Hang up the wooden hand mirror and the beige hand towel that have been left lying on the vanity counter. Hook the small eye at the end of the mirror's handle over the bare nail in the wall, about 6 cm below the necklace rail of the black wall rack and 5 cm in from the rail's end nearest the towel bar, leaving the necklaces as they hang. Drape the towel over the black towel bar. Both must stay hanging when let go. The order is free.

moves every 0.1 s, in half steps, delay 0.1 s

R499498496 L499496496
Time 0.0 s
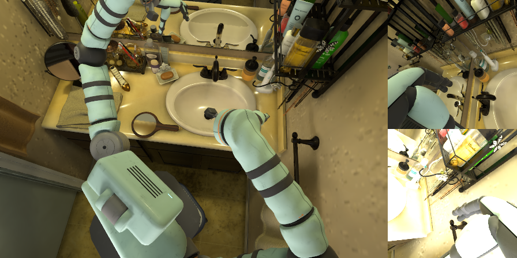C569 R539649308500600500578500562081t513490603i518589604m503590605e556621229 L484633389500600500422500438081t513510603i518411604m503411605e418644368

L502498496
L509508498501500501500
L520522501503498506500
L532540506504496510500e525518513
L545560508504496510500e533530519
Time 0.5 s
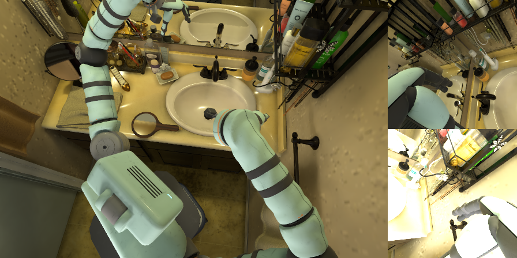C569 R539649308500600500578500562081t513490603i518589604m503590605e556621229 L487637390497600501422498437081t513510603i518411604m503411605e421646370

L555578510505498512500e539542522
L559596509506498513500e543556523
L561616504506498513500e546568524
L560634497504498510500e540582523
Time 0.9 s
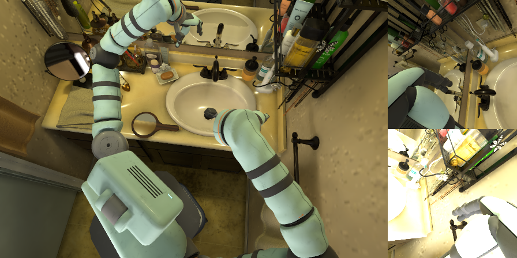C569 R539650308500600500578500562081t513490603i518589604m503590605e556622229 L499657393487599505424493435081t513510603i518411604m503411605e429658375

L554648491502498509500e535600517
R499496496 L545660484e526616511
L534666475499498499500e514630501
L519668467496496496500e501642489
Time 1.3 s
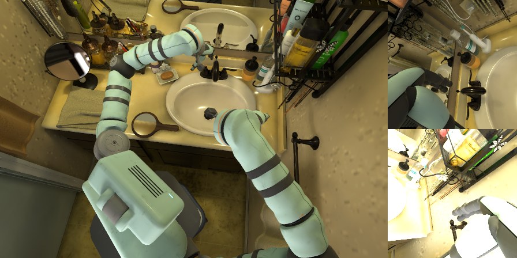C569 R539649308500600500578500562081t513490603i518589604m503590605e556621229 L511692391482598506425490434081t513510603i518411604m503410605e434683377

L501664459495492491500e487648474
L485656454491486487500e472648458
L471642450489482485500e458642441
L456628451491476484500e444630426
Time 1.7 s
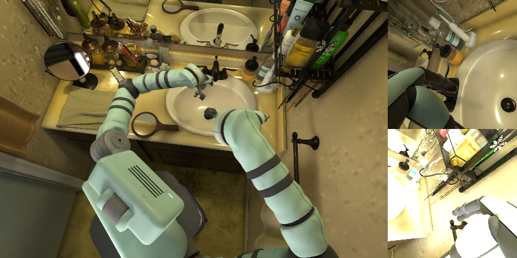C569 R539649308500600500578500562081t513490603i518589604m503590605e556621229 L510728383490600499430492429081t513510603i518411604m503410605e428715368

L440612455492470483500e432618413
L430594461492466483500e428600403
L421580466494464487500e427582399
L414564473496462490500e429562397
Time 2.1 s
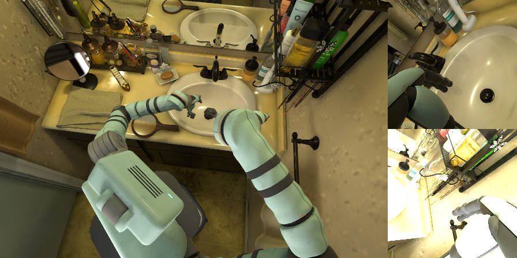C569 R539649308500600500578500562081t513490603i518589604m503590605e556621229 L497752373505600492448496415081t513510603i518411604m503410605e412737347

L412550477499462493500e433546399
L413538481502464496500e441530405
L419528485504468499500e450520415
L430520488503474500500e460510429
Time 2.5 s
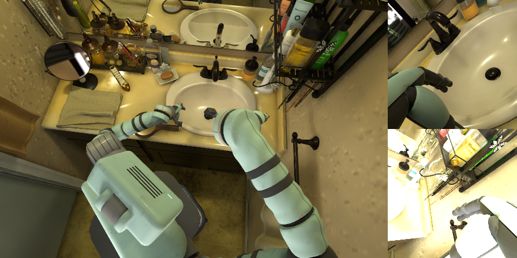C569 R539649308500600500578500562081t513490603i518589604m503590605e556622229 L478762369514599494474498404081t513510603i518411604m503410605e398745326

L442512490503478500500e470504446
L458506492504484502500e481502461
L476502495503492503500
L492500497
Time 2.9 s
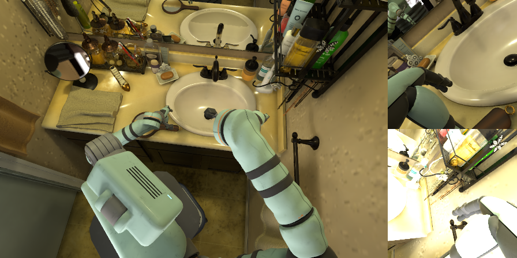C569 R539649308500600500578500562081t513490603i518589604m503590605e556622229 L467765368514599498488500401081t513510603i518411604m503410605e392745317

hold
hold
hold
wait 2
L499494496500498500500
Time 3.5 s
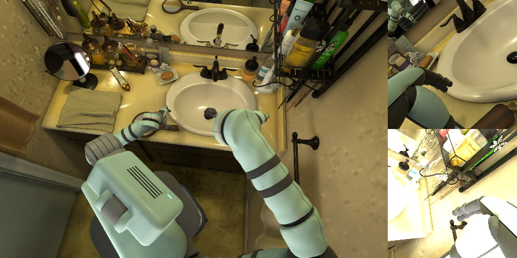C569 R539649308500600500578500562081t513490603i518589604m503590605e556622229 L466765368514599498488500401081t513510603i518411604m503410605e392745316

hold
L500494497
hold
hold
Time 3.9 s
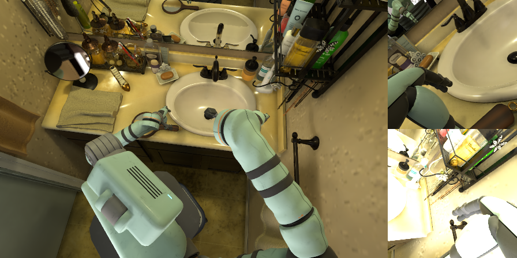C569 R539649308500600500578500562081t513490603i518589604m503590605e556622229 L466765368514599498489500401081t513510603i518411604m503410605e393745316

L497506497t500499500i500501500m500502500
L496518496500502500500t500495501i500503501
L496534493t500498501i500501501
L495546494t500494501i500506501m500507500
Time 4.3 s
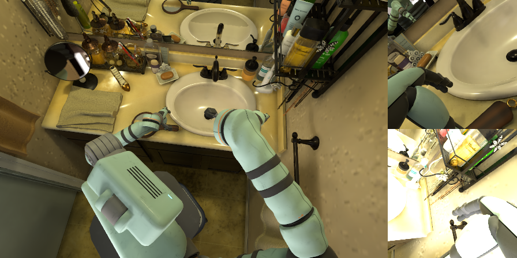C569 R539649308500600500578500562081t513490603i518589604m503590605e556622229 L466770367514599498488500401081t513507604i518413605m503412605e391745315

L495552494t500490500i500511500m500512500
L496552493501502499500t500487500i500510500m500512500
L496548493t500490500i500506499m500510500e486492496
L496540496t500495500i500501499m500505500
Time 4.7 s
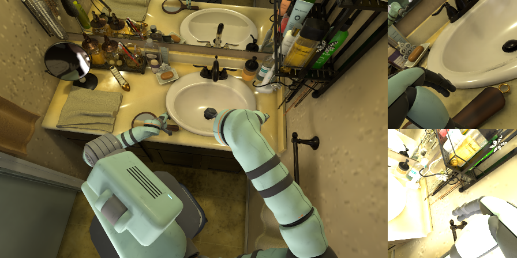C569 R539649308500600500578500562081t513490603i518589604m503590605e556622229 L465782366514599499488500401058t513495604i518425606m504425605e387743313

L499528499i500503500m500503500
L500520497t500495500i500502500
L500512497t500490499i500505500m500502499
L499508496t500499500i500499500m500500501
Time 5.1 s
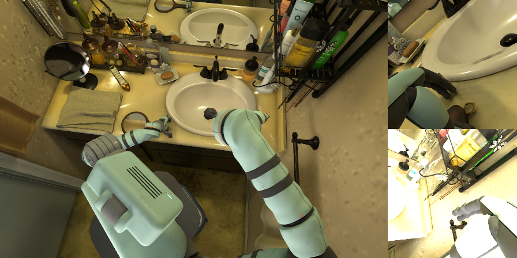C569 R539649308500600500578500562081t513490603i518589604m503590605e556622229 L465786366514599499488501401051t513491604i518427606m504427604e387743312

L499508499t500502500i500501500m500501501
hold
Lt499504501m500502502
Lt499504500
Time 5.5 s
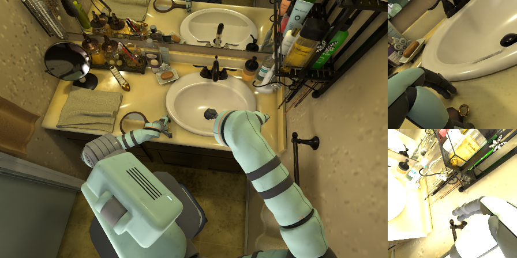C569 R539649307500600500578500562081t513490603i518589604m503590605e557622229 L465786366514599500488501401050t513491604i518428606m504428604e387743313

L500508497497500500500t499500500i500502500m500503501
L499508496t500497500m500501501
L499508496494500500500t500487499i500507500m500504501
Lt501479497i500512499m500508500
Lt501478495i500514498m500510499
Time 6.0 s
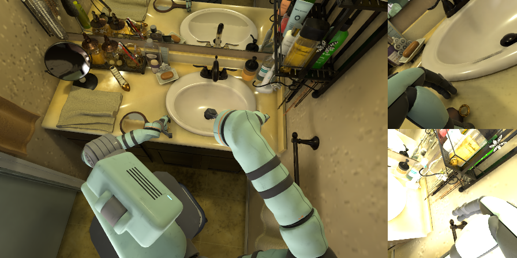C569 R539649307500600500578500562081t513490603i518589604m503590605e556622229 L465786366514599499488500401043t513486604i518432606m504428604e387743313

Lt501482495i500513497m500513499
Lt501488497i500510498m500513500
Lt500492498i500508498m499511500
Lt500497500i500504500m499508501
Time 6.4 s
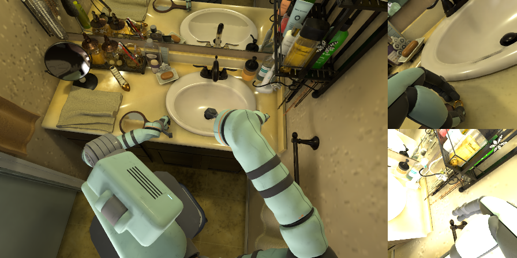C569 R539649308500600500578500562081t513490603i518589604m503590605e556622229 L465786366514599499487500401014t514468601i518445604m504436603e387743313

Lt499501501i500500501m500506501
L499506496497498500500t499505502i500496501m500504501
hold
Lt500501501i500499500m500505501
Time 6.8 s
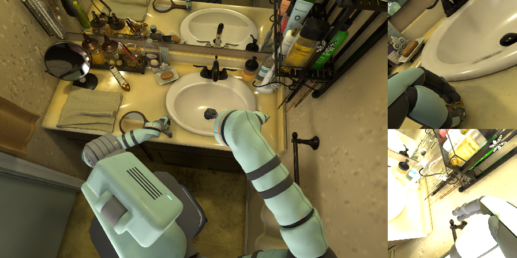C569 R539649307500600500578500562081t513490603i518589604m503590605e556622229 L465786366514599498488500401018t514471602i518444604m504437604e387743313

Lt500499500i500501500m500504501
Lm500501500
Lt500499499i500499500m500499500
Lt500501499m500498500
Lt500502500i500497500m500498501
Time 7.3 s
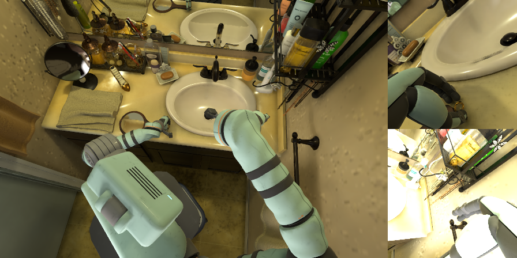C569 R539649308500600500578500562081t513490603i518589604m503590605e556622229 L465786366514599498488500401019t513472603i518444604m504437603e387743312

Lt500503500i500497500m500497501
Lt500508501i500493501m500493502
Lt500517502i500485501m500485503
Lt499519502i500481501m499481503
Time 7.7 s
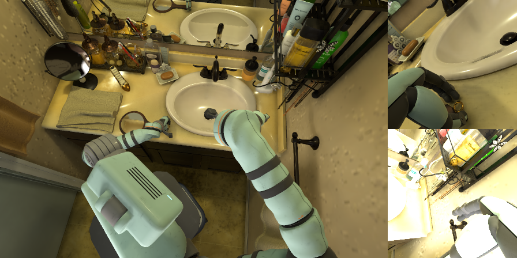C569 R539649307500600500578500562081t513490603i518589604m503590605e556622229 L465786366514599498488500401026t513477603i518441604m504435603e387743312

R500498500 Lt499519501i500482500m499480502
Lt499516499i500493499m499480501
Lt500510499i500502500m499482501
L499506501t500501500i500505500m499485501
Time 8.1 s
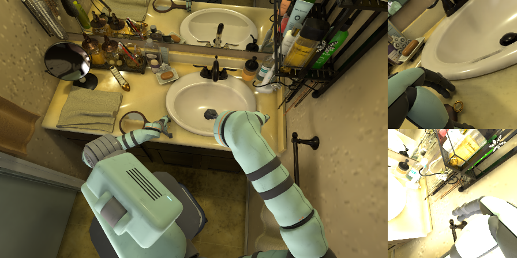C569 R539649307500600500578500562081t513490603i518589604m503590605e557622229 L465786366514599499488500401063t512498604i518423605m504422604e388743312

L496498501t500496500
L489488502t500495500m499492501
L473478503497498500500t500496500m499498501
L457470501m500510500
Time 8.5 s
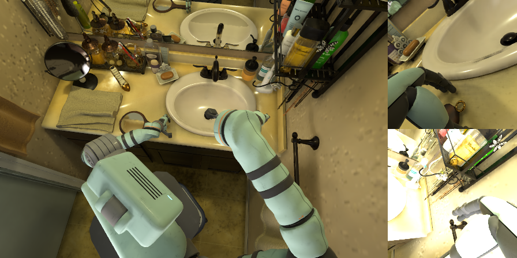C569 R539650308500600500578500562081t513490603i518589604m503590605e557622229 L463785366514599498489499401065t512495604i518427605m503409605e385742312

L445472501500494500500m501514500e455468492
L438482503500492500500m501514500
L449488503500494500500m501509500
L466492501500496500500m500505500
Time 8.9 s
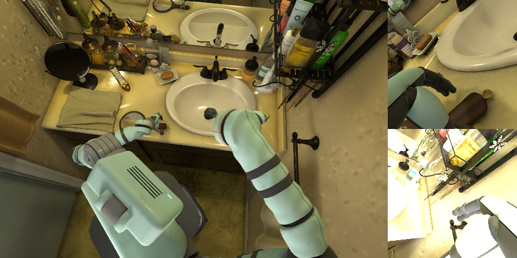C569 R539649308500600500578500562081t513490603i518589604m503590605e556622229 L451780367514599498493499400056t512494604i518427605m503423605e376735309

L483494499
L494496500
hold
hold
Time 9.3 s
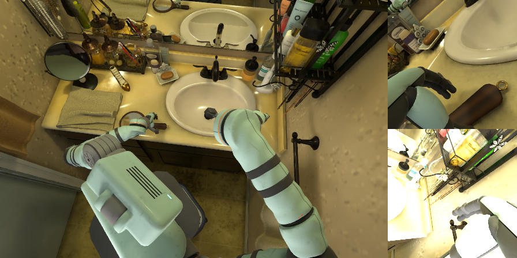C569 R539650308500600500578500562081t513490603i518589604m503590605e557622229 L448780368514599498494499400055t512494604i518427605m503427605e374734309

L499498499501502501500t500499500i500501500m500502500
L500502500503504500500
L500512500m500501500
L497520500503504500500
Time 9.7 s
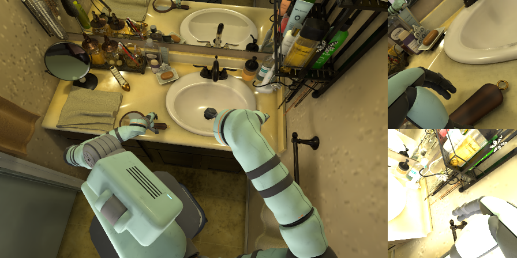C569 R539649308500600500578500562081t513490603i518589604m503590605e557622229 L448781368514599499492500400053t512493604i518428605m503428605e374733309

L499522499
L500520497500500500500
L500512497
L499504499
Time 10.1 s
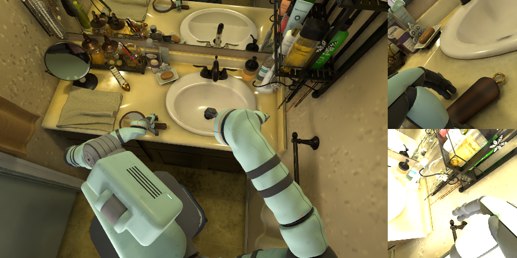C569 R539649308500600500578500562081t513490603i518589604m503590605e557622229 L447786368514599499491501400052t512493604i518428605m503428605e375734308

L499504499
hold
hold
L499502499497500500500t500497500i500503500m500502501
Lt500495500m500501501
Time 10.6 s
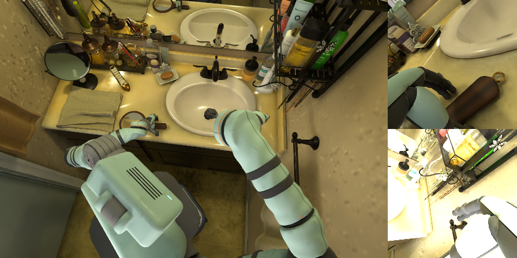C569 R539649308500600500578500562081t513490603i518589604m503590605e557622229 L447786368514599500491501400052t512493604i518428605m504429604e375734308

L499502499497500500500t501488500i500507500m500504501
Lt501481498i500512499m500507500
Lt501478496i500515498m500509499
Lt501482496i500513498m500511499
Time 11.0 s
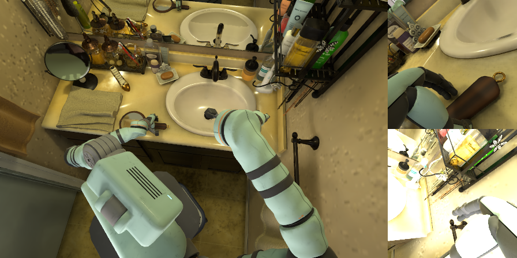C569 R539649308500600500578500562081t513490603i518589604m503590605e557622229 L447786369514599499491501400034t513480604i518437605m504431604e375734308

L500502497497500500500t501484496i499514498m500510500
Lt501484495i499515497
Lt501482495i499515497
hold
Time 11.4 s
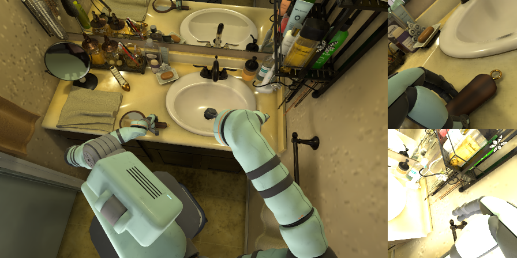C569 R539649308500600500578500562081t513490603i518589604m503590605e557622229 L447786369514599499491500400029t513479604i517438605m504437604e375734309

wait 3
Le506508486
Le526530455
Le546546432
Le558548426
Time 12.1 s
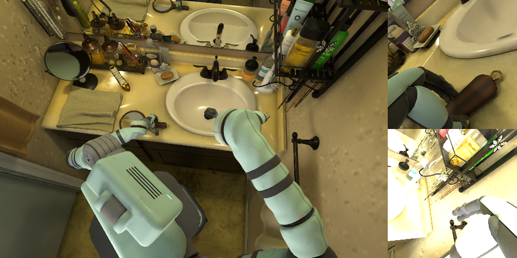C569 R539650308500600500578500562081t513490603i518589604m503590605e557622229 L447786369514599499491500400029t513479604i517438605m504438604e380740300

Le566544430
Le573538434
Le580534439
R497504500499500501500 L499498496497500497500e556520460
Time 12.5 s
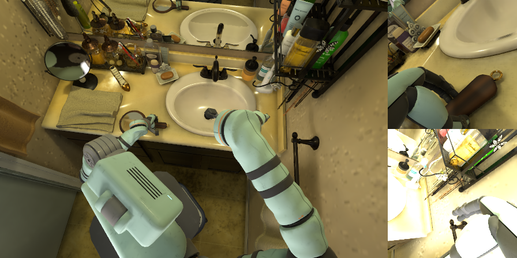C569 R539649308500600500578500562081t513490603i518589604m503590605e557622229 L447786369514599499491500400029t513479604i517438605m504438604e395748286

R497514503497502503500 L497492497497500494500t503481494e512502486
R494528508494502505500 L494480500498500489500e483492502
R491546511491504508500 L492468500498500483500t503484495i500512497m499504499
R489566515487506512500 L487456498498500477500t502487497i500510498m499503500
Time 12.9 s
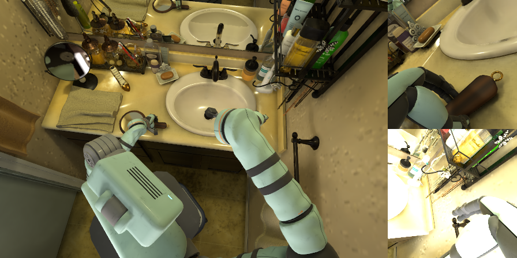C569 R539655309497600496579505561081t513490603i518589604m503590605e557624233 L447783368520598497491499400029t513479604i517438605m504438605e394747285

R489580521484506515500 L483446499497500470500
R486592523481506517500 L479440500496500466500t502485496i500512497m500504499
R485598522482508519500 L474438502498500464500t502482495i500513497
R481600520482508519500 L472440501499500463500t502480494i500515496m501505498
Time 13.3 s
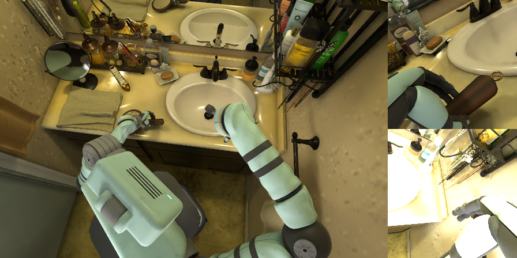C569 R535674314484597483580523555081t513490603i518589604m503590605e559633244 L444772369542591495490499400029t513480604i518438605m503438605e383741284

R477598516482508519500e507564553 L467442500496500463500
R473598511483508520500e509572549 L462444499496500463500m500505499
R468598510483508520500e505572544 L460446501496500463500i499514497
R466598507483508520500e501574543 L457448501496500463500
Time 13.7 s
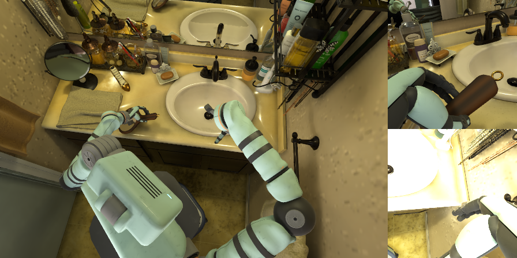C569 R529696318468590471579542545081t513490603i518589604m503590605e561648254 L437759369565575493490499400029t513480604i518439605m504438605e372730283

R462596505485508522500 L453452502498500462500
R456592502486508523500 L452456503498500462500
R453592499487508525500 L450458502496500463500
R449590497487510525500 L452458500496500463500
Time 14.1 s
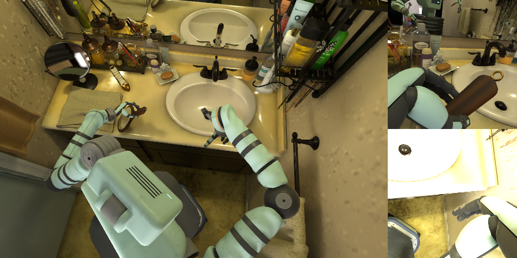C569 R520718319452579463572560534081t513490603i518589604m503590605e560665262 L427749370584554491490499401029t513480604i518439605m503438605e367724280

R444586497489512526500 L455458501498500462500
R442580496492512526500 L467460505499500463500
R441574494493514528500e487592506 L482462510498500464500
R441570494491516529500e484594501 L505462517496502466500
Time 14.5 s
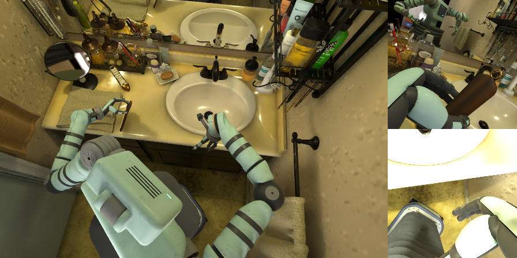C569 R507737319434564461561576523081t513490603i518589604m503590605e557684265 L419739372595529491490500400029t512480604i518439605m503438605e369726280

R442566496493516528500e480588496 L527464527495504467500
R446560497494518529500 L549468534496506469500
R448552499496520528500 L566470540496506469500
R453548499496522528500 L582472539496506474500
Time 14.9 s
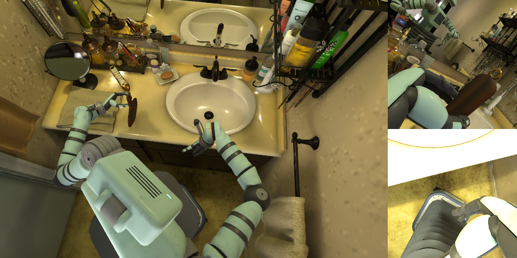C569 R493751319417545468544589511081t513490603i518589604m503590605e553703263 L426732379599504486486500401029t512480604i518439605m503438605e373733290

R460544501496524528500 L589476533495504480500t504481494
R466540501496526525500 L594480520494504484500
R470536503497526524500 L596484508492504488500
R476534503499528523500 L599490496493502495500
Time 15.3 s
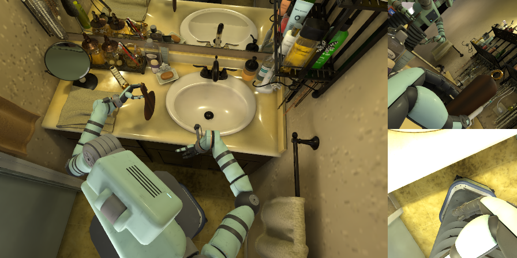C569 R484760320405526483526597501081t513490603i518589604m503590605e548718258 L446727386598488482482497402029t513479604i518438605m503438605e379739301

R483536502498528521500 L603496488492502500500
R489536502496530520500 L603496483493502501500
R496536504495530518500 L604496481491502502500
R501538501496530517500 L604498481491502502500e504490561
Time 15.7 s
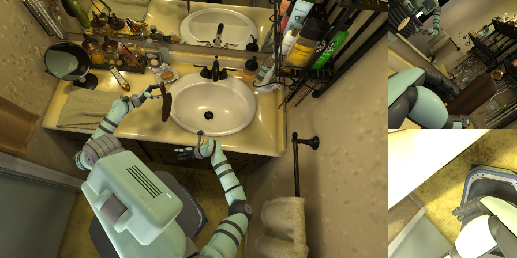C569 R481768322401510504509599494081t513490603i518589604m503590605e544729250 L469727384597486481480492402029t513479604i518438605m503438605e382740310

R506538500496532517500 L603500483493500504500e500478581
R509538498495532515500 L600498480493502504500e524496568
R512540495495530512500 L596496478493502501500
R518542490495530510500 L596494481491502502500
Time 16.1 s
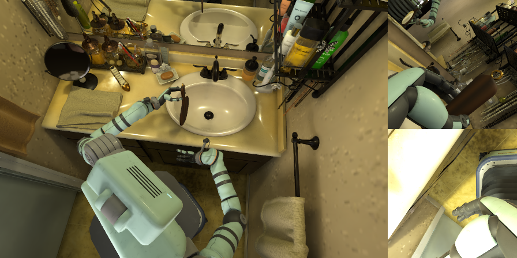C569 R482777324404498527495599490081t513490603i518589604m503590605e540738241 L492727380597486480478485403029t513479604i518438605m503438605e390743321

R523546484492532510500e477538451 L599494478490502504500
R528550483492534510500 L602494475490500504500
R529552482493534507500 L602492475487500504500
R530554476493534507500 L600490474484502503500e605516494
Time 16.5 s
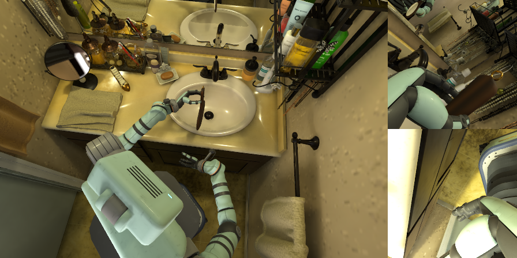C569 R488788322414493551485598487081t513490603i518589604m503590605e535746230 L514727376597486481478477405029t513479604i518438605m503438605e418754316

R531556472491534505500 L599490470483502505500e584504510
R532558463490534504500 L598488468483500505500e577496517
R536560454489534502500 L599490470483500505500e575492521
R538562447487534501500 L599488470483500505500e575486524
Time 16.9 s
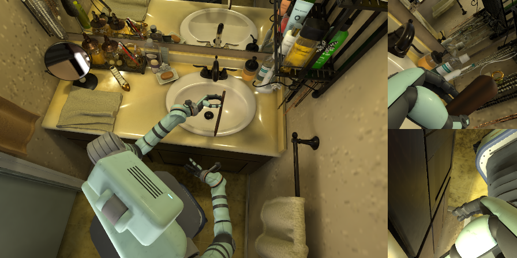C569 R496801315430495571477596485081t513490603i518589604m503590605e530751218 L537725370597486482478464409029t512479604i518438605m503437605e436754319

R540564440486534499500 L598488468483500505500t505481495i499515496m501507498e575482526
R541564438486532499500 L596488469481502506500e572476532
R538562438487532498500 L595488471480502505500e570470536
R534556445487530498500 L592486476481500503500e569464537
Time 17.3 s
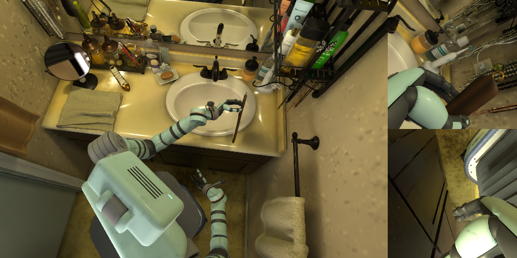C569 R506816303450503587473594481081t513490603i518589604m503590605e524753205 L559723364598488482479451415029t512479604i518439605m504438605e452748325

R529546455489524499500 L583482482484500503500e572462523
R522536464492518500500 L577480487486500505500e575462505
R513524475494512497500 L571478489483500505500e572460499
R506512486497508497500 L567476493484500503500
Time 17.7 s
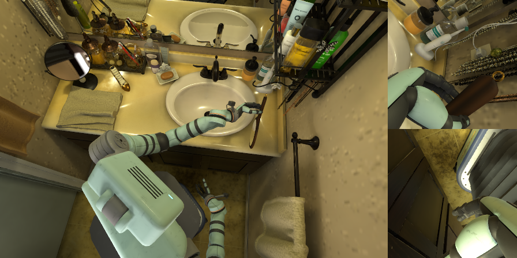C569 R513827294465510593470593479081t513490603i518589604m503590605e521754201 L578720360598488484480441422029t512480604i518439605m504438605e468740328

L561476496487500504500
R499498499 L552476498487500504500
L543480499489500502500
L531484502491500502500
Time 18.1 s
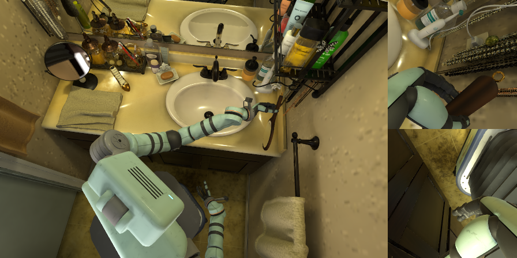C569 R513828293468511594470593479081t513490603i518589604m503590605e520754200 L592715359598489485482433428029t512480604i518439605m504438605e480731328

L520486498494500503500
L510490499496500501500t507480494m500506498
hold
hold
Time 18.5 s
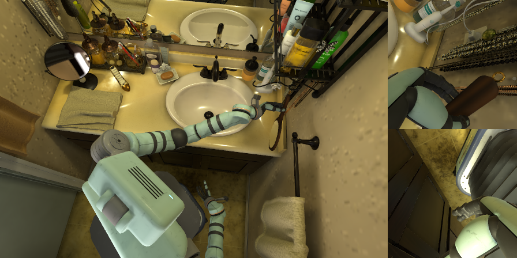C569 R513828293468511594470593479081t513490603i518589604m503590605e520754200 L596714359598490485482431430029t512480604i518439605m504437605e483728328

L497496500
hold
hold
hold
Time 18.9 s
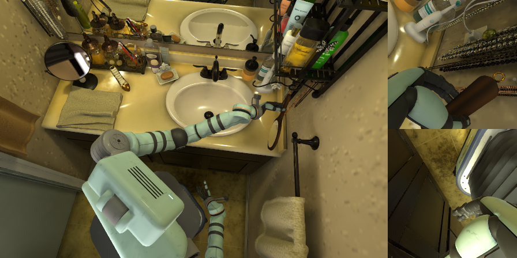C569 R513828293468511594470593479081t513490603i518589604m503590605e520754200 L596714359598490485482431430029t513480604i518439605m504438605e483728328

R499494501 L496496501
hold
R499496499
hold
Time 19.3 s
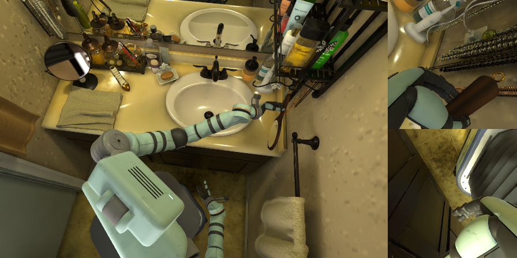C569 R513827293468511594470593479081t513490603i518589604m503590605e521754200 L596714360598490485482431430029t513480604i518439605m504438605e483728328

hold
L496494498
R497502500e508502503 L496492498
R497510500499500501500e520508504 Le504508507
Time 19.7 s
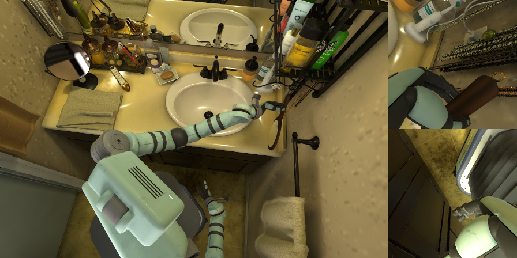C569 R513828293468511594470593479081t513490603i518589604m503590605e521754200 L596714360598490485482431430029t513480604i518439605m504438605e483728328

R499518499e525516501 Le508516509
R499524499e525524501 Le511524506
R499530499e524530500 L499492499e515528505
R499532499e524534500 Le518532505
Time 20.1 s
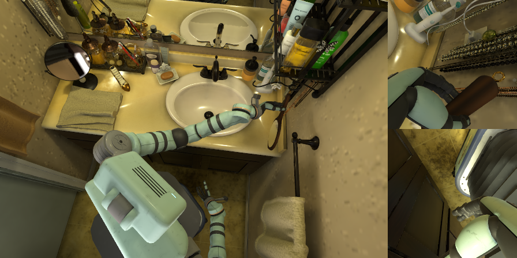C569 R513833293468512594470593478081t513490603i518589604m503590605e526759201 L596714360598490485483430430029t513480604i518439605m504438605e485733329

R499532499e524536500 Le519534507
R499532501e524536503 Le519532507
R499530501e524534503 L497494500e519530507
R500526500e521528502 Le517526506
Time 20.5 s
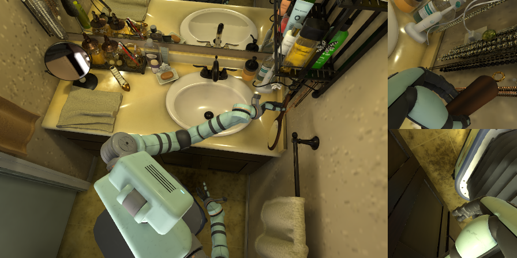C569 R513841293468512594470593478081t513490603i518589604m503590605e531767200 L596714360598490485483430430029t513480604i518439605m504438605e489741330

R500518500e520522504 L499496499e514520506
R500510500e517514504 L499496499499500499500e508514503
R500504500e513506505 L496496498e504506502
R499498501501500499500e508500506
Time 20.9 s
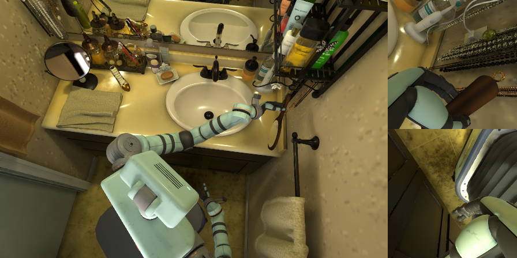C569 R513845293468511594470593478081t513490603i518589604m503590605e535771201 L596714360598490485482430430029t513480604i518439605m504438605e491745331

hold
L497498500
hold
R499498499
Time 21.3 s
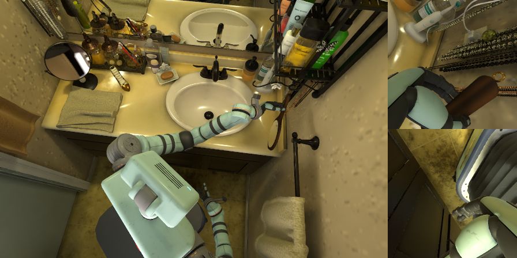C569 R513845293468511594470593479081t513490603i518589604m503590605e536770201 L596714360598489485482430430029t513480604i518439605m504438605e491745331

L504498496
L515498489
L529500479e514480501
L544502468e520470507
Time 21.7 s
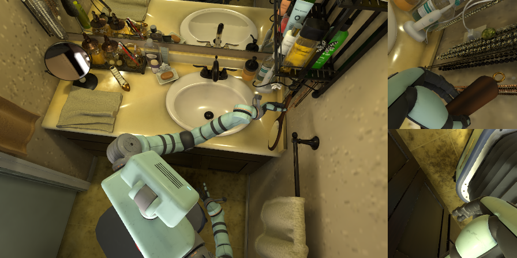C569 R513845293468511594470593479081t513490603i518589604m503590605e535770201 L599714358598489485482430430029t513480604i518439605m504438605e493743331

L543502469499500501500e523470501
L531500477e520478495
L516498485t507480494i498514496
L503496494500500500500
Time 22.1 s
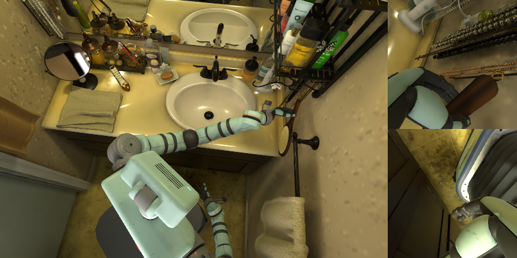C569 R513846293468511594470593479081t513490603i518589604m503590605e536770201 L607715352598490486483430430029t513480604i518439605m504438605e497738330

hold
hold
hold
L503496497
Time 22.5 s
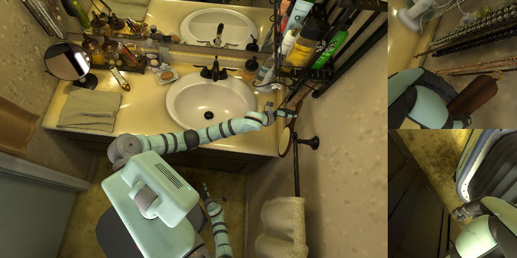C569 R513845293468511594470593479081t513490603i518589604m503590605e536770201 L608715352598490486483430430029t514480604i516439605m504438604e497738330

L512496495
L519494494e513476505
L523494495e515470508
L521494505t504480494e515468508
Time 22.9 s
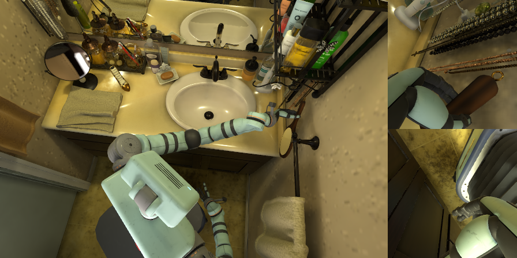C569 R513845293468511594470593479081t513490603i518589604m503590605e535770201 L611715351598490485483430430029t515480604i516439605m504438604e499734331

L518494516
L509494524
L503496530
L499496528
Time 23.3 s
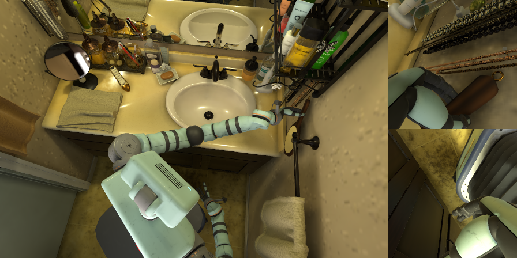C569 R513845293468511594470593479081t513490603i518589604m503590605e535770201 L615714355598490485483431430029t514480604i516439605m504438604e501729333

L495496524
L486496518
L483494510
L484490506t501479494i501515497m499509499
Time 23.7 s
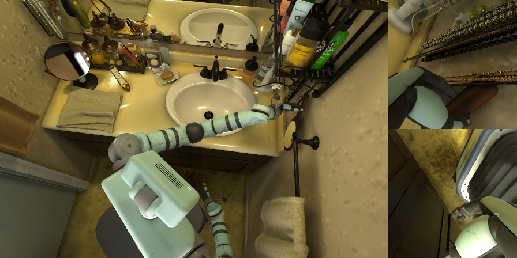C569 R513846293468511594470593479081t513490603i518589604m503590605e535770201 L614714360598490485483430430029t514480604i516439605m504438604e499729335

L488488508
L494484508
L497482508
L498484507t505478493i499515496m500511497
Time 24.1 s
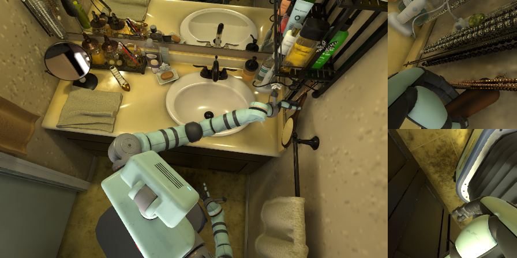C569 R513845293468511594470593479081t513490603i518589604m503590605e535770201 L613712362598490485483430430029t509480604i518440605m503437606e499728336

L498488504
hold
L496494498
hold
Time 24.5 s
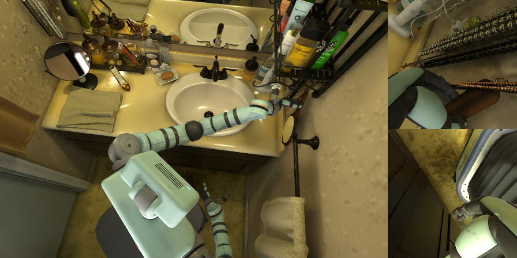C569 R513845293468511594470593479081t513490603i518589604m503590605e535770201 L613711363598490486483430430028t508480604i517440605m503437606e500727337

hold
L497496500
hold
hold
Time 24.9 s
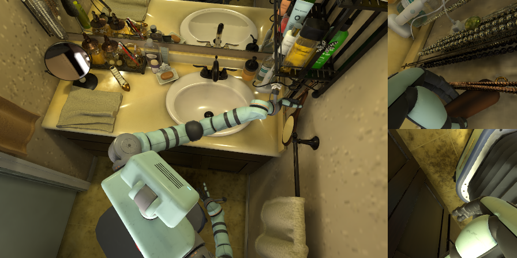C569 R513845293468511594470593479081t513490603i518589604m503590605e535770201 L613711363598490485483430430028t508480604i517440605m503437606e500727337

hold
hold
hold
hold
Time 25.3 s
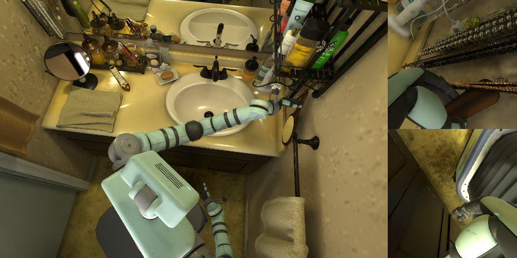C569 R513845293468511594470593479081t513490603i518589604m503590605e535770201 L613711363598490485483430430028t508480604i517440605m503437606e500727337

hold
hold
hold
hold
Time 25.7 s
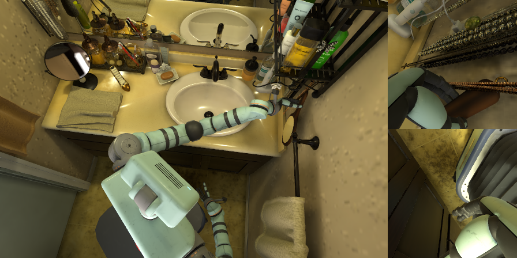C569 R513845293468511594470593479081t513490603i518589604m503590605e535770201 L613711363598490486483430430028t508480604i517440605m503437606e500727337

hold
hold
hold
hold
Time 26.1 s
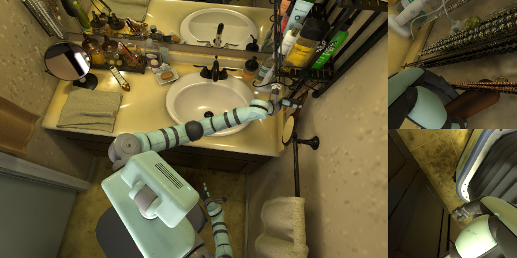C569 R513845293468511594470593479081t513490603i518589604m503590605e535770201 L613711363598490485483430430028t508480604i517440605m503437606e500727337

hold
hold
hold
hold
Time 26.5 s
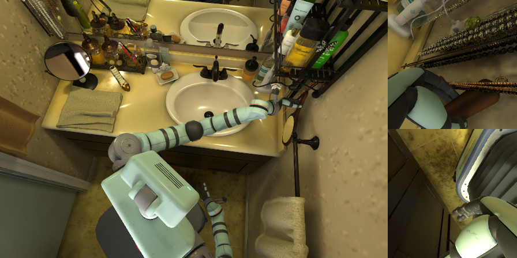C569 R513845293468511594470593479081t513490603i518589604m503590605e535770201 L613711363598490485483430430028t508480604i517440605m503437606e500727337

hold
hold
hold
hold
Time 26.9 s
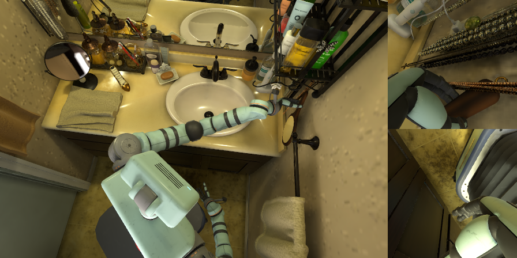C569 R513845293468511594470593479081t513490603i518589604m503590605e535770201 L613711363598490486483430430028t508480604i517440605m503437606e500727337

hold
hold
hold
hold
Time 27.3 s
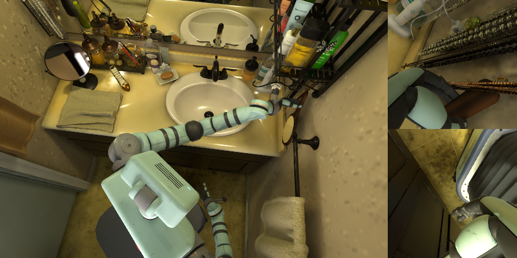C569 R513845293468511594470593479081t513490603i518589604m503590605e535770201 L613711363598490486483430430028t508480604i517440605m503437606e500727337

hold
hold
L496496501
L497498506
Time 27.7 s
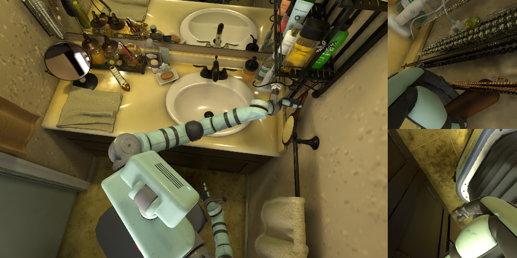C569 R513846293468511594470593479081t513490603i518589604m503590605e535770201 L613711363598490485483430430028t508480604i517440605m503437606e500727337

L498500510
L497502511
L500502508
L504500504
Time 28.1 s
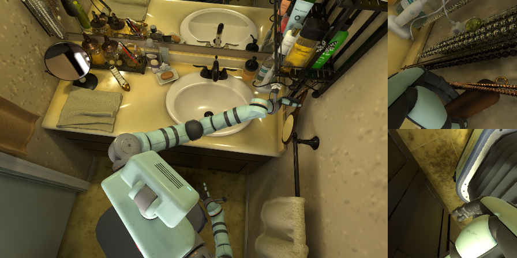C569 R513846293468511594470593479081t513490603i518589604m503590605e535770201 L613712365598490486483430430028t508480604i517440605m503437606e499727337

L507496502
L510496499
L509496498
L506496497
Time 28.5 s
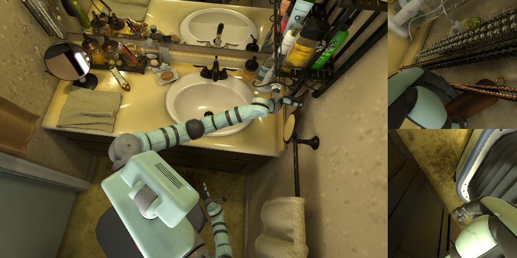C569 R513845293468511594470593479081t513490603i518589604m503590605e535770201 L616712366598490485483430430028t508480604i517440605m503437606e501724337

hold
hold
hold
hold
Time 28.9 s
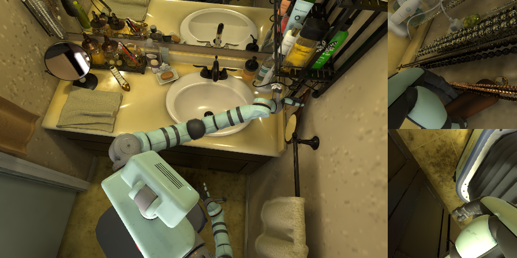C569 R513846293468511594470593479081t513490603i518589604m503590605e535770201 L616712366598490485483430430028t508480604i517440605m503437606e501723337

hold
hold
hold
hold
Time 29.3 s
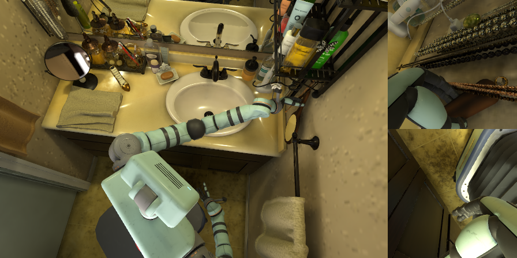C569 R513846293468511594470593479081t513490603i518589604m503590605e535770201 L616712366598490486483430430028t508480604i517440605m503437606e501723337

hold
L497496500503498500500
L499498501507496499500
L501502501513492496500
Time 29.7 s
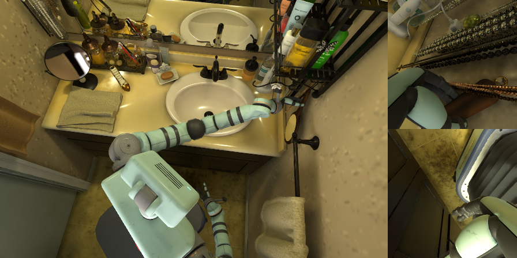C569 R513845293468511594470593479081t513490603i518589604m503590605e535770201 L617712366599490486483432429028t508480604i517440605m503437606e502723337

L504506504517490495500
L502506509520490495500
L501504510523492495500
L500504508524494497500
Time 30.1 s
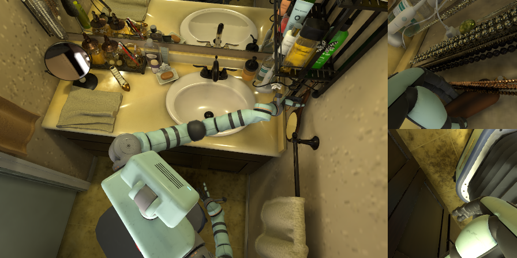C569 R513846293468511594470593479081t513490603i518589604m503590605e535770201 L618714367599489492487443419028t508480604i517440605m503437606e502724335

L498502510524496497500
L498502513523498495500
L498502513523498495500
L498500510521498497500
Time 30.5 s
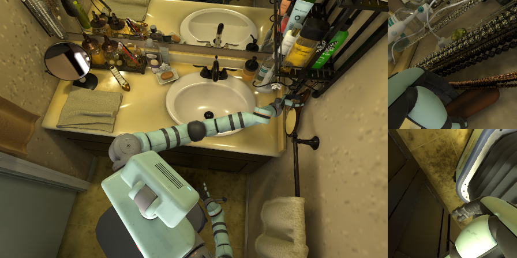C569 R513845293468511594470593479081t513490603i518589604m503590605e535770201 L619716370599487492487460409028t509480604i517440605m503438606e502723335

L497500508517500498500e505498493
L497500506511500498500e505500490
L497500503507500499500
hold
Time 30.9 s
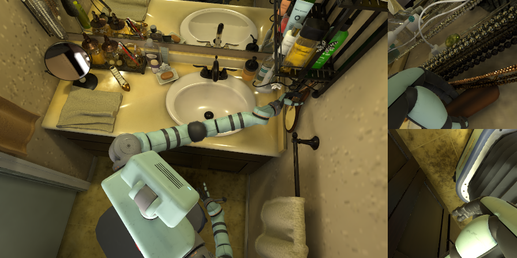C569 R513846293468511594470593479081t513490603i518589604m503590605e536770201 L619716372599487491487471405028t510480604i517440605m503438606e503723334

hold
L494498500500500500500
hold
hold
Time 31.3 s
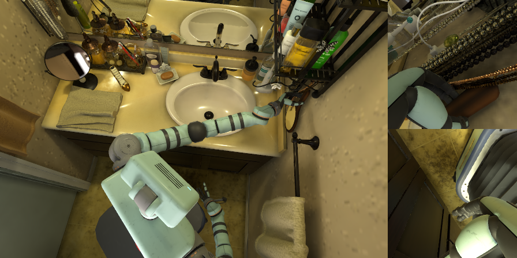C569 R513845293468511594470593479081t513490603i518589604m503590605e536770201 L619716372599487490487472405028t511480604i517440605m503438606e503724334

hold
hold
Li500515496
Lt503482495i500512497m500507498
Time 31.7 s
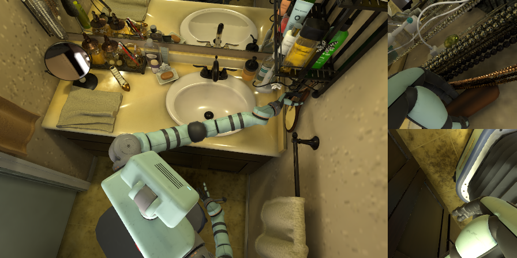C569 R513845293468511594470593479081t513490603i518589604m503590605e536770201 L619716372599487490487473405028t511480604i517440605m503438606e503724334

Lt503494499i500503499m500502499
Lt502505500i500496500m500497500
Lt502507500i500495500m500496500
Lt501507500i500495500
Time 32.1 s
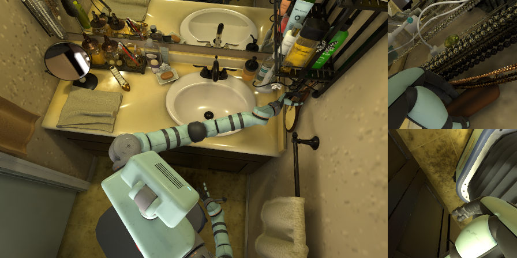C569 R513846293468511594470593479081t513490603i518589604m503590605e536770201 L619717372599487490487472405033t512483604i518438605m503436606e503724334

Lt501504500m500497499
Lt500501500i500499500
hold
L496494496m501501500
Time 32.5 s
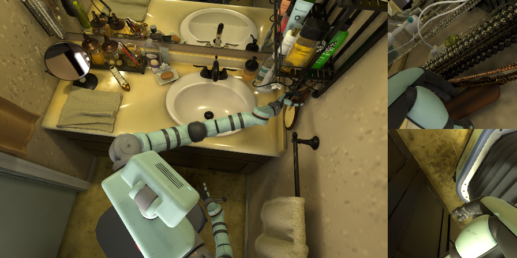C569 R513845293468511594470593479081t513490603i518589604m503590605e536770201 L619717372599487490487472405042t513487604i518434605m503432605e503724334

L495494494e503502489
L492494494
L489494497m500502500
L486496499
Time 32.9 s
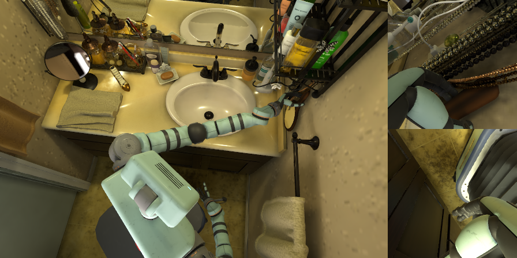C569 R513845293468511594470593479081t513490603i518589604m503590605e535770201 L619716371599487490487472405041t513487604i518434605m504433605e502726333

L484496501m499502500
L487496501
L487496501m500502500
L485496498m500502500
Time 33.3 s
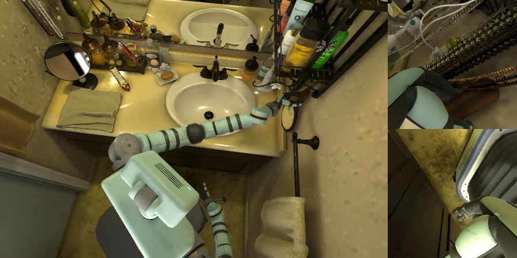C569 R513845293468511594470593479081t513490603i518589604m503590605e535770201 L616717371599487490487472405041t513487604i518434605m503434605e500729334

L483494494
L474496489
L461496487
L444496489
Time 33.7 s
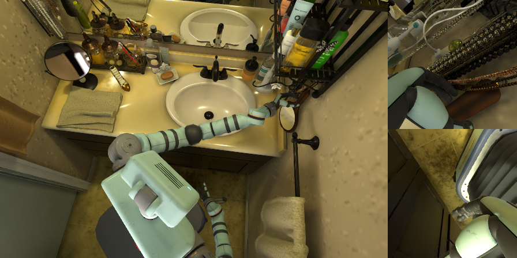C569 R513845293468511594470593479081t513490603i518589604m503590605e535770201 L612716370599487491487472405040t513487604i518434605m503435605e496736334

L428496492501500499500
L421498496m500499500e444556516
L424498499e444548519
L438498500e457534512
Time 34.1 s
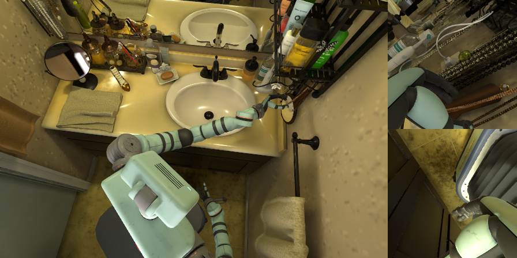C569 R513845293468511594470593479081t513490603i518589604m503590605e535770201 L597716368599487491488473405040t513487604i518434605m503435605e484749336

L457498501
L479496500
hold
hold
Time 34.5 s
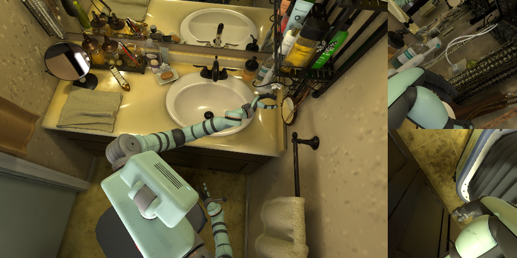C569 R513845293468511594470593479081t513490603i518589604m503590605e535770201 L589716368599487491487473405040t513487604i518434605m503435605e480752337

hold
hold
L496496498
hold
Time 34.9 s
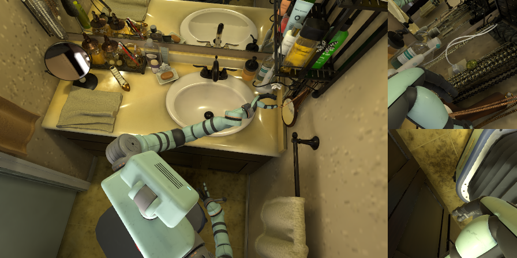C569 R513845293468511594470593479081t513490603i518589604m503590605e535770201 L589716369599487491487473405040t513487604i518434605m503435605e480752337

R499494499 L499500499
R500488500e504490504 Le497492497
R500480500e504478507 L497500500e493482495
R499472501e501470507 L497498500e490474492
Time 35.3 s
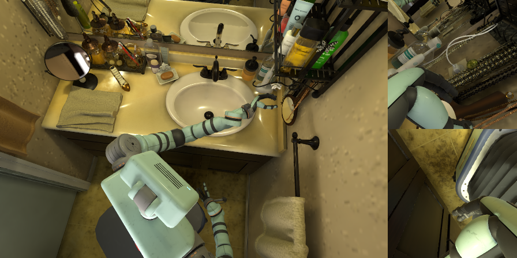C569 R514844293468511594470593479081t513490603i518589604m503590605e536768201 L589717368599487491487473405040t513487604i518434605m503435605e479750336

R499466501e500466508 Le489470491
R499464499e498462507 Le489464488
R499462499e495458507 Le488462487
R497460500e493458507 Le491460487
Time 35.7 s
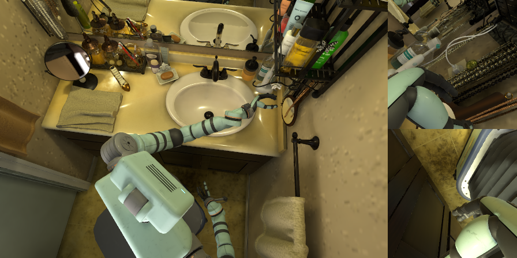C569 R514837293468511594470593479081t513490603i518589604m503590605e536759202 L589717369599487491487473405040t513487604i518434605m503435605e477743334

R497460500e493458507 Le492460485
R497462500e495460507 Le494462487
R499466499e495464507 L497496500e496464487
R499472499e497470506 Le498470489
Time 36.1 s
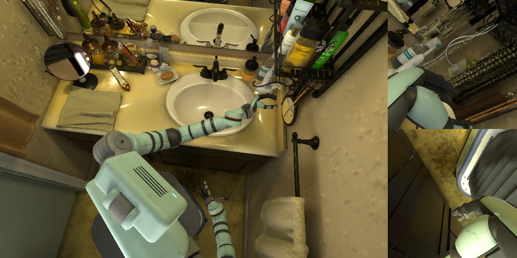C569 R513829293468511594470593479081t513490603i518589604m503590605e535750203 L589717368599487490487473405040t513487604i518434605m503435605e475735331

R497478500e498476504 Le499478493
R499486499e501486504 L499496499
R499492499e503492503
Re501498501
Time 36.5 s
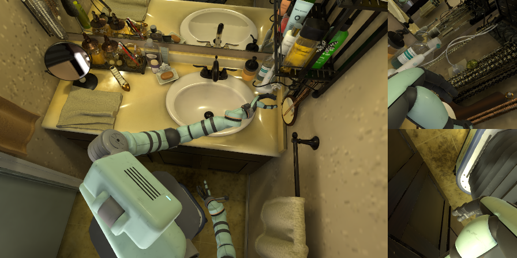C569 R513825293468511594470593479081t513490603i518589604m503590605e535747204 L589717368599487490487473405040t513487604i518434605m503435605e475731329

hold
hold
hold
hold
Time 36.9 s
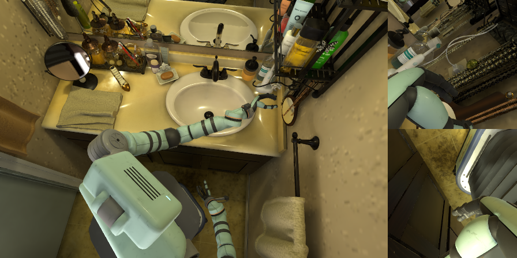C569 R513825293468511594470593479081t513490603i518589604m503590605e535747204 L589717369599487491487473405040t513487604i518434605m503435605e475732329

hold
L484496503501500501500
L471498510504500504500
L452500519508502509500
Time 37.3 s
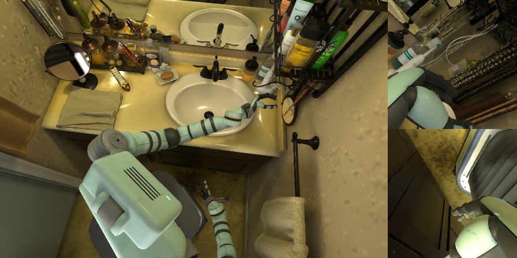C569 R513825293468511594470593479081t513490603i518589604m503590605e535747204 L587717369599488491488473404040t513487604i518434605m503435605e472733331

L433500528511502515500
L412502537513504518500e415508566
L397504542516504521500e396498575
L389506544519504524500
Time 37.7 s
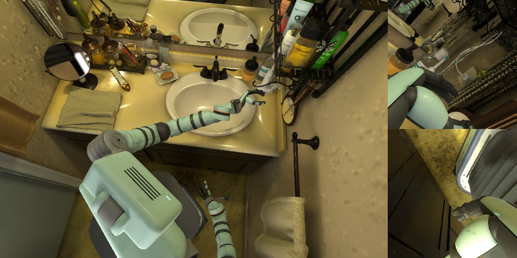C569 R513825293468511594470593479081t513490603i518589604m503590605e535747203 L571718376599501488489480403040t513487604i518434605m503435605e454735344

L383504547520506525500
L382504545518506526500
L382504545517504525500m500499500e380448558
L382506542516504526500e379436548
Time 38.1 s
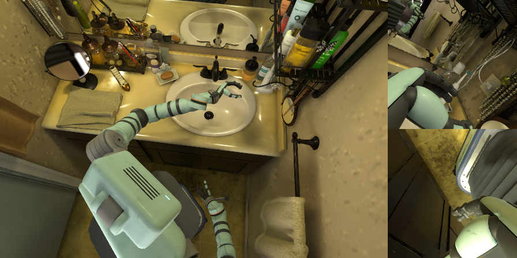C569 R513825293468511594470593479081t513490603i518589604m503590605e535747204 L546721386597522487488492401040t513487604i518434605m503434605e427727357

L382508537514504528500t500503500i500497500m500497500e382428537
L380506531511502527500e385418525
L378506526510502529500e389408514
L379508521507502529500t500504500i500497500m500497500e396396505
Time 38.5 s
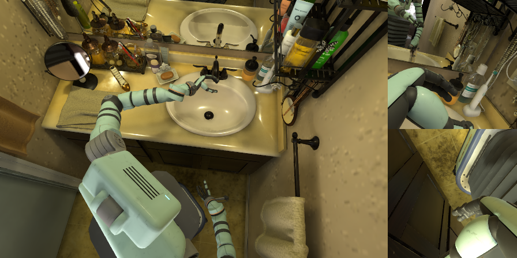C569 R513825293468511594470593479081t513490603i518589604m503590605e535747204 L519724394590542488487499401045t513489604i518432605m503432605e402710362

L377510516506500530500t500502500
L377508516504500531500t500505500i500495500m500495500
L377508516504500531500t500502500i500498500m500498500
L377510516504500531500t500505500i500495500m500495500
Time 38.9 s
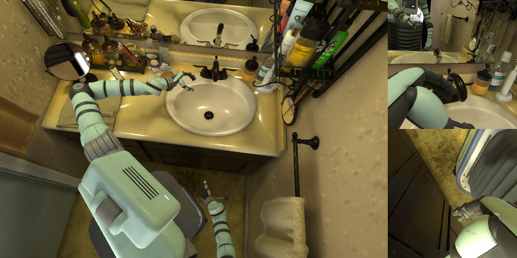C569 R513825293468511594470593479081t513490603i518589604m503590605e535747204 L492728398578562489487500401052t513493604i518428605m503428605e383684359

L379510512504500531500t500502500i500498500m500498500e455398462
L385512507504500529500t500506500i500494500m500494500e458438457
L386516506504500529500i500496500e454468452
L388520501504500529500e450498448
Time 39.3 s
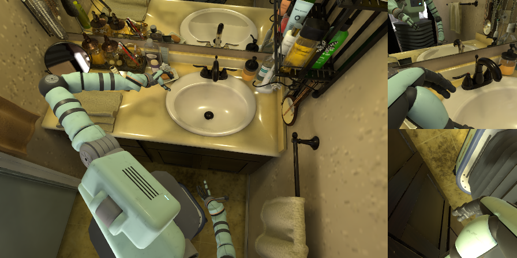C569 R513825293468511594470593479081t513490603i518589604m503590605e535747204 L465732401562578491486499401061t512497605i518423605m503424605e373669350

L390522497506498527500e448518442
L394526490504498526500e445530436
L400528485503500524500e452540435
L400532482503500524500e458544433
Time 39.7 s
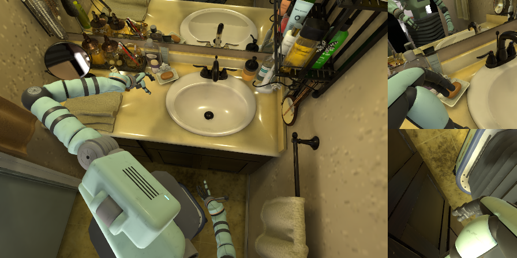C569 R513825293468511594470593479081t513490603i518589604m503590605e534746204 L441739400545589494487500401065t512500604i518422605m503421605e361675336

L402534481503498524500e464550430
L405532481503498524500e470552428
L405532481503500524500e478554428
L403534482503500524500e484560426
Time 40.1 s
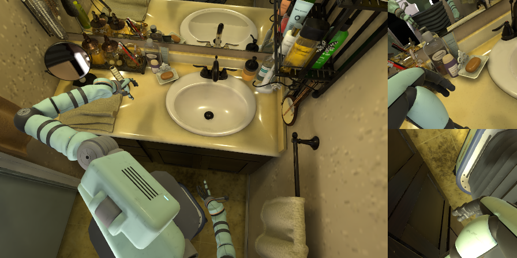C569 R513825293468511594470593479081t513490603i518589604m503590605e535747204 L419747396529596496488500401065t512500604i518422605m503421605e354687320

L403534482503498524500e492560429
L406532483503498524500e501562432
L414530483505500523500e508564434
L426528484502500520500e510550448
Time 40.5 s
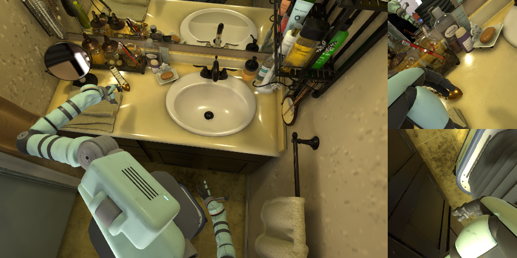C569 R513825293468511594470593479081t513490603i518589604m503590605e535747204 L397755392512599499488500401065t512500604i518422605m503421605e354700305

L441522489501500516500e506526468
L458514492502500511500e501504483
L473506494501498507500e499498490
hold
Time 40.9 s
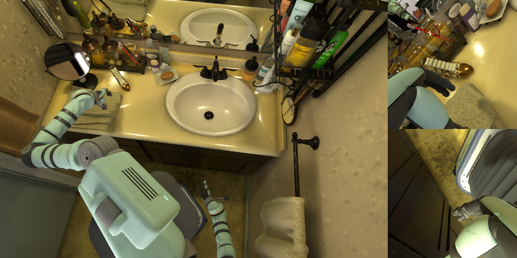C569 R513825293468511594470593479081t513490603i518589604m503590605e535747204 L385760390502600500488500401065t512500604i518422605m503421605e355703300

L499498499500500503500
L501496499
hold
hold
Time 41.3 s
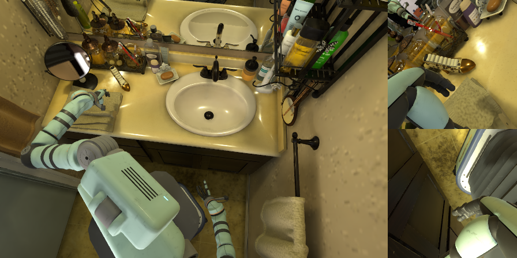C569 R513825293468511594470593479081t513490603i518589604m503590605e535747204 L384760390500600500488500401065t512500604i518422605m503421605e355703300

hold
L503496497
L506496497
hold
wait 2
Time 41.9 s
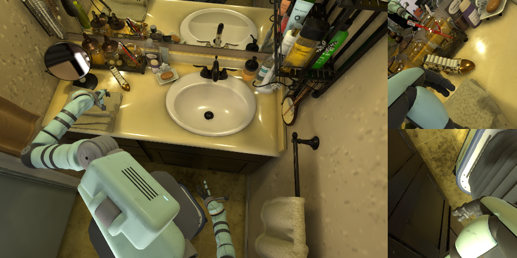C569 R513825293468511594470593479081t513490603i518589604m503590605e535747204 L385760390500600500488500401065t512500604i518422605m503421605e355704300

L500506497
L497520494
L496536490
L494550487
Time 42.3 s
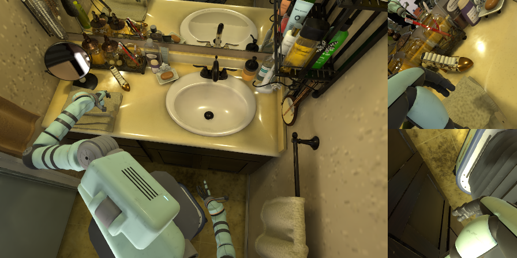C569 R513825293468511594470593479081t513490603i518589604m503590605e535747204 L384765389500600500488500401065t512500604i518422605m503421605e356706299

L492558485
L494558487
L496550490
L499540493
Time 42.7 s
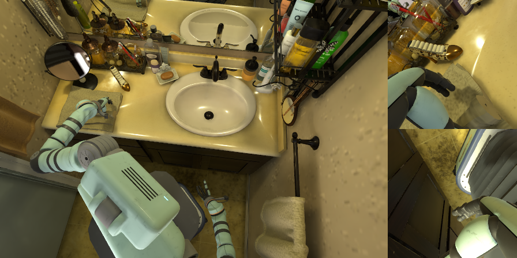C569 R513825293468511594470593479081t513490603i518589604m503590605e535747204 L382779387500600500488500401065t512500604i518422605m503421605e359713296

L500530497
L500522497
L501514499
L500508500
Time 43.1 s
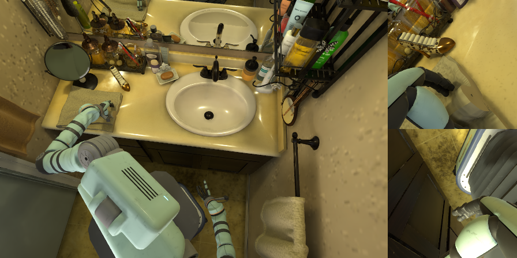C569 R513825293468511594470593479081t513490603i518589604m503590605e535747204 L382785386500600500488500401066t512500604i518422605m503421605e361716297

hold
L500500497500500500500
Lt500497500i500502500m500503500
Lt500495500i500505500m500505500
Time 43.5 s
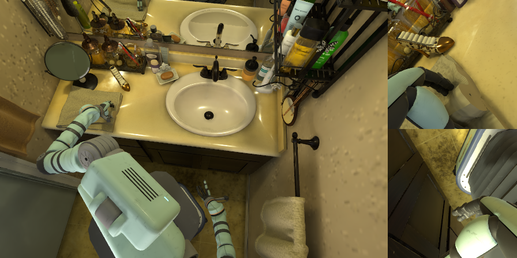C569 R513825293468511594470593479081t513490603i518589604m503590605e535747204 L382785386500600500488500401066t513500604i518422605m503421605e361717297

Lt500495500
Lt500494500i500505500m500505500
Lt500494500i500505500m500505500
Li500505500m500505500
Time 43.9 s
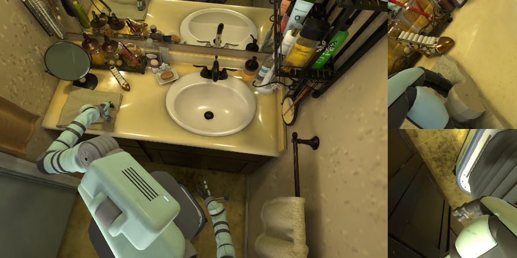C569 R513825293468511594470593479081t513490603i518589604m503590605e535747204 L382785386500600500488500401056t512495604i518426605m503426605e361717297

Lt500495500i500505500m500505500
Lt500495500i500505500m500505500
Lt500495500i500505500m500505500
Lt500495500i500505500m500505500
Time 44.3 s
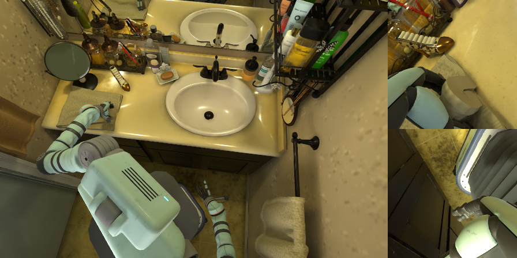C569 R513825293468511594470593479081t513490603i518589604m503590605e535747204 L382785386500600500488500401046t512490604i518431605m503431605e361717297

Li500505500m500505500
Lt500496500i500505500m500505500
Lt500496500i500505500m500504500
Lt500496500i500505500m500504500
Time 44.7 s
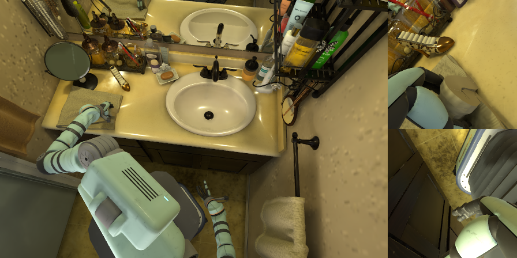C569 R513825293468511594470593479081t513490603i518589604m503590605e535747204 L382785386500600500488500401038t512487604i518436605m503437605e361717297

Lt501496500i500505500m500504500
Lt501496500i500505500m500504500
Lt500496500i500505500m500504500
Lt500496500i500505500m500504500
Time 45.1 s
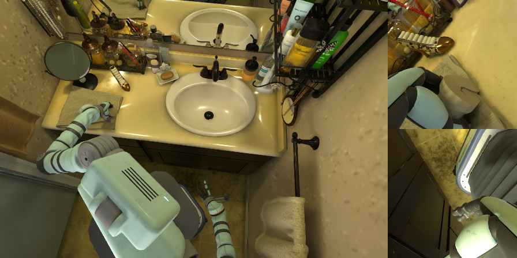C569 R513825293468511594470593479081t513490603i518589604m503590605e535747204 L382785386500600500488500401030t512484604i518442605m503441605e361717297

Lt500496500i500505500m500504501
Lt500495500i500505500m500504501
Lt500495500i500505500m500504500
Lt500495500i500506500m500505500
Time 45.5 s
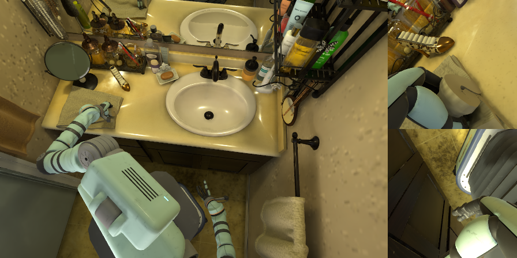C569 R513825293468511594470593479081t513490603i518589604m503590605e535747204 L382785386500600500488500401021t512480605i518447606m503445605e361717297

Lt501495500i500506500m500505500
Lt501495500i500506500m500505500
Lt501494500i500506500m500505500
Lt500494500i500507500m500505500
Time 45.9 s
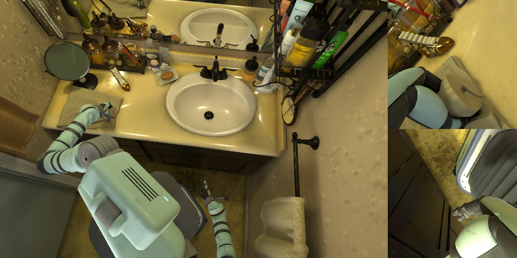C569 R513825293468511594470593479081t513490603i518589604m503590605e535747204 L382785386500600500488500401012t512476605i518452606m503451605e361716297

Lt500493500i500508499m500505500
Lt500497499i500508498m500506500
Li500504499m500506499
Lm500507499
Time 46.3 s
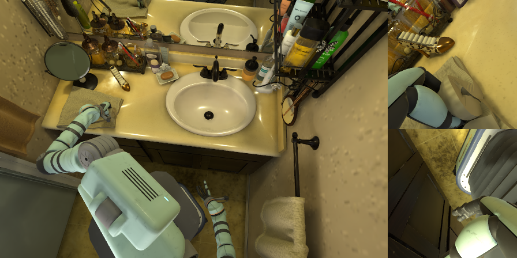C569 R513825293468511594470593479081t513490603i518589604m503590605e535747204 L382785386500600500489500401009t512477605i518457606m503455606e361716297

Lm500507499
Lt501488497i499507497m501503498
Lt503474492i498516493m501506496
Lt504463484i497523488m501510493
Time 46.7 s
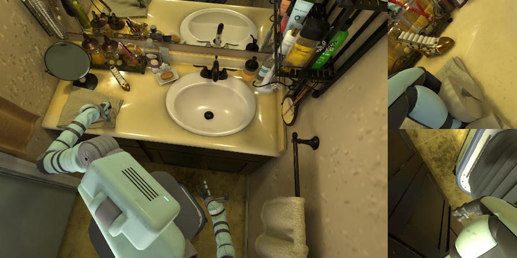C569 R513825293468511594470593479081t513490603i518589604m503590605e535747204 L382785386500600500488500401006t512477605i518458605m503457606e361716297

Lt505462481i497524486m501512493
Li497524486
hold
Lt505463481
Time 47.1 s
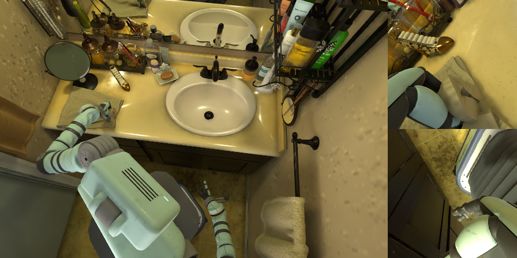C569 R513825293468511594470593479081t513490603i518589604m503590605e535747204 L382785386500600500488500401004t512475605i518458605m503457605e361716297

Lm501513493
L500500500t505462481
L500492500500500497500
L501484499499500493500i496525485
L501468499498500489500
L500452497499500484500
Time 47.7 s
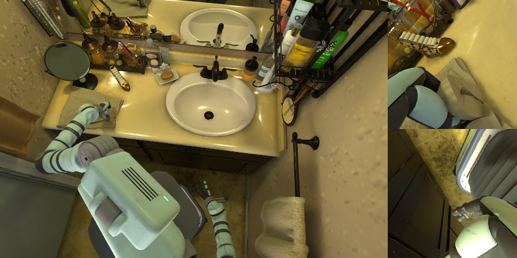C569 R513825293468511594470593479081t513490603i518589604m503590605e535747204 L382783386504600499489499401004t513475605i518459605m503458606e359713297

L500438494498500480500e476452497
L502428496497500476500e481458491
L504420496497500473500e489476485
L507416496497500470500e498494480
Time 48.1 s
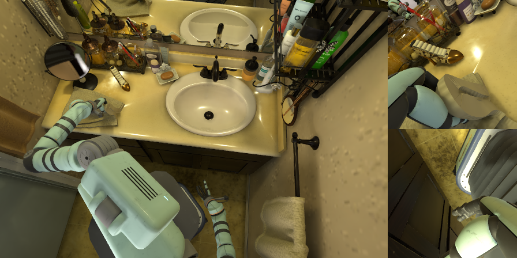C569 R513825293468511594470593479081t513490603i518589604m503590605e535747204 L383769386520598497489500401004t513475605i518459605m504458606e355704295

L513414496497500467500e507514481
L516410497496502466500e509520486
L521408497495502464500e507518496
L526408498495502464500e504510504
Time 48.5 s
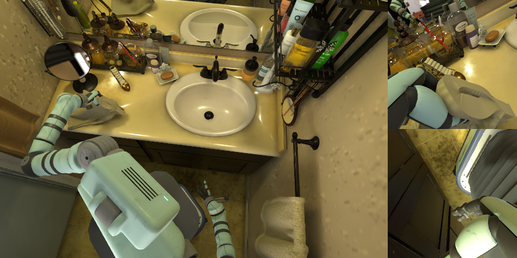C569 R513825293468511594470593479081t513490603i518589604m503590605e535747204 L386750385543590495488500401004t513475605i518459605m504458606e356707292

L530408500496502466500e498496507
L535410500496502466500e499500511
L542414502496500466500e499500514
L549416504496500466500e498496515
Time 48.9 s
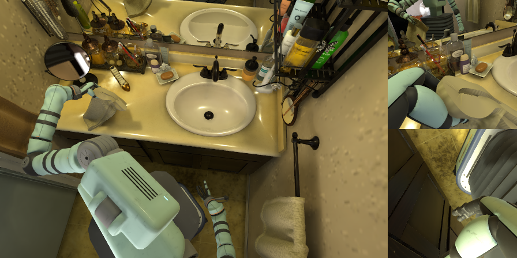C569 R513825293468511594470593479081t513490603i518589604m503590605e535747204 L394730385565576491487500401004t513475605i518459605m504458606e356707294

L558420507496500469500
L566426510496500471500
L573430512497500473500
L579430512499500472500
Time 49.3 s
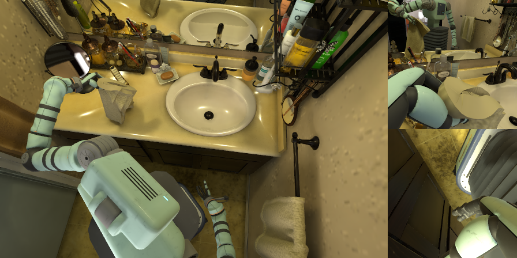C569 R513825293468511594470593479081t513490603i518589604m503590605e535747204 L407713387580559489487499401004t513475605i518459605m504458606e355704300

L580432511497500473500
L580434508497502476500
L583438506498502477500
L585442501498502480500
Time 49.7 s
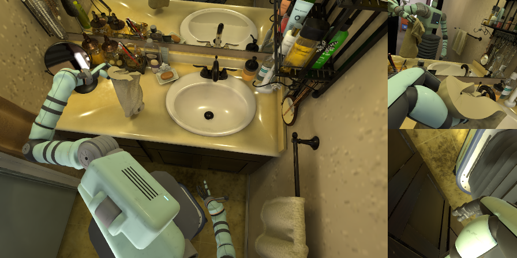C569 R513825293468511594470593479081t513490603i518589604m503590605e535747204 L426698390590542487486500401004t513475605i518459605m504458605e355702309

L588446496498502483500
L592448492498502486500
L594450491498502486500
L594452491499504487500
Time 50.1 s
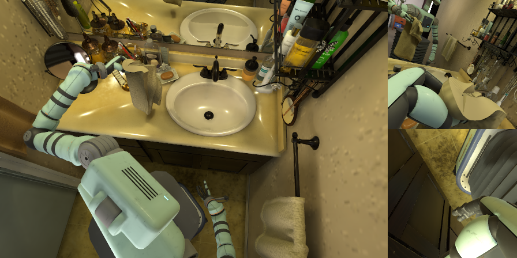C569 R513825293468511594470593479081t513490603i518589604m503590605e535747204 L446686389594531484484499401003t513475605i518459605m504458605e356696321

L594452491498504489500
L595452489498504489500e522444569
L594452488501504489500e530448572
L593452486499502490500e542458573
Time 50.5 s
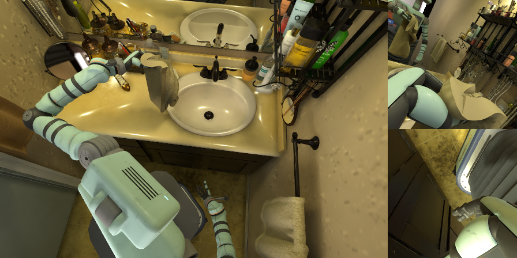C569 R513825293468511594470593479081t513490603i518589604m503590605e535747204 L467676388595523481480500402003t513475605i518459605m504458605e361683336

L592452482498502489500
L588452477498504489500
L584452467499504490500
L580452457498504491500
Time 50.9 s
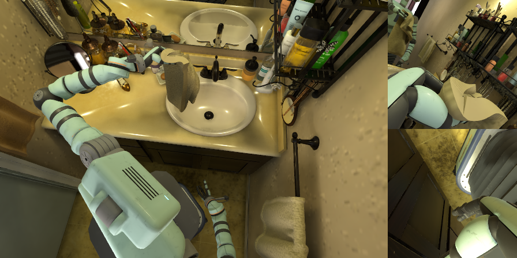C569 R513825293468511594470593479081t513490603i518589604m503590605e535747204 L487666383596515477477500403003t513475605i518459605m504458605e373678352

L575452446498504491500
L570454440499506493500
L557462446499506496500
L543470455497504497500
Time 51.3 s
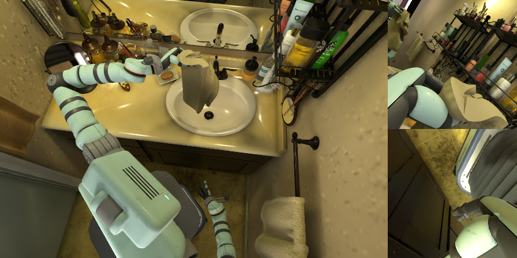C569 R513825293468511594470593479081t513490603i518589604m503590605e535747204 L504656372596510473473500404003t513475605i518459605m504459605e385667360

L536472459499504496500e533454513
L534472464499502496500e539480522
L536474465499502496500e545506532
L537474464499504496500e559528538
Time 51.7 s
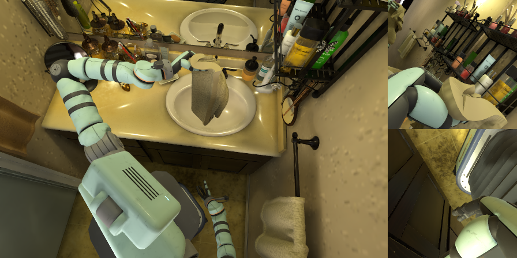C569 R513825293468511594470593479081t513490603i518589604m503590605e535747204 L512651364596507472472500404003t513475605i518459605m504459605e394662365

L537474461e569544543
L546468453500506497500e601560546
L561458439499508496500i496524486e636566547
L570454428497508494500e663562534
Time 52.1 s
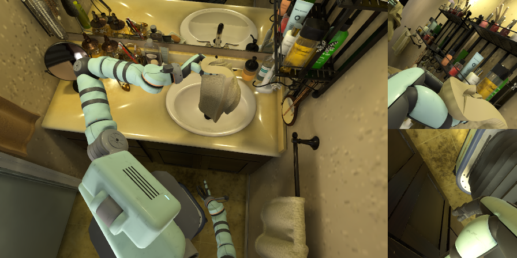C569 R513825293468511594470593479081t513490603i518589604m503590605e535747204 L522645355595505468468500405003t513475605i518459605m504459605e416674375

L573456426499506493500e674552510
L570458426500506494500e669544487
L567460426499506493500e662540467
L567466426499504493500e654538447
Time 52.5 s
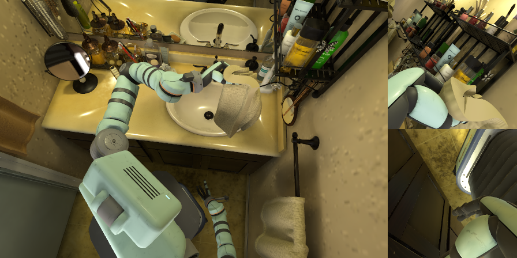C569 R513825293468511594470593479081t513490603i518589604m503590605e535747204 L538636340593501463463500407003t513475605i518459605m504459605e453683373

L569472424497504494500e647536429
L570474423497504494500e633534415
L570476423499504496500e618530404
L569476424497504494500e600524396
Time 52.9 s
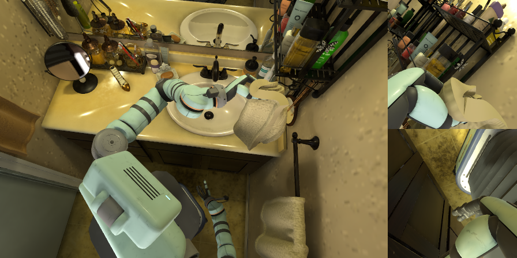C569 R513825293468511594470593479081t513490603i518589604m503590605e535747204 L554631324592497461461500408003t513475605i518459605m504459605e483690355

L568478423497504494500e577508409
L566478424497504494500e554484432
L563478430497504494500e541470447
L555480439e530468459
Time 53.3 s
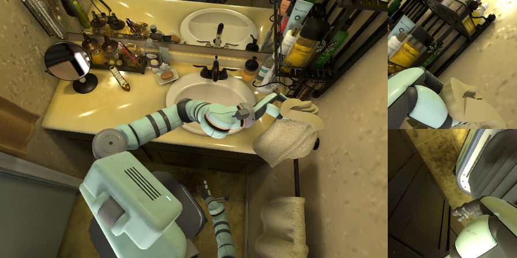C569 R513825293468511594470593479081t513490603i518589604m503590605e535747204 L570626307591494458458500409003t513475605i518459605m504459605e497687338

L544482450499502496500e523470469
L530486465499502496500
L520490477
L508492488499502499500
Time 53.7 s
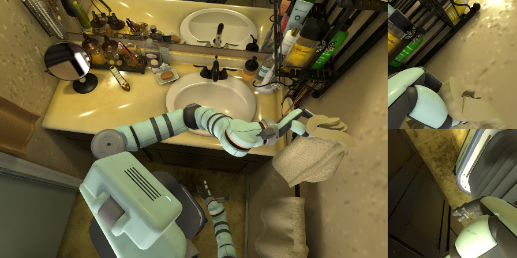C569 R513825293468511594470593479081t513490603i518589604m503590605e535747203 L580623296590492457457500410003t513475605i518459605m504459605e501682332

hold
L496496501
hold
hold
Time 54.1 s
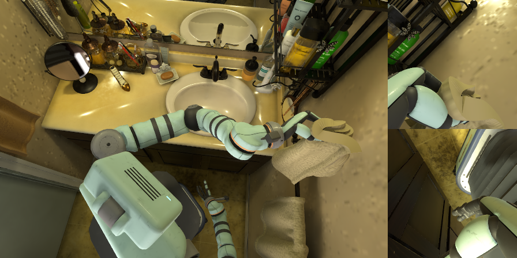C569 R513825293468511594470593479081t513490603i518589604m503590605e535747203 L581623295590491457457500410003t513475605i518459605m504459605e502682332

hold
hold
L492496500
L490496501
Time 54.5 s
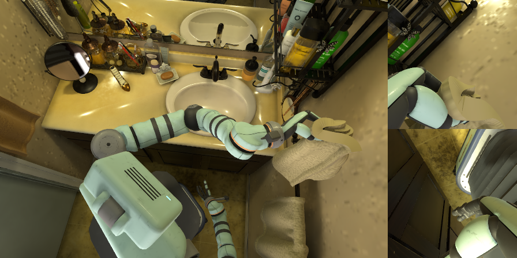C569 R513825293468511594470593479081t513490603i518589604m503590605e535747203 L581623295590491457457500410003t513475605i518459605m504459605e501682332

hold
hold
hold
hold
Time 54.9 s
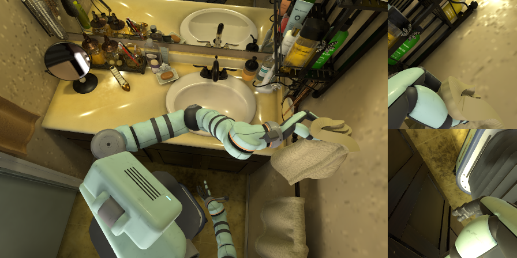C569 R513825293468511594470593479081t513490603i518589604m503590605e535747204 L580623296590491457457500410003t513475605i518459605m504459605e501682332

hold
hold
hold
hold
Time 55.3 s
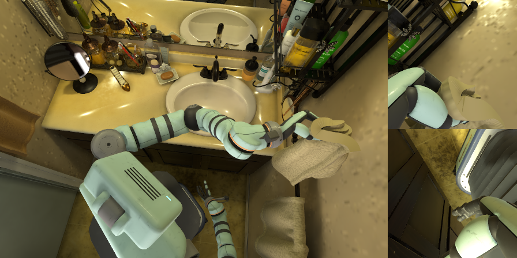C569 R513825293468511594470593479081t513490603i518589604m503590605e535747203 L580623296590491457457500410003t513475605i518459605m504459605e501682332

hold
hold
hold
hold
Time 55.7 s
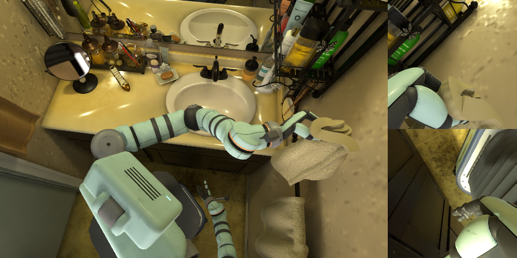C569 R513825293468511594470593479081t513490603i518589604m503590605e535747203 L580623296590491457457500410003t513475605i518459605m504459605e501682332

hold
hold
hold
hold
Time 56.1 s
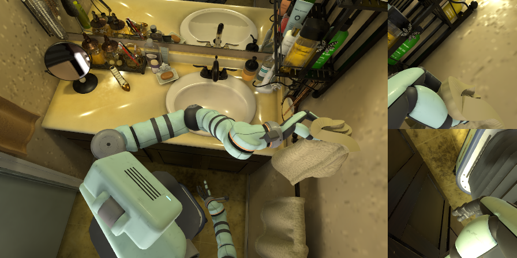C569 R513825293468511594470593479081t513490603i518589604m503590605e535747203 L580623296590491457457500410003t513475605i518459605m504459605e501682332

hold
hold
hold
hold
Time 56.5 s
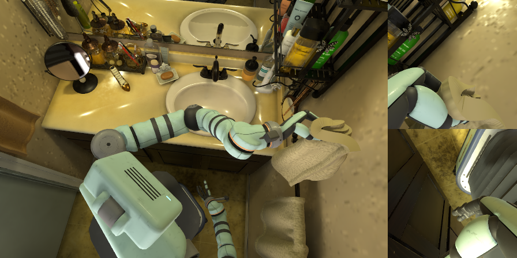C569 R513825293468511594470593479081t513490603i518589604m503590605e535747203 L580623296590491457457500410003t513475605i518459605m504459605e501682332

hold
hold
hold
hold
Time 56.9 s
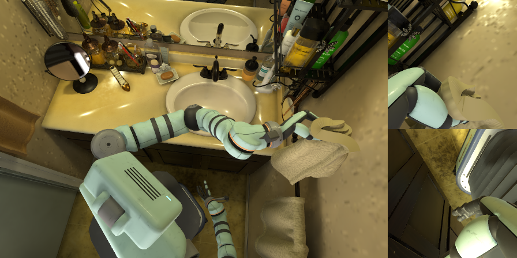C569 R513825293468511594470593479081t513490603i518589604m503590605e535747203 L580623296590491457457500410003t513475605i518459605m504459605e501682332

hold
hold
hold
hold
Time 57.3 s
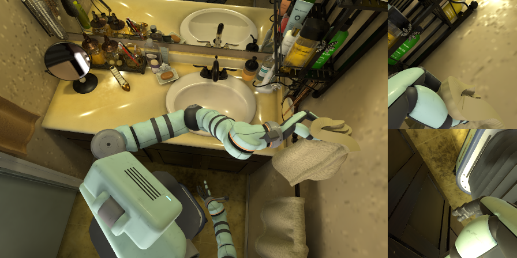C569 R513825293468511594470593479081t513490603i518589604m503590605e535747203 L580623296590491457457500410003t513475605i518459605m504459605e501682332

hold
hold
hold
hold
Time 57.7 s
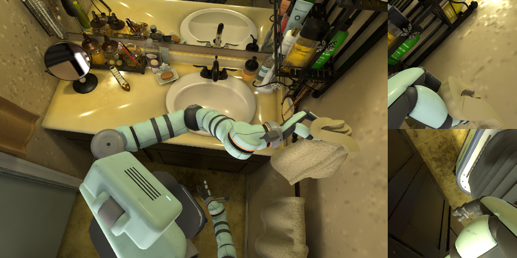C569 R513825293468511594470593479081t513490603i518589604m503590605e535747203 L580623296590491457457500410003t513475605i518459605m504459605e501682332

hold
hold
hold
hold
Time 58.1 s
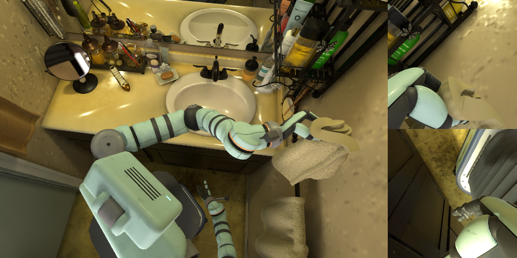C569 R513825293468511594470593479081t513490603i518589604m503590605e535747203 L580623296590491457457500410003t513475605i518459605m504459605e501682332

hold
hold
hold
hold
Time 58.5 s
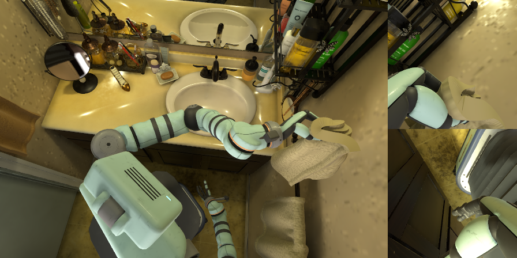C569 R513825293468511594470593479081t513490603i518589604m503590605e535747203 L580623296590491457457500410003t513475605i518459605m504459605e501682332

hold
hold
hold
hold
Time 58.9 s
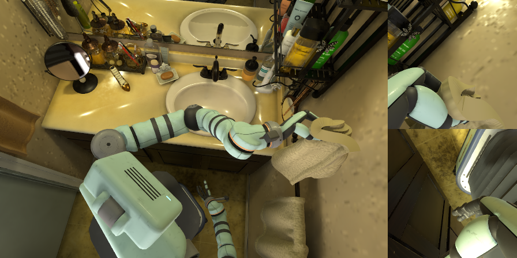C569 R513825293468511594470593479081t513490603i518589604m503590605e535747203 L580623296590491457457500410003t513475605i518459605m504459605e501682332

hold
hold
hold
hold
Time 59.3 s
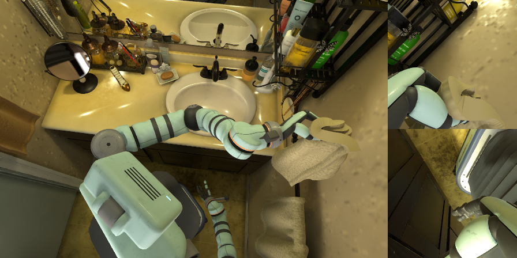C569 R513825293468511594470593479081t513490603i518589604m503590605e535747203 L580623296590491457457500410003t513475605i518459605m504459605e501682332

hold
L507496499
L521496497
L541496495
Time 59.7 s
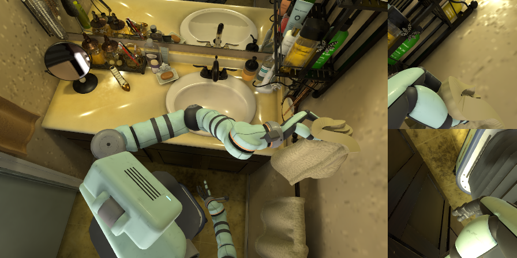C569 R513825293468511594470593479081t513490603i518589604m503590605e535747203 L582623295590491457457500410003t513475605i518459605m504459605e502681331

L558496493
L568496492e509462481
L568496492
L558504493
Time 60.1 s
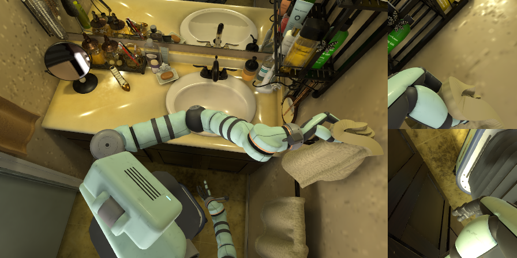C569 R513825293468511594470593479081t513490603i518589604m503590605e535747204 L596622294590492457457500410003t513475605i518459605m504459605e504674326

L545516497
L526530498
L510542499
L503554500e497534508
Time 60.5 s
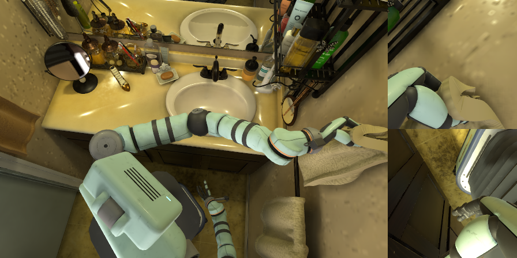C569 R513825293468511594470593479081t513490603i518589604m503590605e535747204 L605628293590491457456500410003t513475605i518459605m504459605e505676323

L499564501
L496572501
L496578498
L497584500e487556506
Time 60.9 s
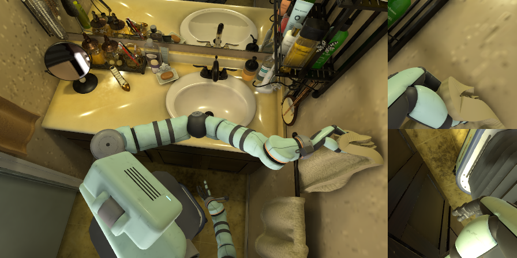C569 R513825293468511594470593479081t513490603i518589604m503590605e535747204 L605644293590491457457500410003t513475605i518459605m504459605e503687325

L497582500e484554506
L497578500e485558498
L497572500e485552495
L496554501e487534498
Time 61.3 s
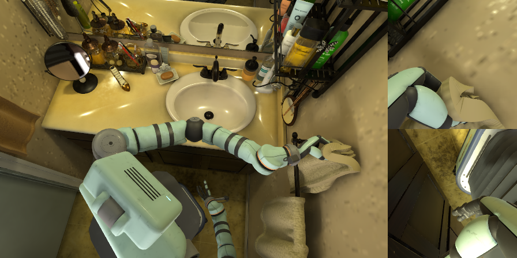C569 R513825293468511594470593479081t513490603i518589604m503590605e535747204 L606662293590491457457500410003t513475605i518459605m504459605e500700325

L494532500e492520500
L496514501e497508500
L497502500
hold
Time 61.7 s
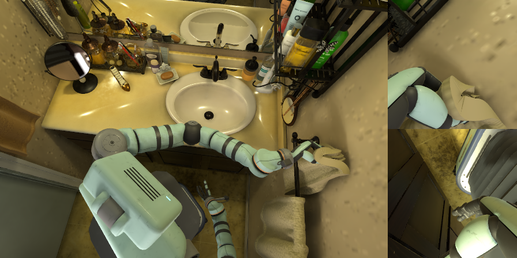C569 R513825293468511594470593479081t513490603i518589604m503590605e535747204 L606669293590491457457500410003t513475605i518459605m504459605e499702325

hold
L486502502499502499500e493520501
L471510504499504496500e481542503
L453522508497506494500e468552515
L440530511497510494500e455558525
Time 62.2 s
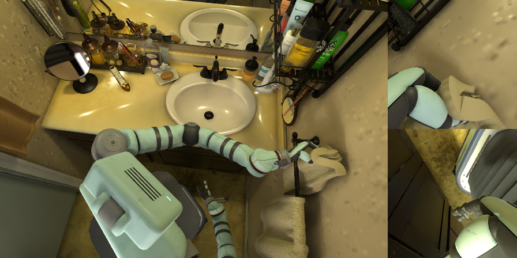C569 R513825293468511594470593479081t513490603i518589604m503590605e535747204 L602671293589490455455500411003t513475605i518460605m504459605e495710326

L434538511496510493500e445568517
L436542510495510491500e441570513
L440546508496512493500
L443550508496512493500e437560511
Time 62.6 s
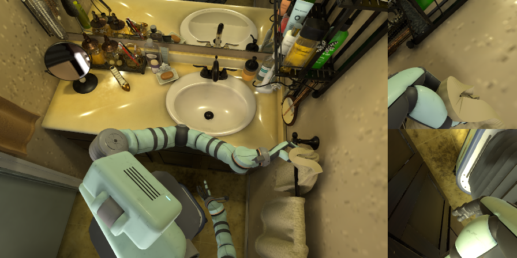C569 R513825293468511594470593479081t513490603i518589604m503590605e535747204 L588680295584484449448500414003t513475605i518460605m504459605e482724330

L450552507496510493500e437560495
L460554506497508494500e444548494
L474558504497508497500e455532503
L486560502497508497500e464524502
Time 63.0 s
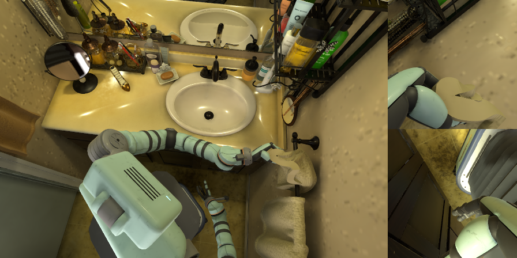C569 R513825293468511594470593479081t513490603i518589604m503590605e535747204 L579693297580479444443500418003t513475605i518460605m504459605e470735330

L490560501499506499500e469522493
L493558501499504499500e472522484
L500550500497504497500e480522472
L507546499e489522461
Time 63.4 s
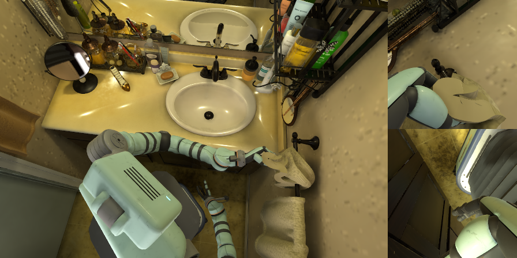C569 R513825293468511594470593479081t513490603i518589604m503590605e535747204 L577706297577477441439500420003t513475605i518460605m504459605e464740326

L511542498500500497500e495520453
L514538498499500496500e498516450
L511528498
L506516497
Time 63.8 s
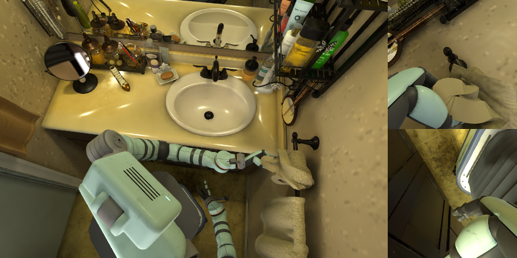C569 R513825293468511594470593479081t513490603i518589604m503590605e535747204 L580715296576474441439501421003t512475605i518460605m504459605e463744315

L501506499
hold
hold
hold
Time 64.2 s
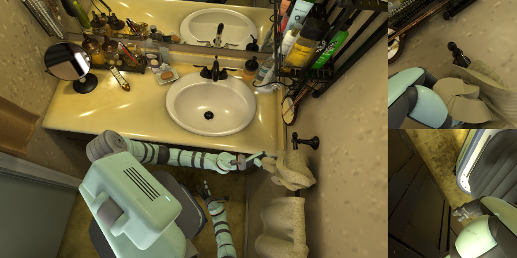C569 R513825293468511594470593479081t513490603i518589604m503590605e535747204 L581717296576474441439500421003t512475605i518460605m504459605e463744314

hold
hold
hold
L499498499
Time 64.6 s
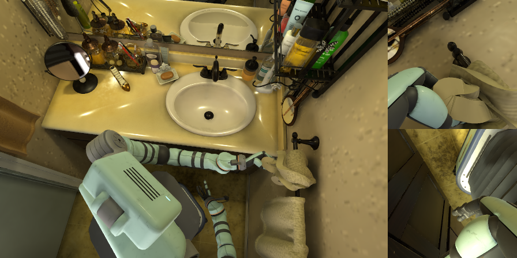C569 R513825293468511594470593479081t513490603i518589604m503590605e535747204 L581717296576474441439500421003t512475605i518460605m504459605e463744314

hold
hold
hold
hold
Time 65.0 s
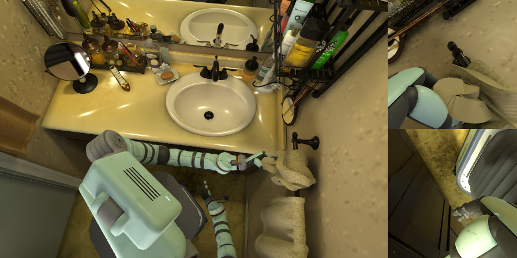C569 R513825293468511594470593479081t513490603i518589604m503590605e535747204 L581717296576474441439500421003t512475605i518460605m504459605e463744313

hold
hold
hold
hold
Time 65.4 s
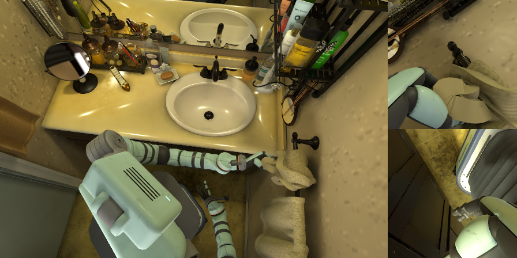C569 R513825293468511594470593479081t513490603i518589604m503590605e535747204 L581717296576474441439500421003t512475605i518460605m504459605e463744313

hold
hold
hold
hold
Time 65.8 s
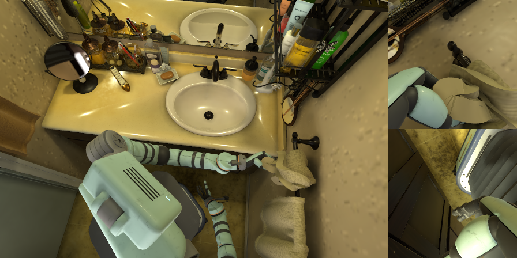C569 R513825293468511594470593479081t513490603i518589604m503590605e535747204 L581717296576474441439500421003t512475605i518460605m504459605e463744313

Li496523486
Lt504468486i498516491m500506496
Lt501492497i500493501m500487501
Lt500516500i500470502m500472502
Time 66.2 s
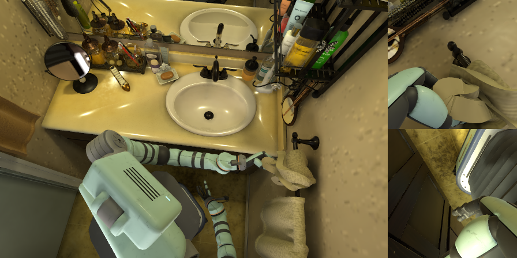C569 R513825293468511594470593479081t513490603i518589604m503590605e535747204 L581717296576474441439500421005t512475605i518458605m503456605e463744313

Lt501523500i500464500m501471500
Lt501527499i499469497m501476498
Lt500514499i499479495m501486498
Lt500504499i499488496m500495499
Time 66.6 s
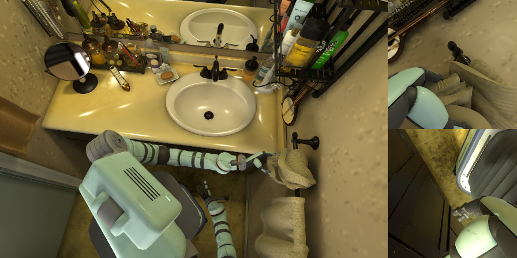C569 R513825293468511594470593479081t513490603i518589604m503590605e535747204 L581718296576474441439500421062t513498604i517422604m504425605e463744313

hold
Li500498499
Lt500499500i501501500
Li501503501
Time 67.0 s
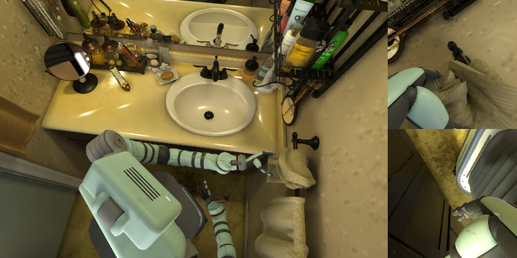C569 R513825293468511594470593479081t513490603i518589604m503590605e535747204 L581717296576474441439500421064t513497604i517417602m504424605e463744313

Li501504502
Li500504502
Li500505502
L497496500t500501500
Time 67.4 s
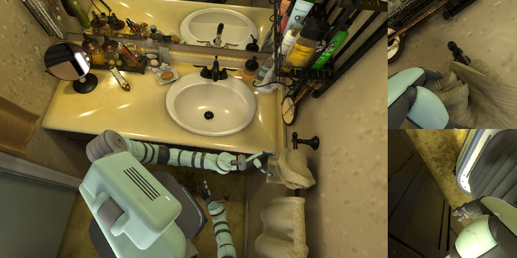C569 R513825293468511594470593479081t513490603i518589604m503590605e535747204 L581717296576474441439500421062t513497604i517421604m504424605e463744313

L494498503i500503501
L488502505t500502500i500501501m500499500
L481506509t500503500i501498500m500497500
L474510513t500502500i500499500m500498500e475512493
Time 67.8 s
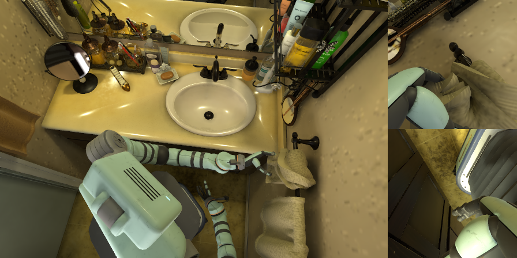C569 R513825293468511594470593479081t513490603i518589604m503590605e535747204 L579719297576474441439500421063t513499604i518423606m504423605e461745314

L468512518t500505500i500494500m500494500e468514494
L463512522t500502500i500498500m500498500e464514505
L456510526501502501500t500504500i500496500m500496500e459510526
L449506533503504503500e452506546
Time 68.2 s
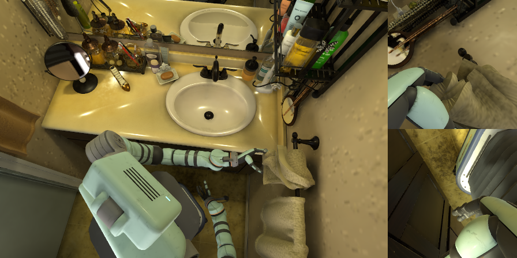C569 R513825293468511594470593479081t513490603i518589604m503590605e535747204 L572722302576475440438500421070t512502604i518420606m503419605e453748316

L441500540503506503500e445498558
L436496542504506504500i500499500e439492566
L434496541504506504500e437488562
L439496537504506504500e442486555
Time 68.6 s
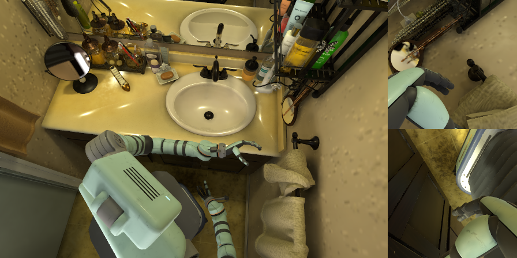C569 R513825293468511594470593479081t513490603i518589604m503590605e535747204 L558722311575480436435500424075t512504604i518417605m503417605e440747330

L455494527503504503500e458484543
L471496518501502501500e472488528
L485498508501502501500e487494512
L496498501e497498503
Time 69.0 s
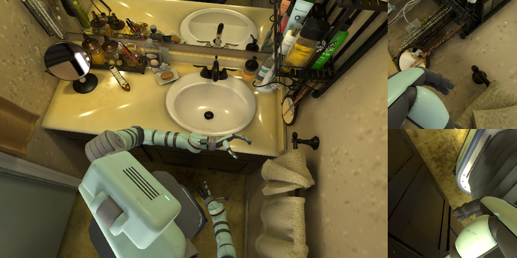C569 R513825293468511594470593479081t513490603i518589604m503590605e535747204 L551722316573483434433500425075t512504604i518417605m503417605e433744337

Le501500501
hold
hold
L499496499
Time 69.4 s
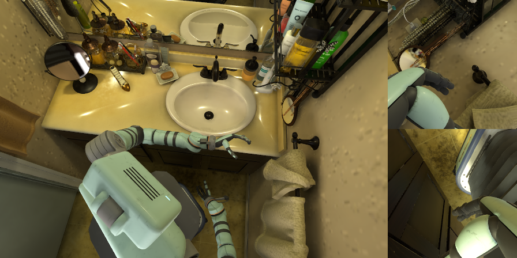C569 R513825293468511594470593479081t513490603i518589604m503590605e535747204 L551722316573483434433500426075t512504604i518417605m503417605e433744337

hold
hold
hold
hold
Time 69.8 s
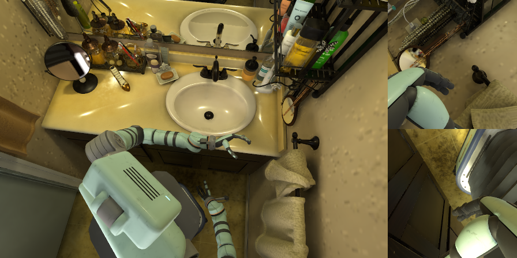C569 R513825293468511594470593479081t513490603i518589604m503590605e535747204 L551722316573483434433500426075t512504604i518417605m503417605e433744337

hold
hold
hold
hold
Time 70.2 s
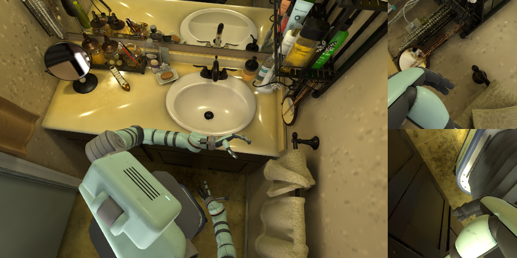C569 R513825293468511594470593479081t513490603i518589604m503590605e535747204 L551722316573483434433500426075t512504604i518417605m503417605e433744337

hold
hold
hold
hold
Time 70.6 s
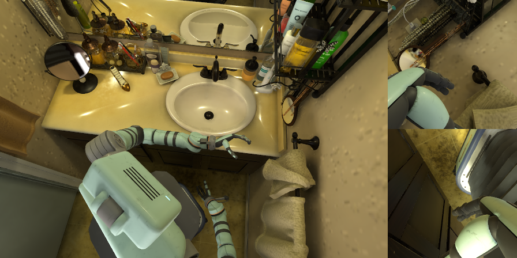C569 R513825293468511594470593479081t513490603i518589604m503590605e535747204 L551722316573483434433500426075t512504604i518417605m503417605e433744337

hold
hold
hold
hold
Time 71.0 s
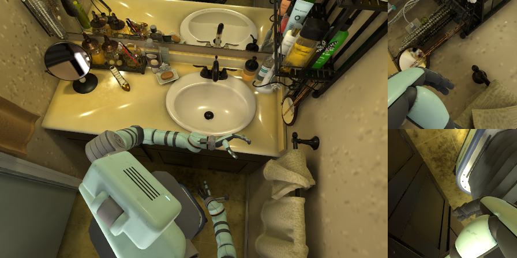C569 R513825293468511594470593479081t513490603i518589604m503590605e535747204 L551722316573483434433500426075t512504604i518417605m503417605e433744337

hold
hold
hold
hold
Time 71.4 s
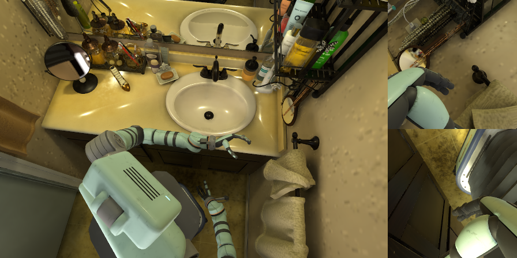C569 R513825293468511594470593479081t513490603i518589604m503590605e535747204 L551722316573483434433500426075t512504604i518417605m503417605e433744337

hold
hold
hold
hold
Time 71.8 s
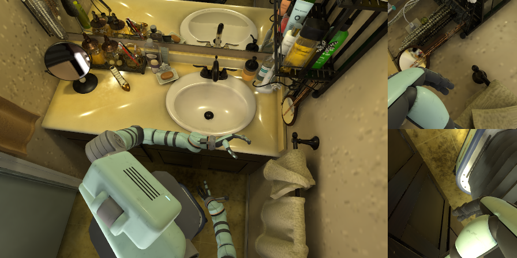C569 R513825293468511594470593479081t513490603i518589604m503590605e535747204 L551722316573483434433500426075t512504604i518417605m503417605e433744337

done
